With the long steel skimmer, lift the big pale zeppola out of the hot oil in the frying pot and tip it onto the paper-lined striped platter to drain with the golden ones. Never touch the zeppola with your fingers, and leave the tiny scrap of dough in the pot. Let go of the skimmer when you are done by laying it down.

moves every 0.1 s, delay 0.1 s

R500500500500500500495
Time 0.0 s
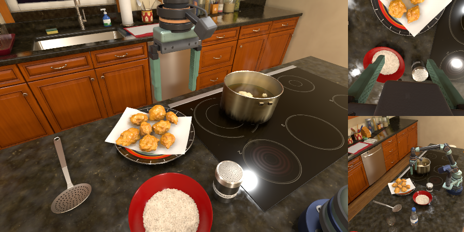C539 R500563346501600500588500547080

R495503499501492501500
R488508498502480502488
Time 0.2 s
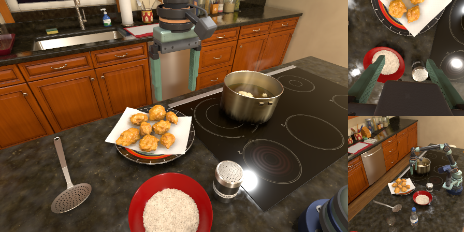C539 R500560343500600500587500549075

R479514496503466503500
R472518494505454505491
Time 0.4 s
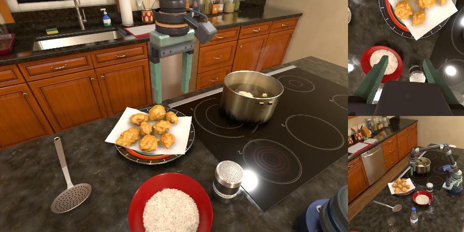C539 R497562343498600501577501564066

R468520493506448505500
R466521493508445505491
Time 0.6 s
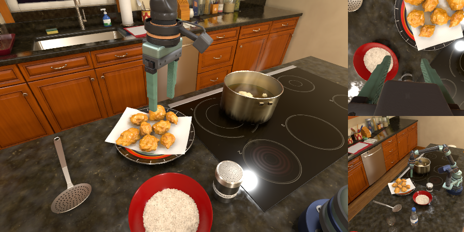C539 R491566341494600503549500587057

R465521493509444505500
R465521493511444504491
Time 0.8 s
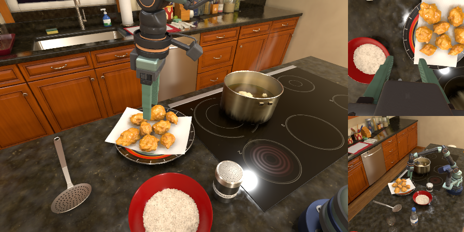C539 R483571340488599505510496599048

R465521493512445504500
R465521492513446504491
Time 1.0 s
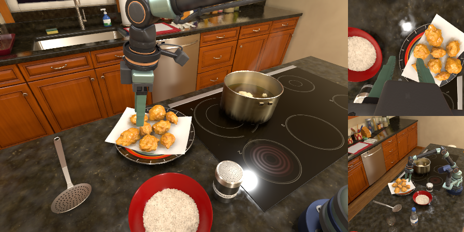C539 R476576338483598507469488594039

R466521492514446503500
R466520493516446503491
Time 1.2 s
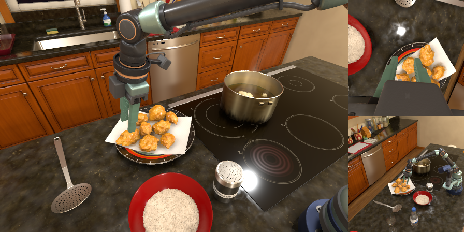C539 R469580337477597509436479574030

R465520493517447503500
R465521492518448503490
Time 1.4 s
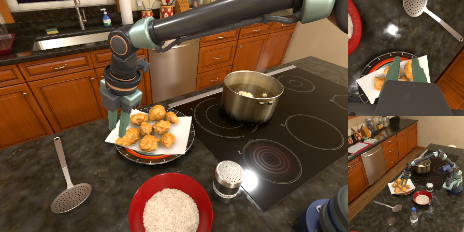C539 R461585335472595510413470540021

R466521492520448502500
R466521492521449502495
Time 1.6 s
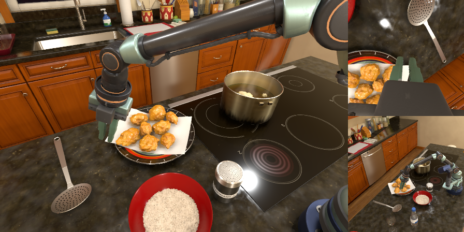C539 R454589334466594511406466501011

R464523491522450502500
R463527490524451503495
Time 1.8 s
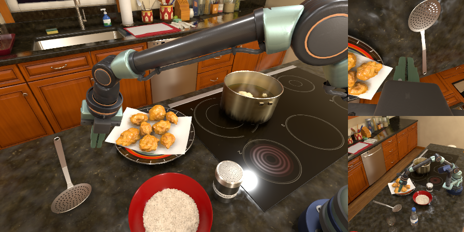C539 R446594332461591512414468461002

R464531488522458503500
R467534487518468504500
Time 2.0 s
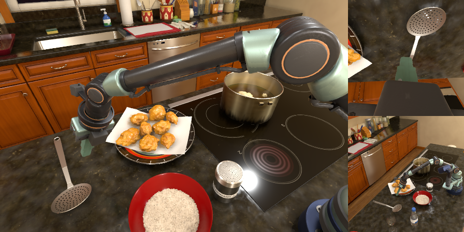C539 R438600330455588512434476429000

R471536486513477504500
R475536487509485504500
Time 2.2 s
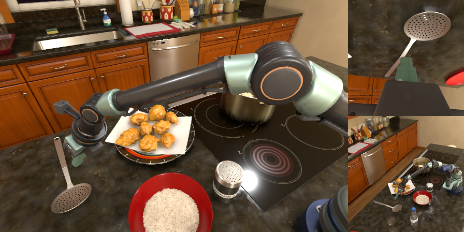C539 R432608327450586512451484414000

R480532488506490504500
R484527489504493504500
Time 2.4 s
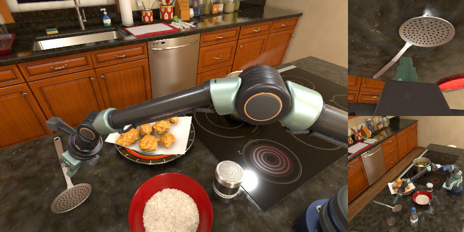C539 R427616325447584512461488409000

R489518493503496503500
R495508497501498501500
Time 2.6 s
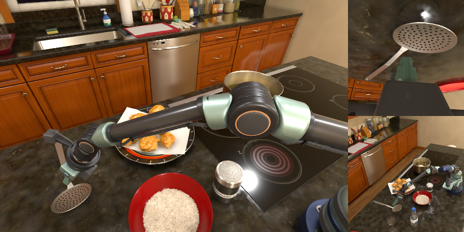C539 R424621323444582511465489407000

hold
hold
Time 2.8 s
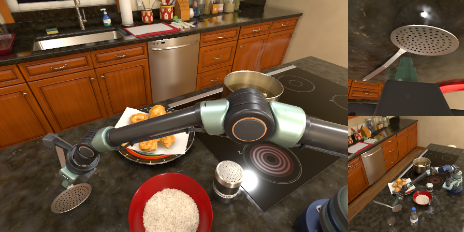C539 R423622322444582511466490406000

hold
R500500499
R501502499
R501503498
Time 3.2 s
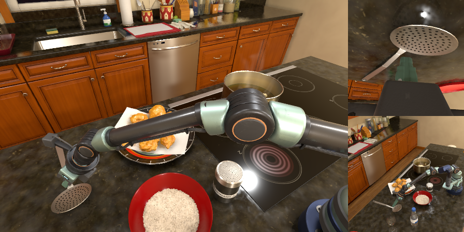C539 R423622322444582511466490406000

R501504498
R501504498
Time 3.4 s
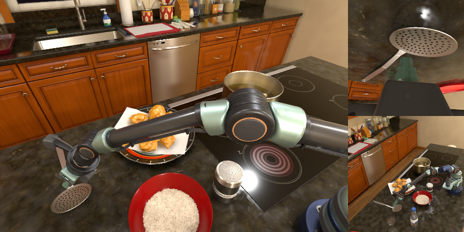C539 R423623322444582511466490407000

R501504498
R501504498
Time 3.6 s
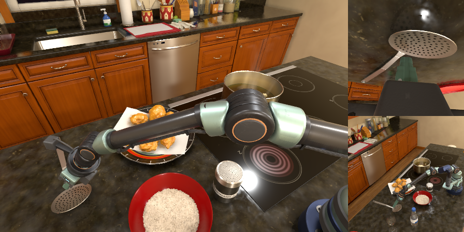C539 R423623321444582511466489406000

R500504499
R500505500
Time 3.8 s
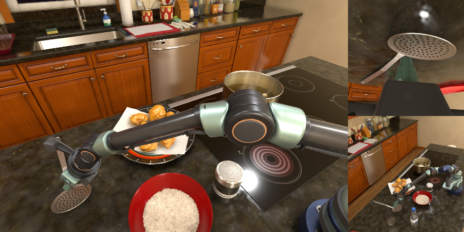C539 R424624321444582511466489406000

R500505500
R500505500
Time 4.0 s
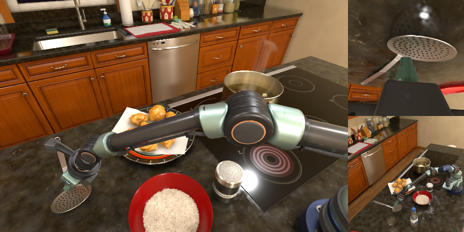C539 R424625321444582511466489406000

R500504500
R500504500
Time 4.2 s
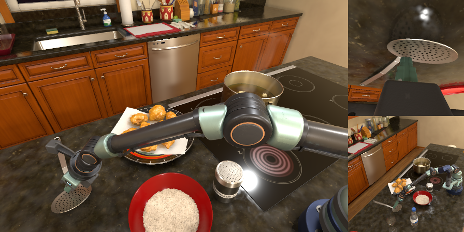C539 R424626321444582511466489406000

R500504500
R500500500
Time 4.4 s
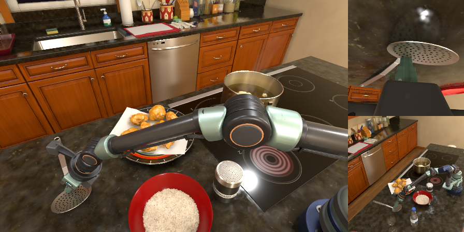C539 R423627321444582511466489406000

hold
hold
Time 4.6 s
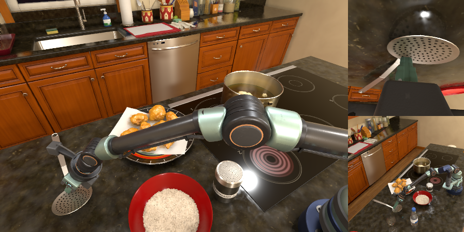C539 R423627321444582511466489406000

hold
hold
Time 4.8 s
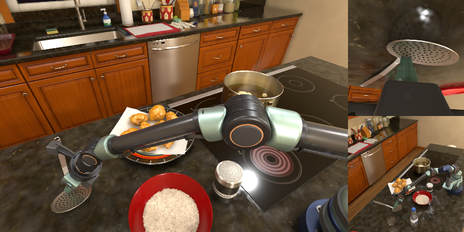C539 R423627321444582511466489406000

hold
R506500499
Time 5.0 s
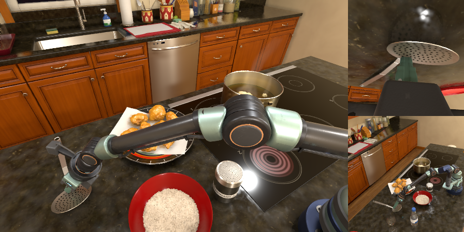C539 R423627321444582511466489406000

R513501498
R519501496
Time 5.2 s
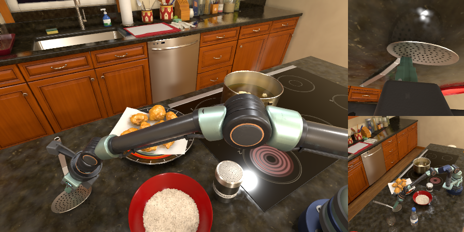C539 R424627321444582511466489406000

R524501495
R526501495
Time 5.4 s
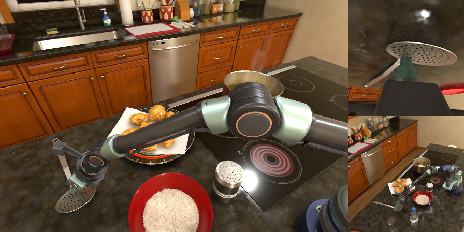C539 R428627320443582511466489406000

R523500495500500499516
R513496497
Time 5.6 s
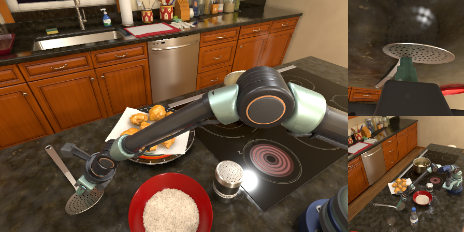C539 R434627319443581511466489406000

R501491501500500500540
R492487508500501501534
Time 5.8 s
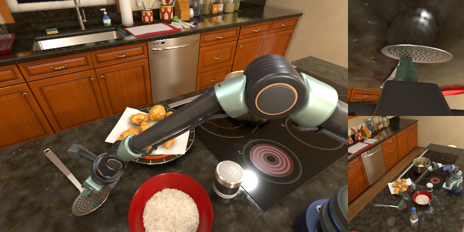C539 R437626318444582511466489406013

R487487516500502501500
R482493522500503502500
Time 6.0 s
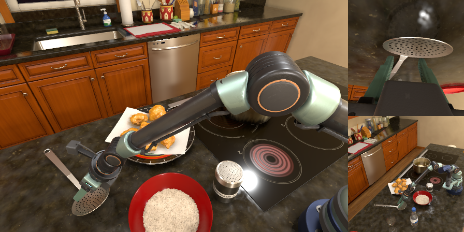C539 R436623320443581511466489407047

R478498526500504503500
R478502526501503503500
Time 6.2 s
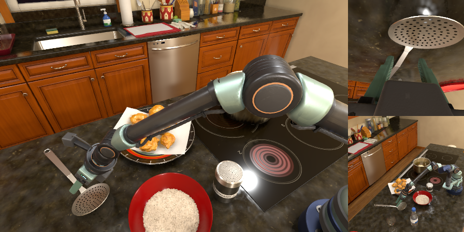C539 R432622324442581513464489407047

R481503523501502502500
R486503517500502502500
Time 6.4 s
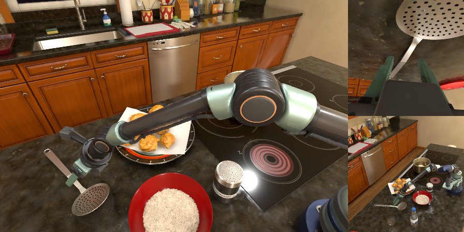C539 R427622330441580515462489408047

R492502510
R496501505500501501500
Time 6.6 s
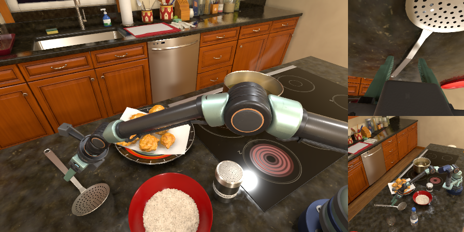C539 R424623333441579516460489409047

R499500502
hold
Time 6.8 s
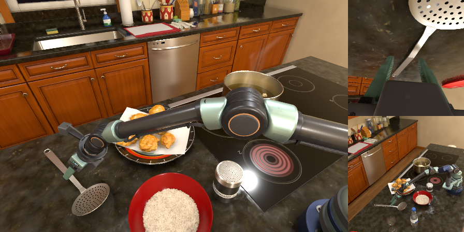C539 R423623335440579516460488409047

hold
hold
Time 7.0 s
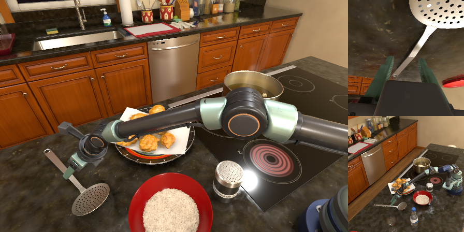C539 R423623335440578516460488409047

R498501499501499500500
R496501498501499501500
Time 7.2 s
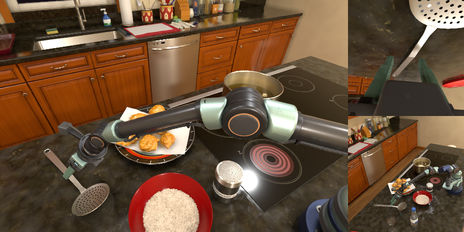C539 R422623335440578516460489409047

R496502497501499501500
R496502497
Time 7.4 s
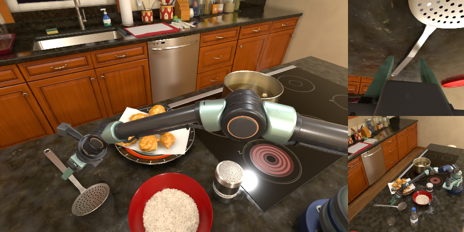C539 R422623334439578516461489409047

R496502497500499501500
R496502497
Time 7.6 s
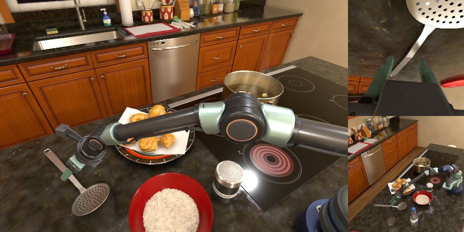C539 R421624334439578516461489408047

R495502498
R496502498500500501500
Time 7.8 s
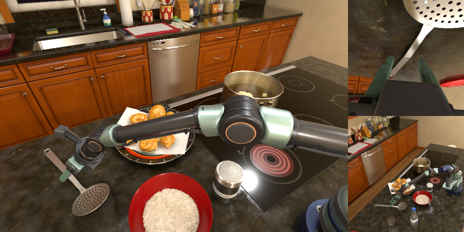C539 R420624333438577516462489408047

R497502499
R499504499
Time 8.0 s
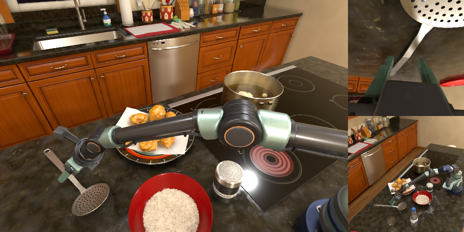C539 R419625333438577516462488408047

R500505500
R500504500
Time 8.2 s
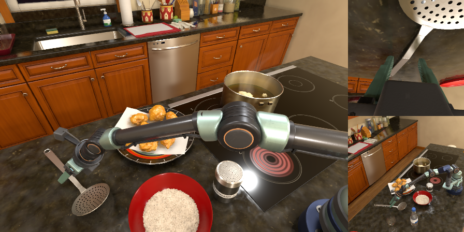C539 R419626333438577516462488408047

R500504500
R500505500
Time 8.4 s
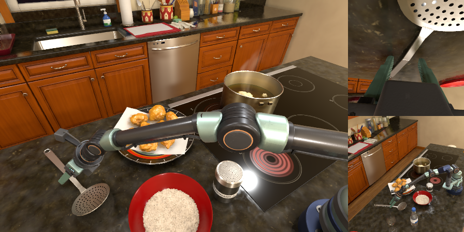C539 R419626333438577516462488408047

R500505500
R500500500500500500494
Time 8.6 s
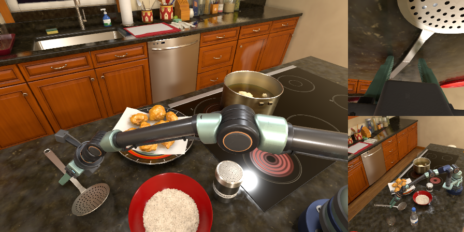C539 R419627333438577516462488408046

hold
hold
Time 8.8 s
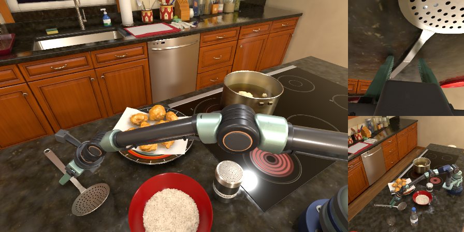C539 R419627333438577516462488408041

hold
hold
hold
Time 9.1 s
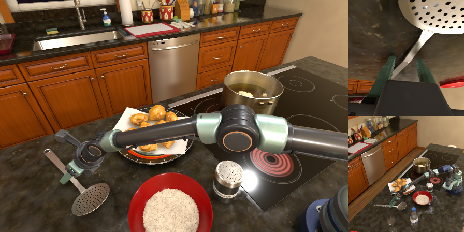C539 R419627333438577516462488408041

R497500494500499500493
R495500488500498500488
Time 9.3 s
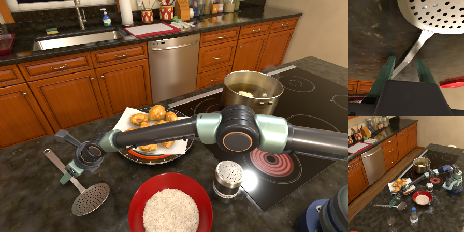C539 R419627332438577516462488408034

R496501487500498500500
R497501489500498500472
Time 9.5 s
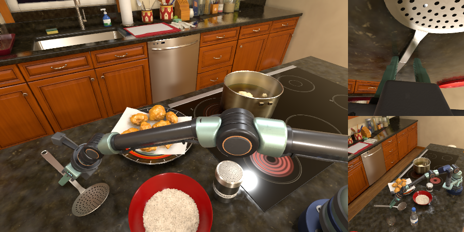C539 R418627329437577515464488407029

R499501493
R500502497
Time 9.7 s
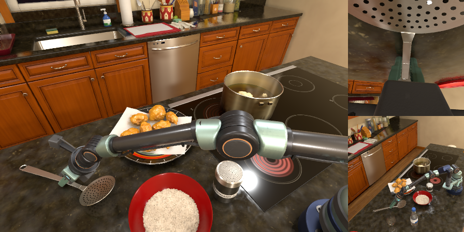C539 R417627328437577514465488407014

hold
hold
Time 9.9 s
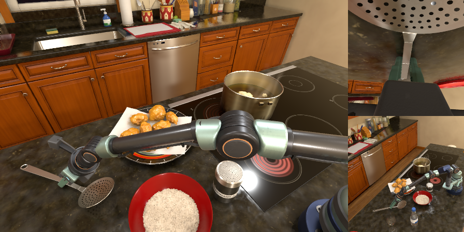C539 R417627327437576514465488407014

hold
R502487499500500499500
R505472499499501498500
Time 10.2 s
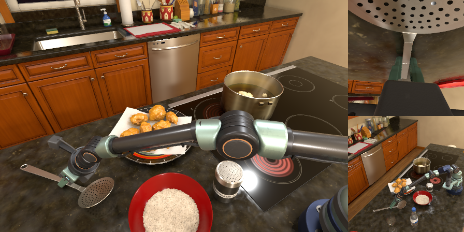C539 R417627327437577514465488407014

R509457503497503497500
R517452507495507496500
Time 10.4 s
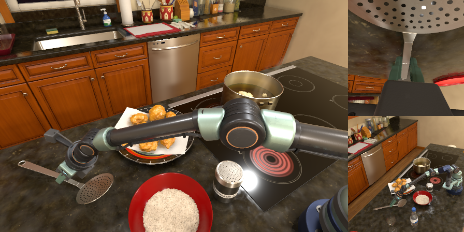C539 R419620327439578514464488408014

R528451514491513495500
R538455521488519494500
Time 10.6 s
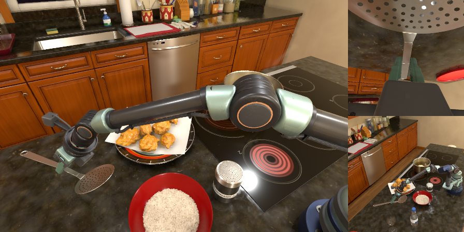C539 R423609329442580514458485411014

R545458526486524494500
R548459528485527494500
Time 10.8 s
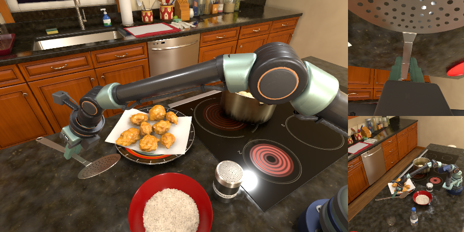C539 R432599334447584515444479420014

R549460529485528494500
R550461529486529494500
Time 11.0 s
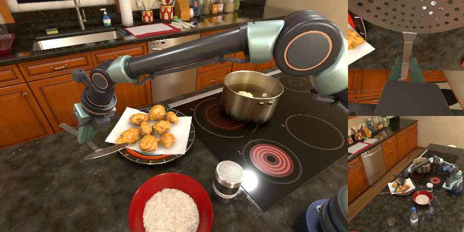C539 R442591339454587515428473436014

R553463528486531494500
R556467527486534494500
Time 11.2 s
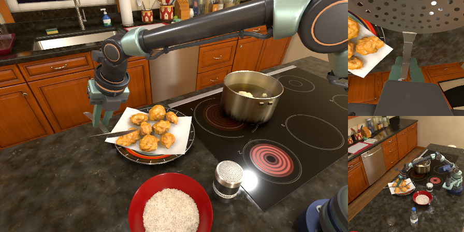C539 R452582345461591516415471456014

R559471526486537494500
R562475524486539494500
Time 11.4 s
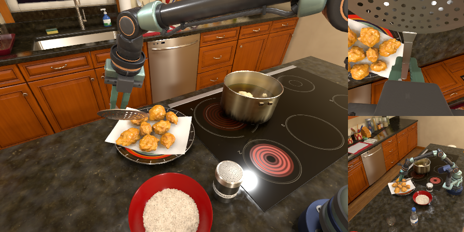C539 R464576350468594515406471482014

R564478523487540494500
R565481522487542494500
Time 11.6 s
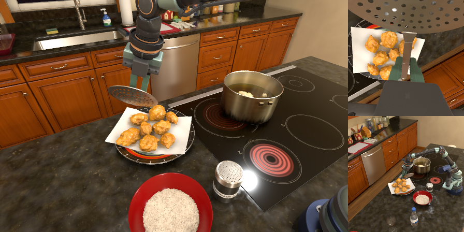C539 R478570355476596513404475512014

R566483521488544494500
R567485521489545494500
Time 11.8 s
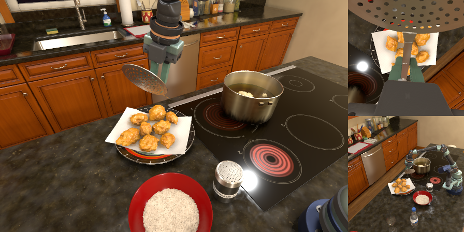C539 R491566359484598511412481543014

R568486520489547494500
R568487519490548493500
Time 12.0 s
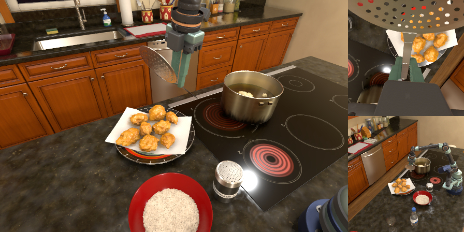C539 R505563363491599507431489571014

R567489518491548493500
R568491516491549493500
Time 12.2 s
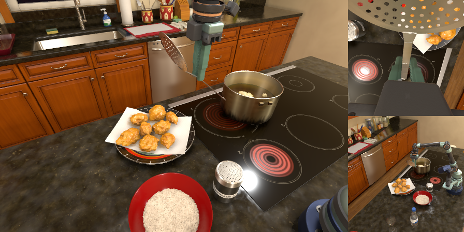C539 R520560367498600502459497591014

R568495514492549492500
R568499512492548492500
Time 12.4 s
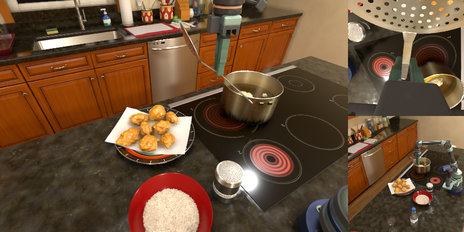C539 R534559370503600496494504600014

R567503509492547491500
R566508507492546491500
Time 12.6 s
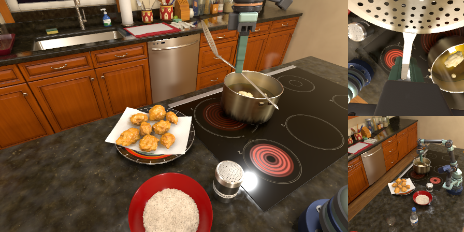C539 R549559372506599489529509595014

R564514504493544491500
R562519502493543492500
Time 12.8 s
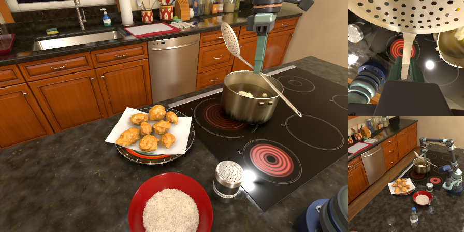C539 R563561373508598481559511580014

R560523500493541492500
R559525500492540492500
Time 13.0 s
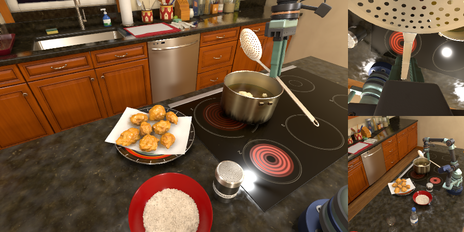C539 R577565374506596474581510557014

R557528500492538492500
R555530502491536493500
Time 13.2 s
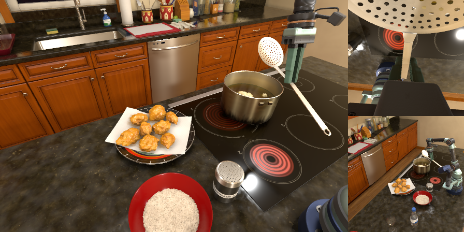C539 R591570373503594466595508531014

R552535505491533494500
R549540509490528495500
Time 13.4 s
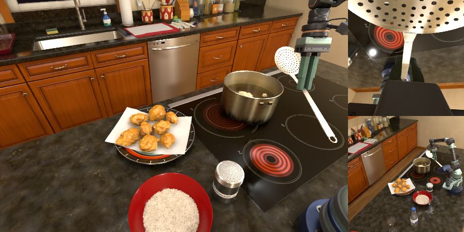C539 R603577373498591460600505505014

R543545513490522497500
R537550516491516499500
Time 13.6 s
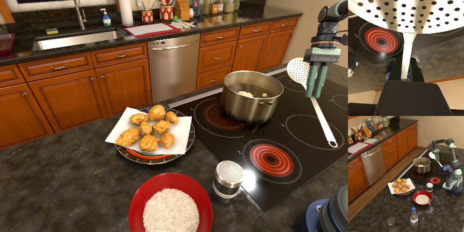C539 R613586375492588453599502486014

R532552518491511500500
R530552519492508502500
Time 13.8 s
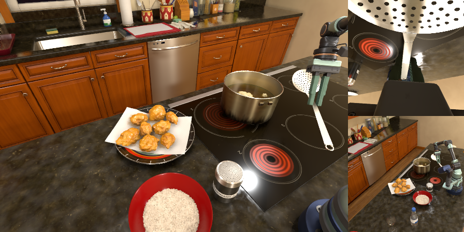C539 R621596378487585448597500476014

R525549517493506502500
R520545514494504502500
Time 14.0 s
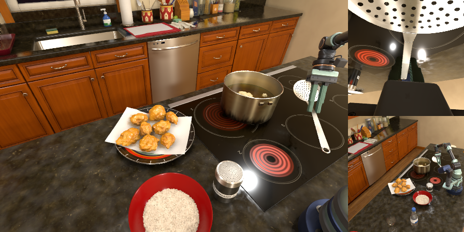C539 R627607382482581444596500471014

R512538511496503501500
R506532508498501500500
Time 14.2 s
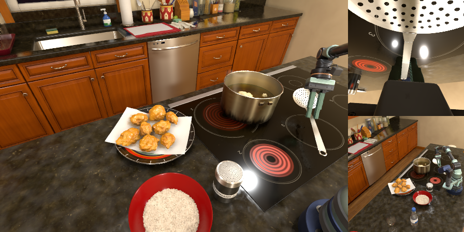C539 R631615385480578441595500468014

R502526507499500500500
R502522505499500501518
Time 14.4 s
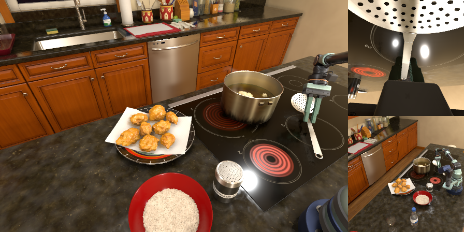C539 R632622386479577440594500467014

R501514503
R501506501500500500500
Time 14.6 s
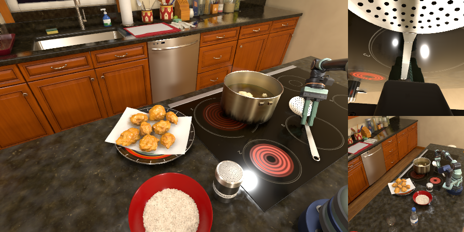C539 R632626387479576439595500467014

R500501501
hold
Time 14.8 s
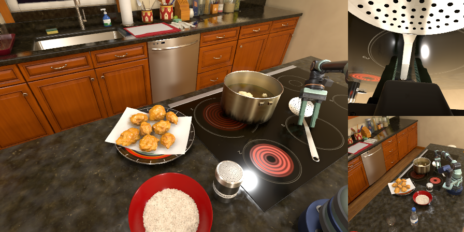C539 R632626387479576439595500467032

hold
hold
R500499501505500498500
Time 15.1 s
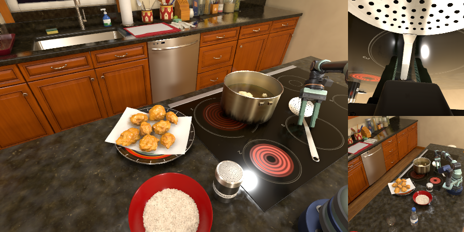C539 R632626387479576439595500467032

R500498501510500497500
R500498501512500496500
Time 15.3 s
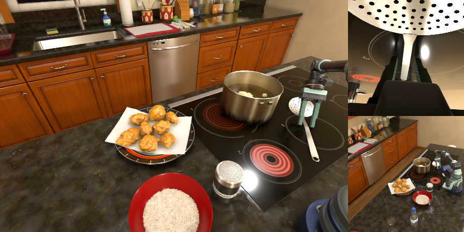C539 R632626388480578441595500467032

R501499501513500496500
R501499501517500494500
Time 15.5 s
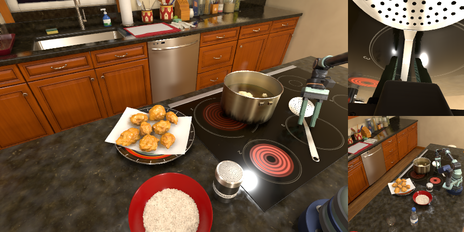C539 R632626388482584448595500467032

R500499501520500493500
R500499501523500492500
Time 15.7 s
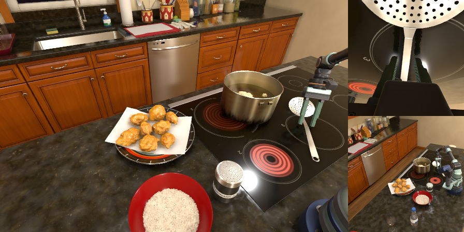C539 R632625388487592463595500467032

R500500502526499491500
R500500502528499491500
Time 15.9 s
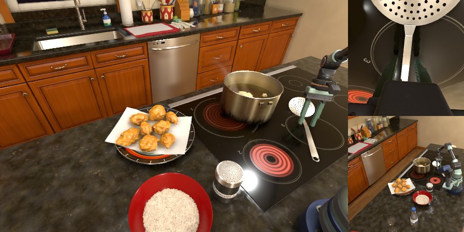C539 R632625388491596475595500467032

R500500502529500490500
R501500503531500490500
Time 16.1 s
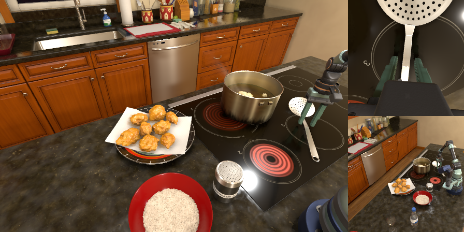C539 R632625389498600495595500468032

R501501503530500490500
R500500502529500490500
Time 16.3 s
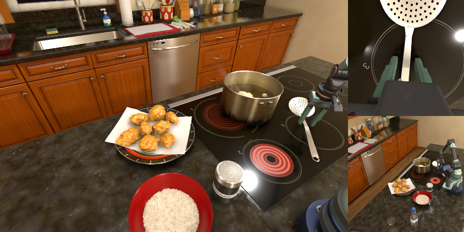C539 R632625389508597524595500468032

R500500502528500491500
R500499502527500491500
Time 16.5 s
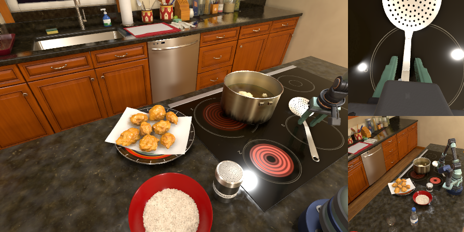C539 R632625390513591539595500468032

R501499502525500491500
R501499502522500492500
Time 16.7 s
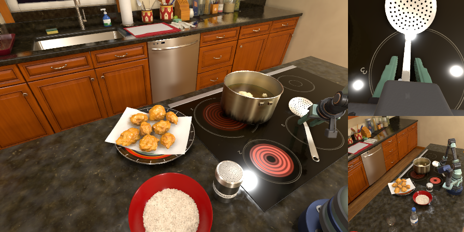C539 R632625390520578560595500468032

R500499501518500494500
R500498501511500496500
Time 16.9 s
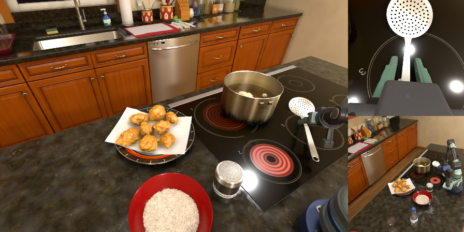C539 R632625390523569568595500468032

hold
hold
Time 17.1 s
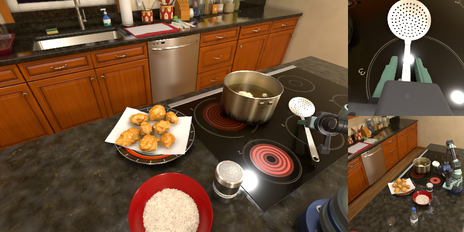C539 R632625390525562574595500468032

hold
R500501501
R500502501500501501500
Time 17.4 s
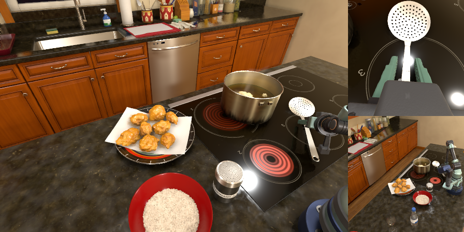C539 R632624390525561575595499468032

R500503500
R500504500
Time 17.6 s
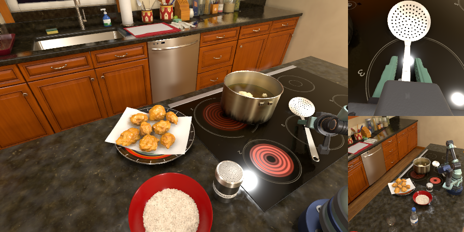C539 R633625390525562575595500468032

R500505500
R500505500
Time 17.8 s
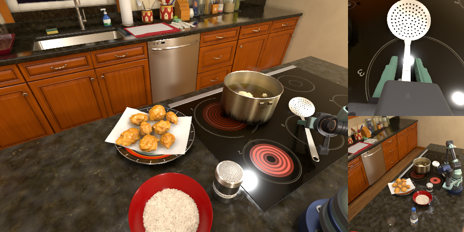C539 R633626390525562575595500468032

R500500500
hold
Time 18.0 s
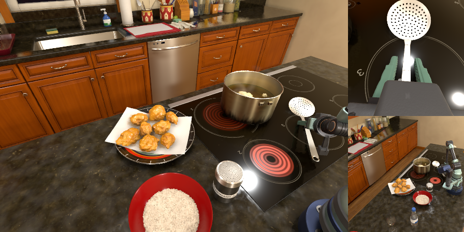C539 R633626390525561575595500468031

hold
hold
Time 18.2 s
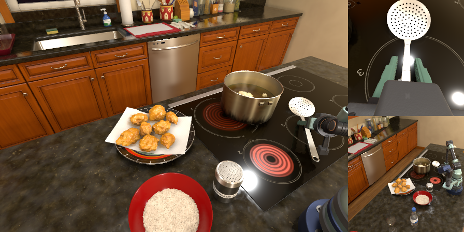C539 R633626390525562575595500468032

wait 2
R499500500500500500468
hold
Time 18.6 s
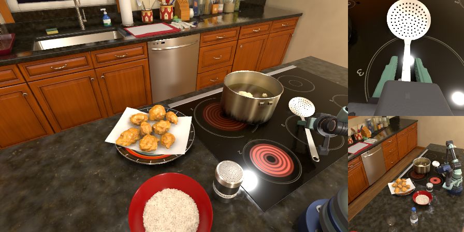C539 R633626390525562575595500468032

hold
hold
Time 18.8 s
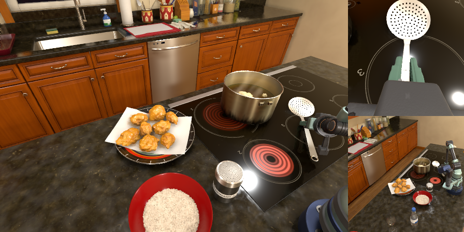C539 R632626390525562575595500468014

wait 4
R501488503496500501500
R502474506492500502500
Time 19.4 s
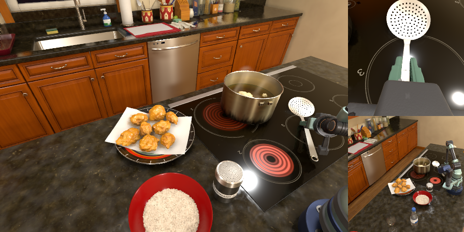C539 R632626390525562575595500468014

R502463507488500504500
R501458505486500504500
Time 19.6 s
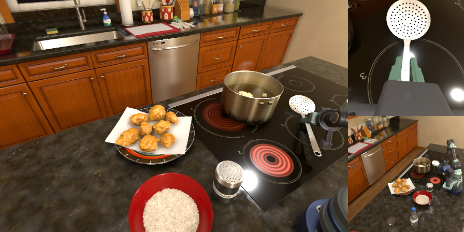C539 R633621391524567571595500468014

R500455503485499505500
R499454502485499505500
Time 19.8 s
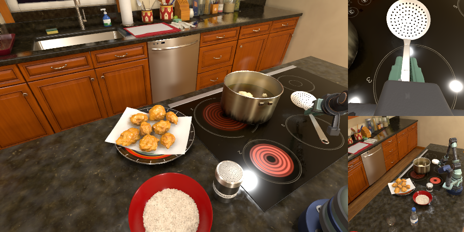C539 R633612393521574563595500468014

R498454501484499505500
R496453500482499506500
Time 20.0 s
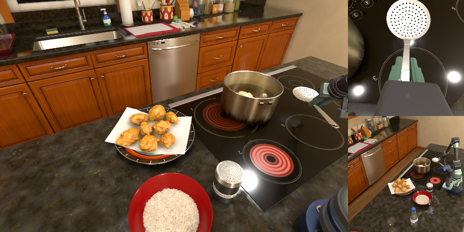C539 R633602393518582554595500469014

R494452500481499506500
R491452501480498507500
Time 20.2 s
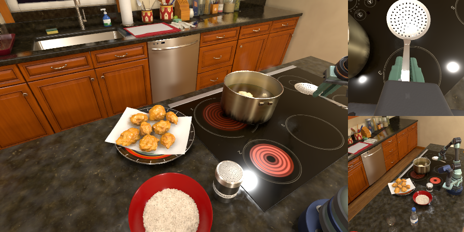C539 R633592394514589543595500469014

R487452503478497507500
R483456505478496506500
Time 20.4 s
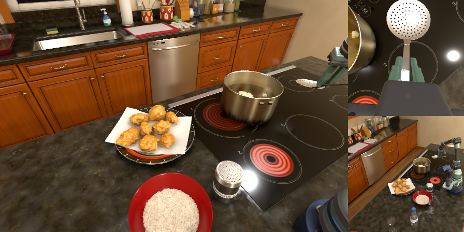C539 R631581394509595530596500471014

R480461506479495506500
R481466506482495505500
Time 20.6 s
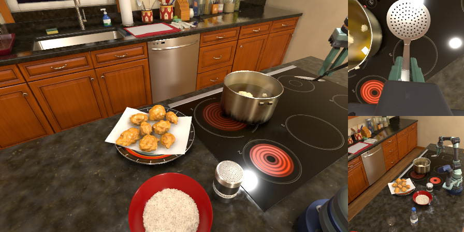C539 R628571395504599514596500473014

R484470506484496504500
R489480503489497502500
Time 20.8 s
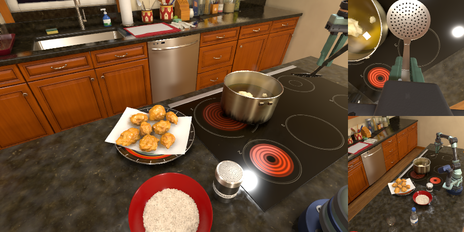C539 R623564397500600499597500477014

R495492501
hold
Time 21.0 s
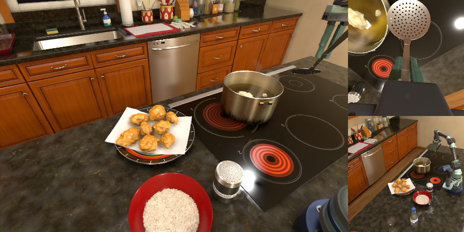C539 R621559398498599490598500479014

R501500500500500500500
hold
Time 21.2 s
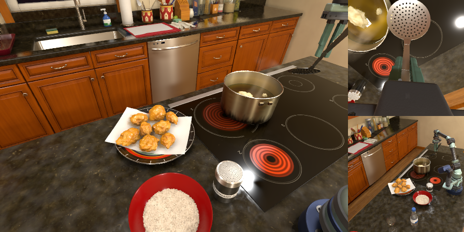C539 R620559398498599489598500480014

hold
R491498496498496501500
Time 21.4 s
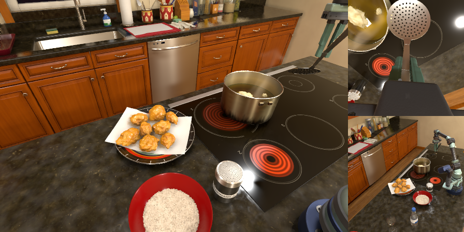C539 R621559398498599489598500480014

R477497490495488502500
R463496483492481503500
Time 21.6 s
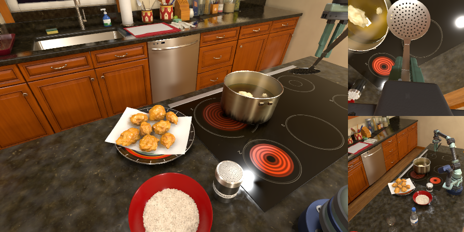C539 R619559397498599488598500482014

R454495478489477503500
R452498479487475504500
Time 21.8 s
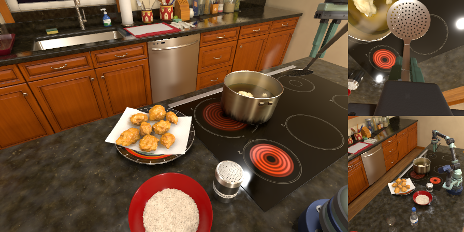C539 R609558393498598480600502500014

R455503483485474504500
R467511495484480504500
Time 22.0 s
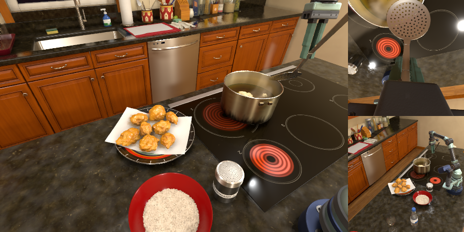C539 R601557389499596473599505514014

R483519509485488502500
R495525515488495501500
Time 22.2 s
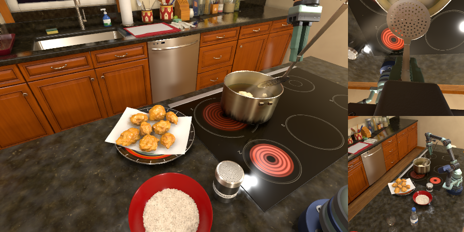C539 R591560388502591459595511530014

R499527515492498500500
R499526511498500500500
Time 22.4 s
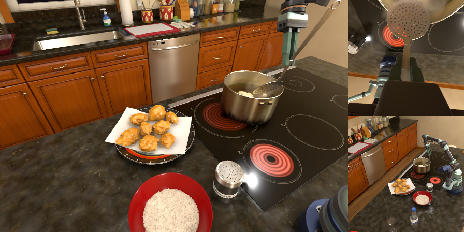C539 R591564391503588453594514532014

R497525506504500500500
R495524502510501500500
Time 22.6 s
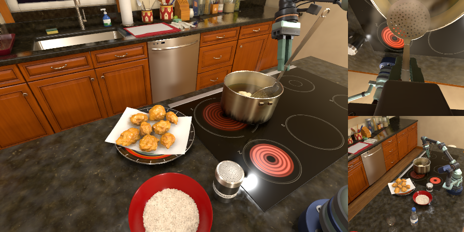C539 R591572394503587451594514532014

R495524500512501500500
R495523501514501500500
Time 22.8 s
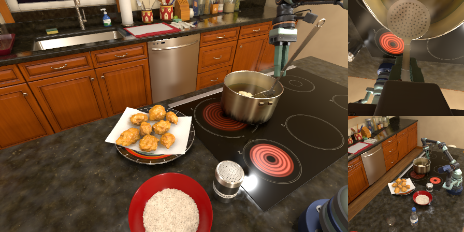C539 R590576394503590456594512532014

R493522504515502500500
R492520509515502500500
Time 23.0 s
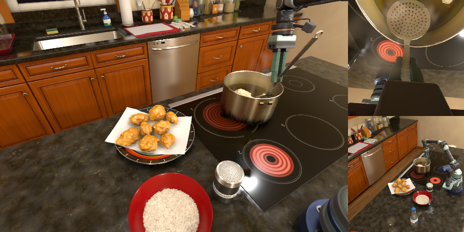C539 R589581394503594465594509533014

R491519513514501501500
R491519515515501501500
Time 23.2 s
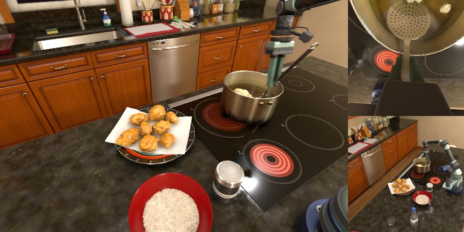C539 R587585395502597476595506532014

R491518515515502501500
R491517516515502502500
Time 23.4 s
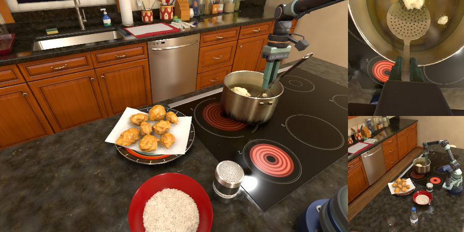C539 R584591399501599490595502531014

R490517517514502502500
R491516516513501502500
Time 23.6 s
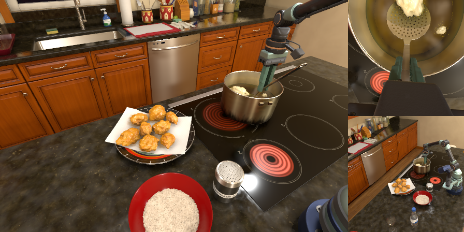C539 R583594402500600498595500530014

R492514514512501502500
R494509509509501502500
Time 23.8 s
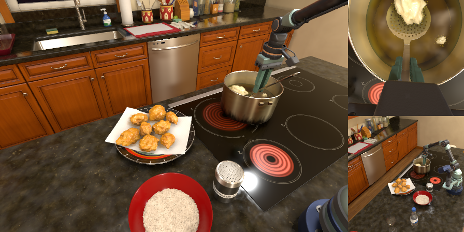C539 R581597405499600508596499529014

R497504504
hold
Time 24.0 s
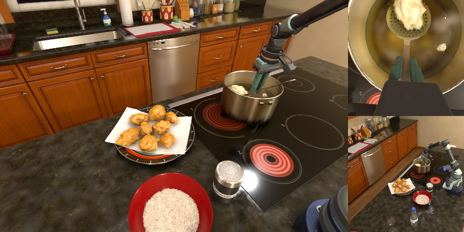C539 R580599407498599515596498528014

R500499500500500500500
hold
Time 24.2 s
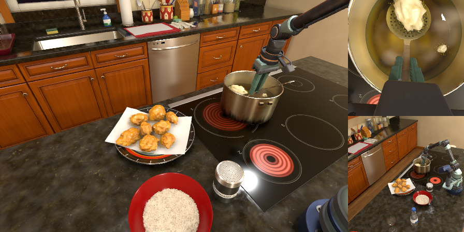C539 R579600407498599516596498528014

R500499499502500500500
R500498497506501501500
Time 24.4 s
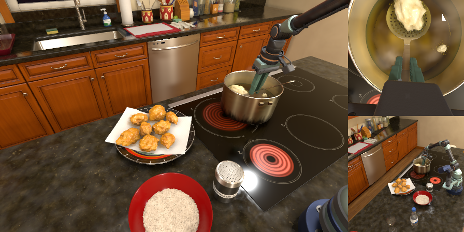C539 R579600407498599516596498528014

R499497495510502502500
R499495493513502503500
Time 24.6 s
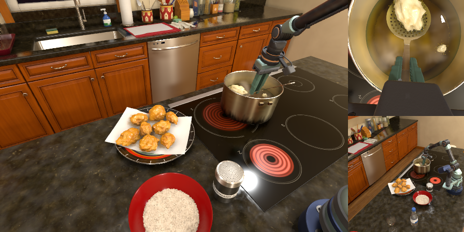C539 R579599407497598520596497528014

R499492492514502503500
R500488492514503503500
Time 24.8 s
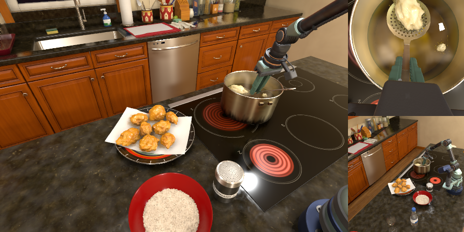C539 R579598405495595529597497526014

R501484492513503503500
R501479493511502503500
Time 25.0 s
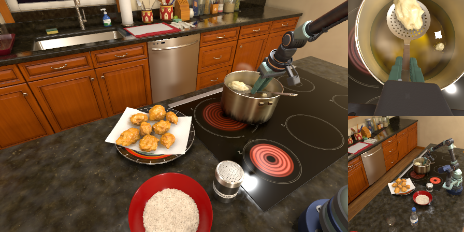C539 R579596404494592540597496524014

R501476494507501502500
R502473494504501501500
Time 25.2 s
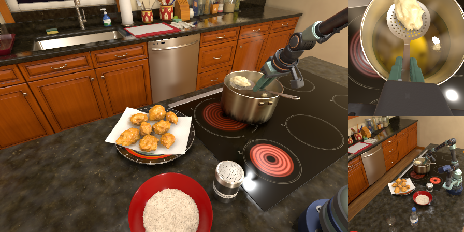C539 R579592402492588548598497522014

R502474494
R502477496502500500500
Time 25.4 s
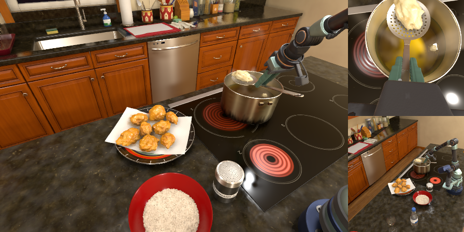C539 R580586401492586550598497521014

R501484498502500500500
R501493499
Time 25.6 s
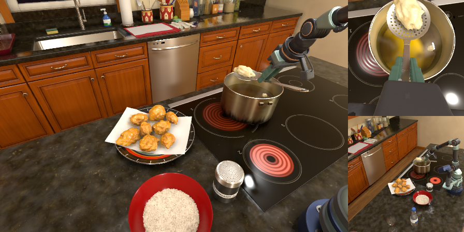C539 R580581400492585551598497521014

hold
R500499500
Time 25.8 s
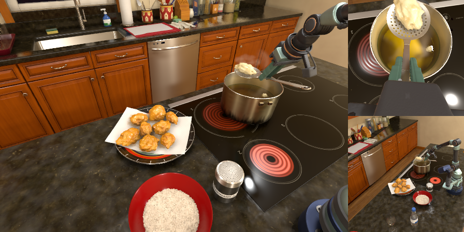C539 R580579400492585552598497521014

hold
hold
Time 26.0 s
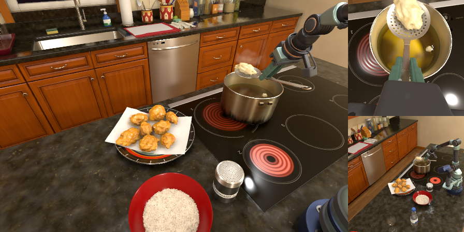C539 R580579400492585552598497521014

hold
hold
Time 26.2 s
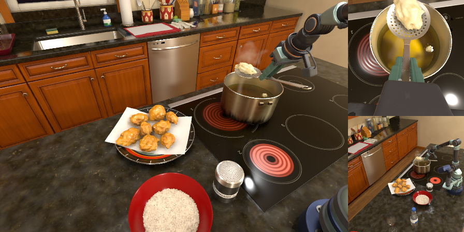C539 R580579400492585552598497521014

hold
hold
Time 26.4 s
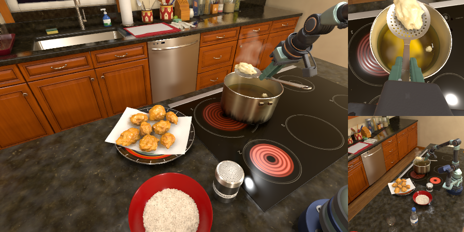C539 R580579400492585552598497521014

hold
hold
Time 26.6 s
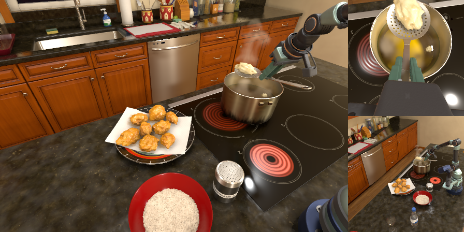C539 R580579400492585552598497521014

hold
R492500491501498501500
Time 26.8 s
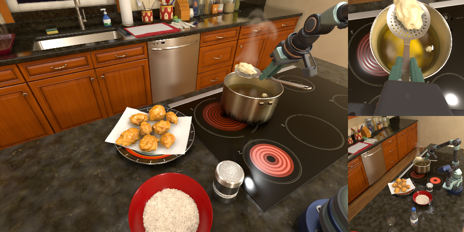C539 R580579400492585552598497521014

R482500482501496501500
R474501474500494501500
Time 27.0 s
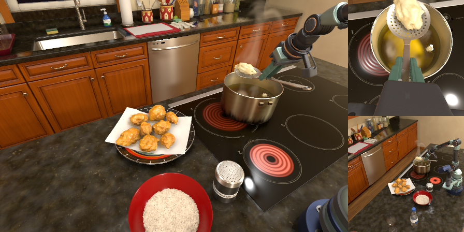C539 R579579398491585552598497522014

R469501469499492501500
R465502465499491501500
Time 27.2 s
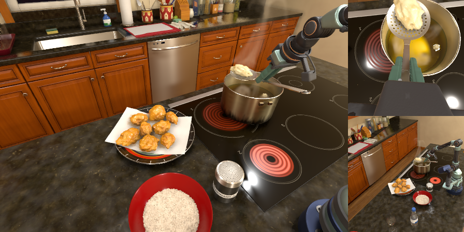C539 R574579393488585552597497526014

R463503463499490502500
R463505462499489501500
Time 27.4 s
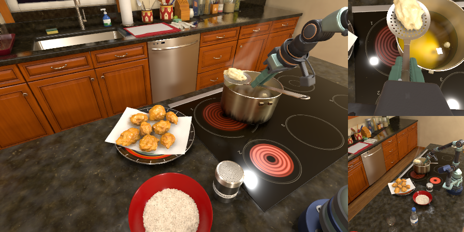C539 R567580386484585551595498532014

R463508461499488501500
R465514461499487501500
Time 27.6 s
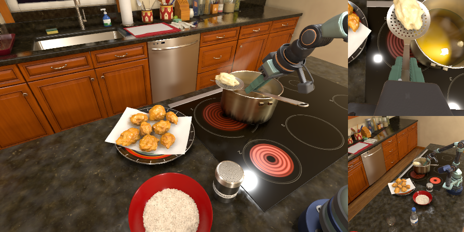C539 R560581378480585549592499540014

R467519462498487500500
R468523466497487499500
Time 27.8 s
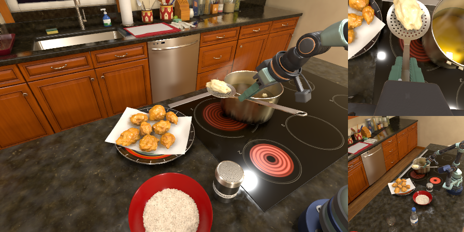C539 R553583370475585547588500548014

R469526471497488498500
R472526472496489497500
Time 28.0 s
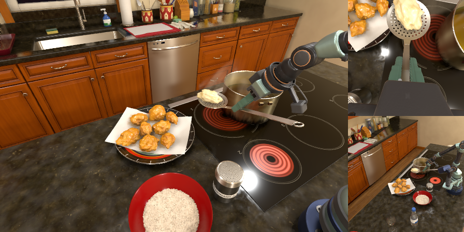C539 R547588363472586542583500556014

R477525471495489496500
R483521474495491496500
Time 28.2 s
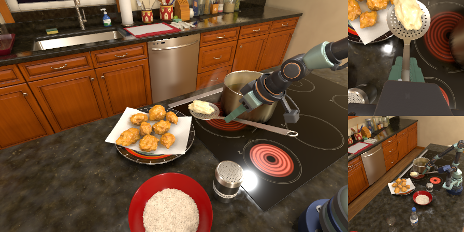C539 R541594357470588537578500563014

R488517479496493497500
R493509487
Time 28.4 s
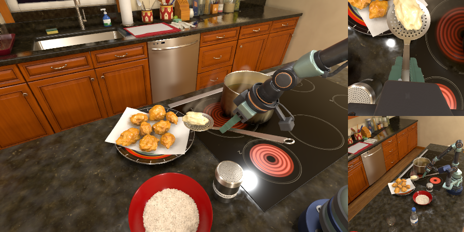C539 R538599352471590532573500568014

hold
hold
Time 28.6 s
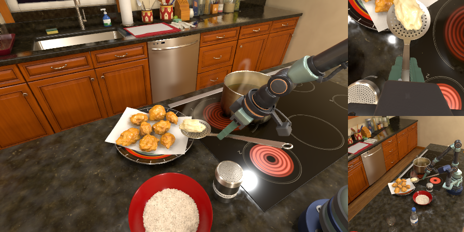C539 R536601349471591529571500570014

hold
R498497502497500497500
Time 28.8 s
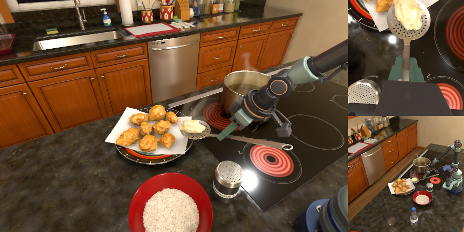C539 R536601349471591529571500570014

R496494503494499494500
R495492505492499491500
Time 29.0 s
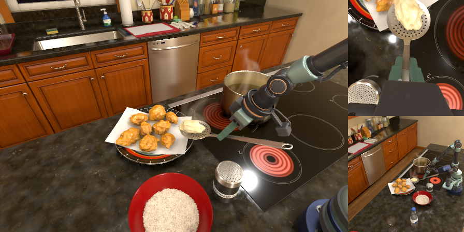C539 R536601349472592528571500570014

R495491505490500490500
R494490506489500489500
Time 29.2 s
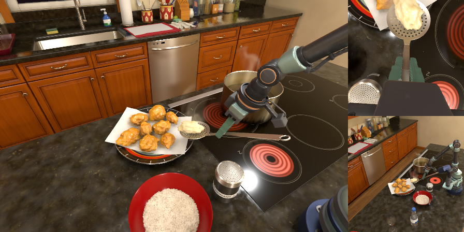C539 R535599350478595522570500571014

R493489507490500490500
R493490507491500490500
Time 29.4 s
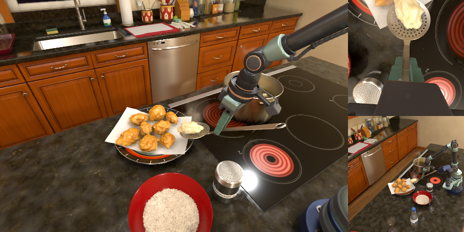C539 R533596351489599511570500571014

R493491507491500491500
R493492507492500492500
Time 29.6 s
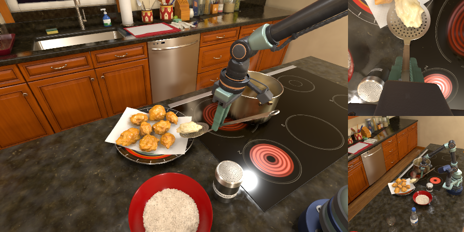C539 R532595353494600506571500571014

R493493507493500493500
R493493507493500493500
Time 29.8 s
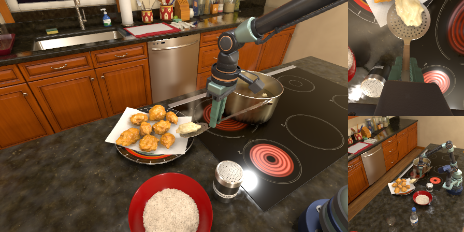C539 R530593354501600499570500571014

R493493507494500494500
R494494506495500495500
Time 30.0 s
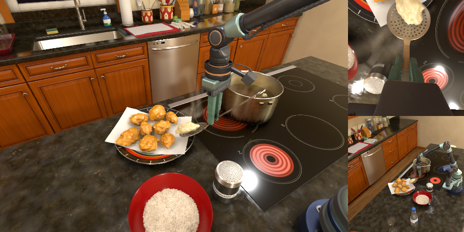C539 R529591356506600494570500571014

R496495504496500496500
hold
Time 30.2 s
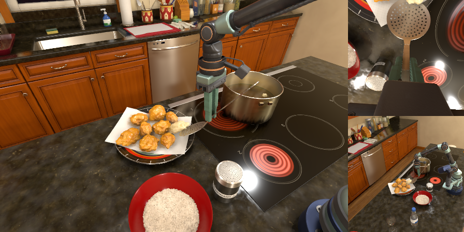C539 R527590357510599490571500571014

R500499500
R505499495500500500500
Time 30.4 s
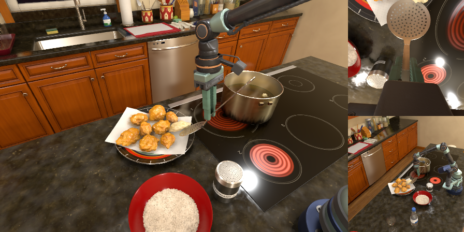C539 R527589357512598488571500571014

R510497490
R514496487
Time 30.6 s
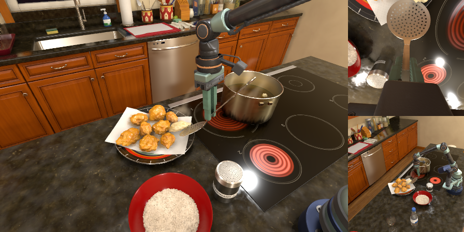C539 R528589357512598488570500571014

R515494485501500501500
R516489484503500503500
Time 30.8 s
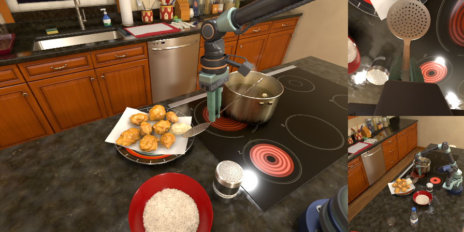C539 R531588354512599488570500571014

R517484483506500506500
R517482483507500507500
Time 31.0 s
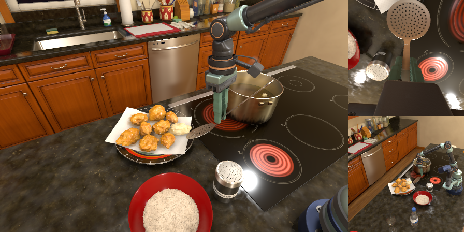C539 R534586350510599490571500571014

R516482484507500507500
R510488490504500504500
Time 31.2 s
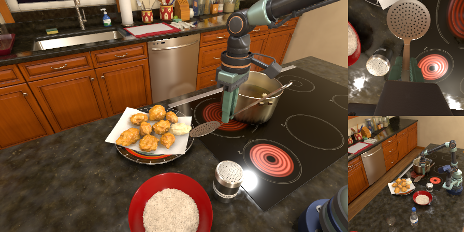C539 R538583347504600496571500571014

hold
hold
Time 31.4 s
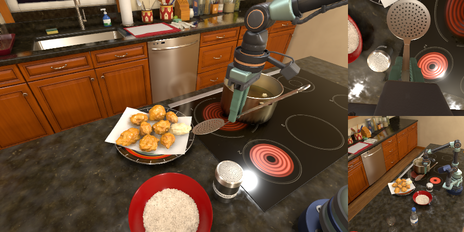C539 R540580344500600500571500571014

hold
R484501501503497503500
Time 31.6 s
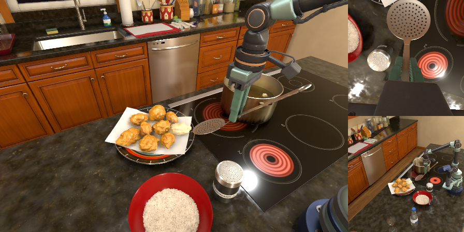C539 R540580344501600499570500571014

R467502502505493506500
R451503502507490508500
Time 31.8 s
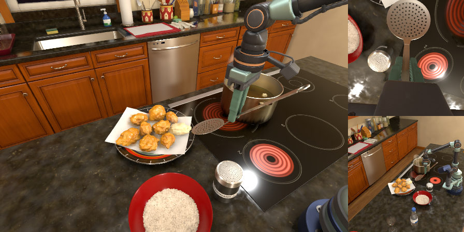C539 R538580344499600501569500572014

R440503502509489511500
R433503502510489513500
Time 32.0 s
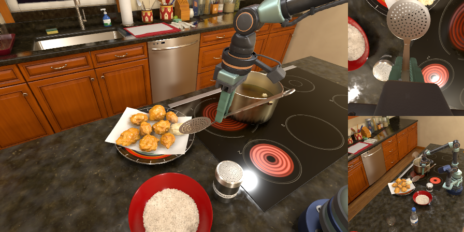C539 R528581345493600505564500577014

R430503501509490514500
R429504500509491514500
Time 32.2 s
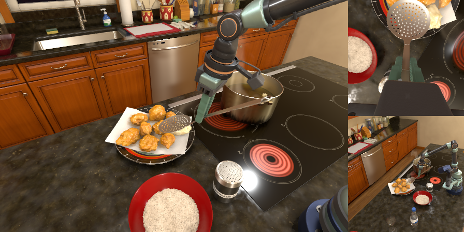C539 R514581346484598511557500582014

R429504499508491514500
R430507496508491514500
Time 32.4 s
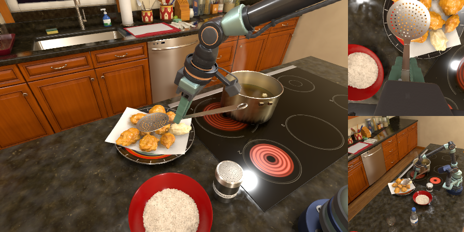C539 R496583346471594517550500586014

R431510493507492514500
R433515489506492514500
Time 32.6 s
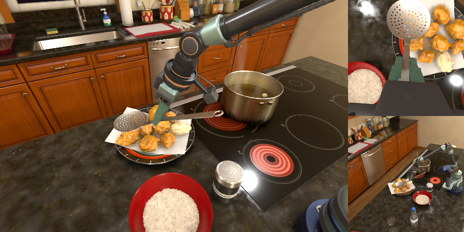C539 R485584346463591519546500589014

R435519485506492513500
R438523481505492513500
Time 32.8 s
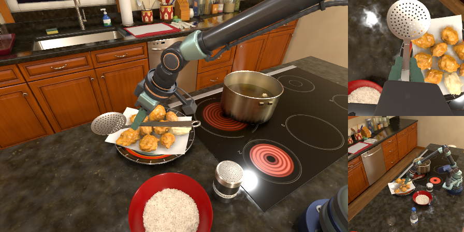C539 R470587344454586521541500591014

R441526478504493512500
R444529476503493511500
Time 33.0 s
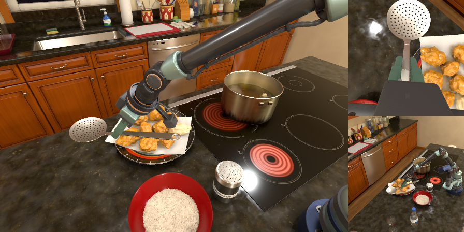C539 R457592341445581521535500594014

R446531474503493510500
R447532473503493510500
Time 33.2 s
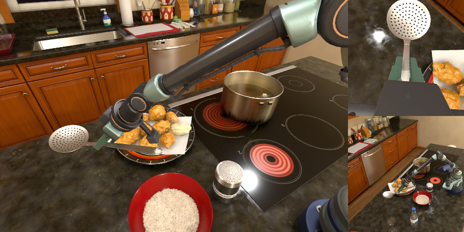C539 R445598336438576520531500595014

R449532474502494510500
R459532479502495508500
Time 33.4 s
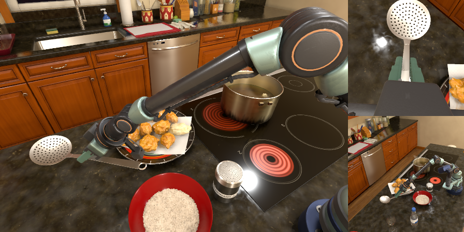C539 R434605331432571518526500597014

R470531485502496507500
R483529491501498505500
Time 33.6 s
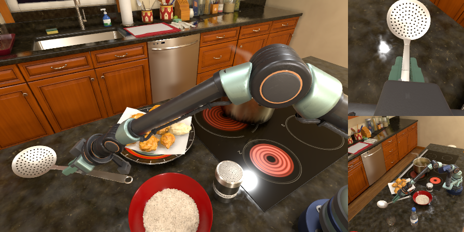C539 R425612326427567517522500598014

R494527497500500503500
R498524499500500502500
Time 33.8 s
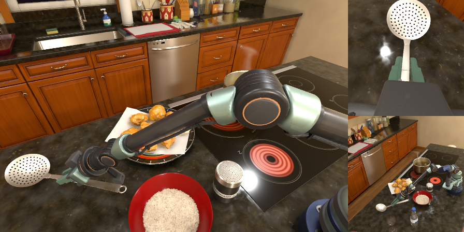C539 R421619324424564516520500598014

R499520500501500502500
R500512500
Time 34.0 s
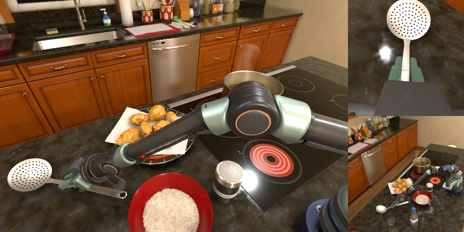C539 R420624324423562516520500598014

hold
hold
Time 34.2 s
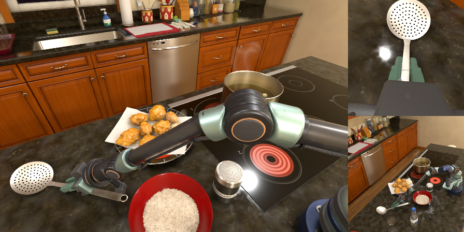C539 R420627324423562516520500598014

R500500500500500500522
hold
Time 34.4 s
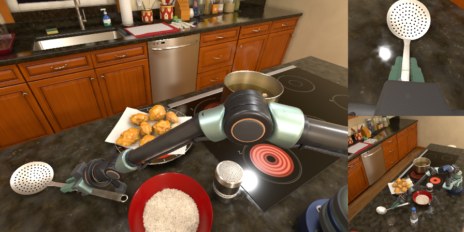C539 R420627324423562516520500598014

hold
hold
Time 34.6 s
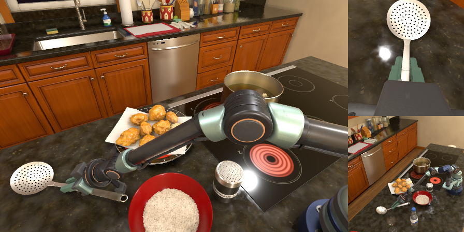C539 R420627324423562516520500598022

R501498500500500500506
R502486500499500498500
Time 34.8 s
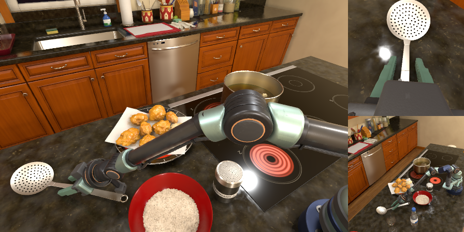C539 R420627324423561516520500598036

R504472499499500495508
R510461498498500490500
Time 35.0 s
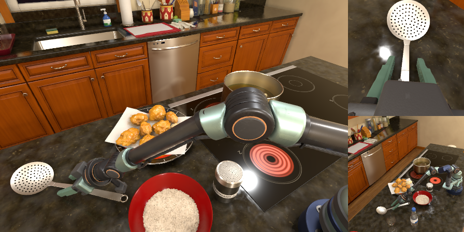C539 R420625324423562516520500598042

R515454496497500485507
R519451496496500482500
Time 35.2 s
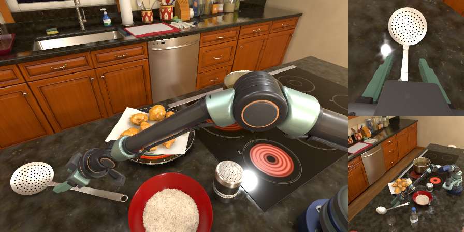C539 R422617323428567515520500598050

R521454496496500482503
R519462496497500485500
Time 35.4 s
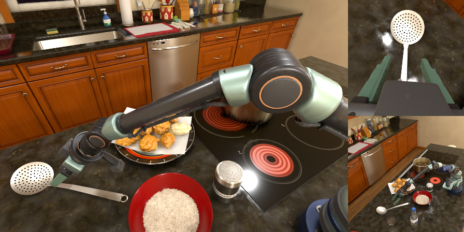C539 R426606322437577513520500598057

R514473497497500488500
R507486498
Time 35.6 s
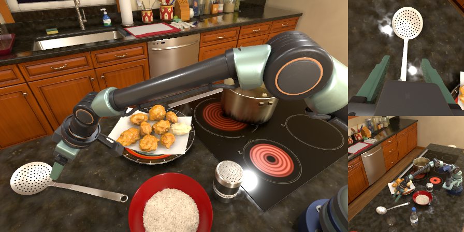C539 R430598322446583511520500598060

R502495500
R500500500
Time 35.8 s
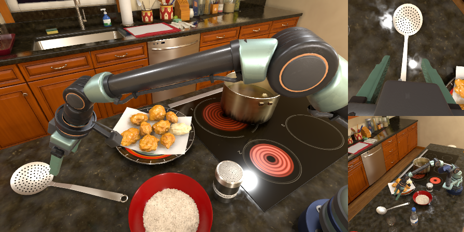C539 R432594321451586510521500598060

R500500500500500500500
R500501500
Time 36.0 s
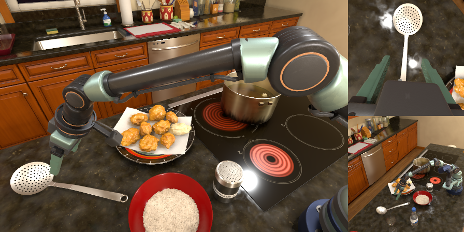C539 R432594321451587510521500598060

hold
hold
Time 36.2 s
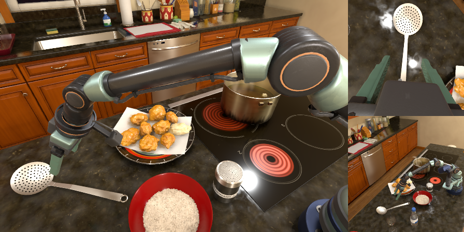C539 R432594321451587510521500598060

hold
hold
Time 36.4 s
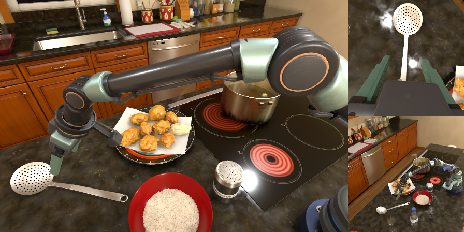C539 R432594321451587510521500598060

hold
hold
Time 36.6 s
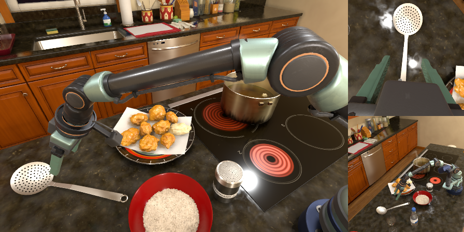C539 R432594321451587510521500598060

hold
hold
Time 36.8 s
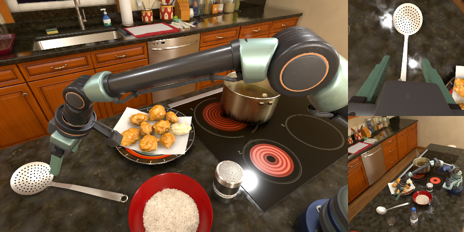C539 R432594321451587510521500598060

hold
hold
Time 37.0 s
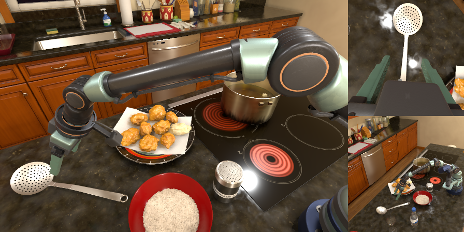C539 R432594321451587510521500598060

hold
hold
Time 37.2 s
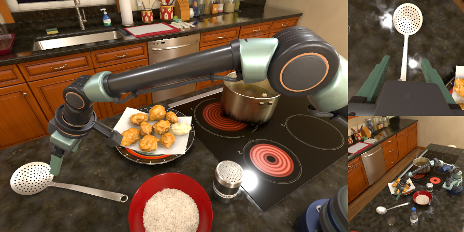C539 R432594321451587510521500598060

done
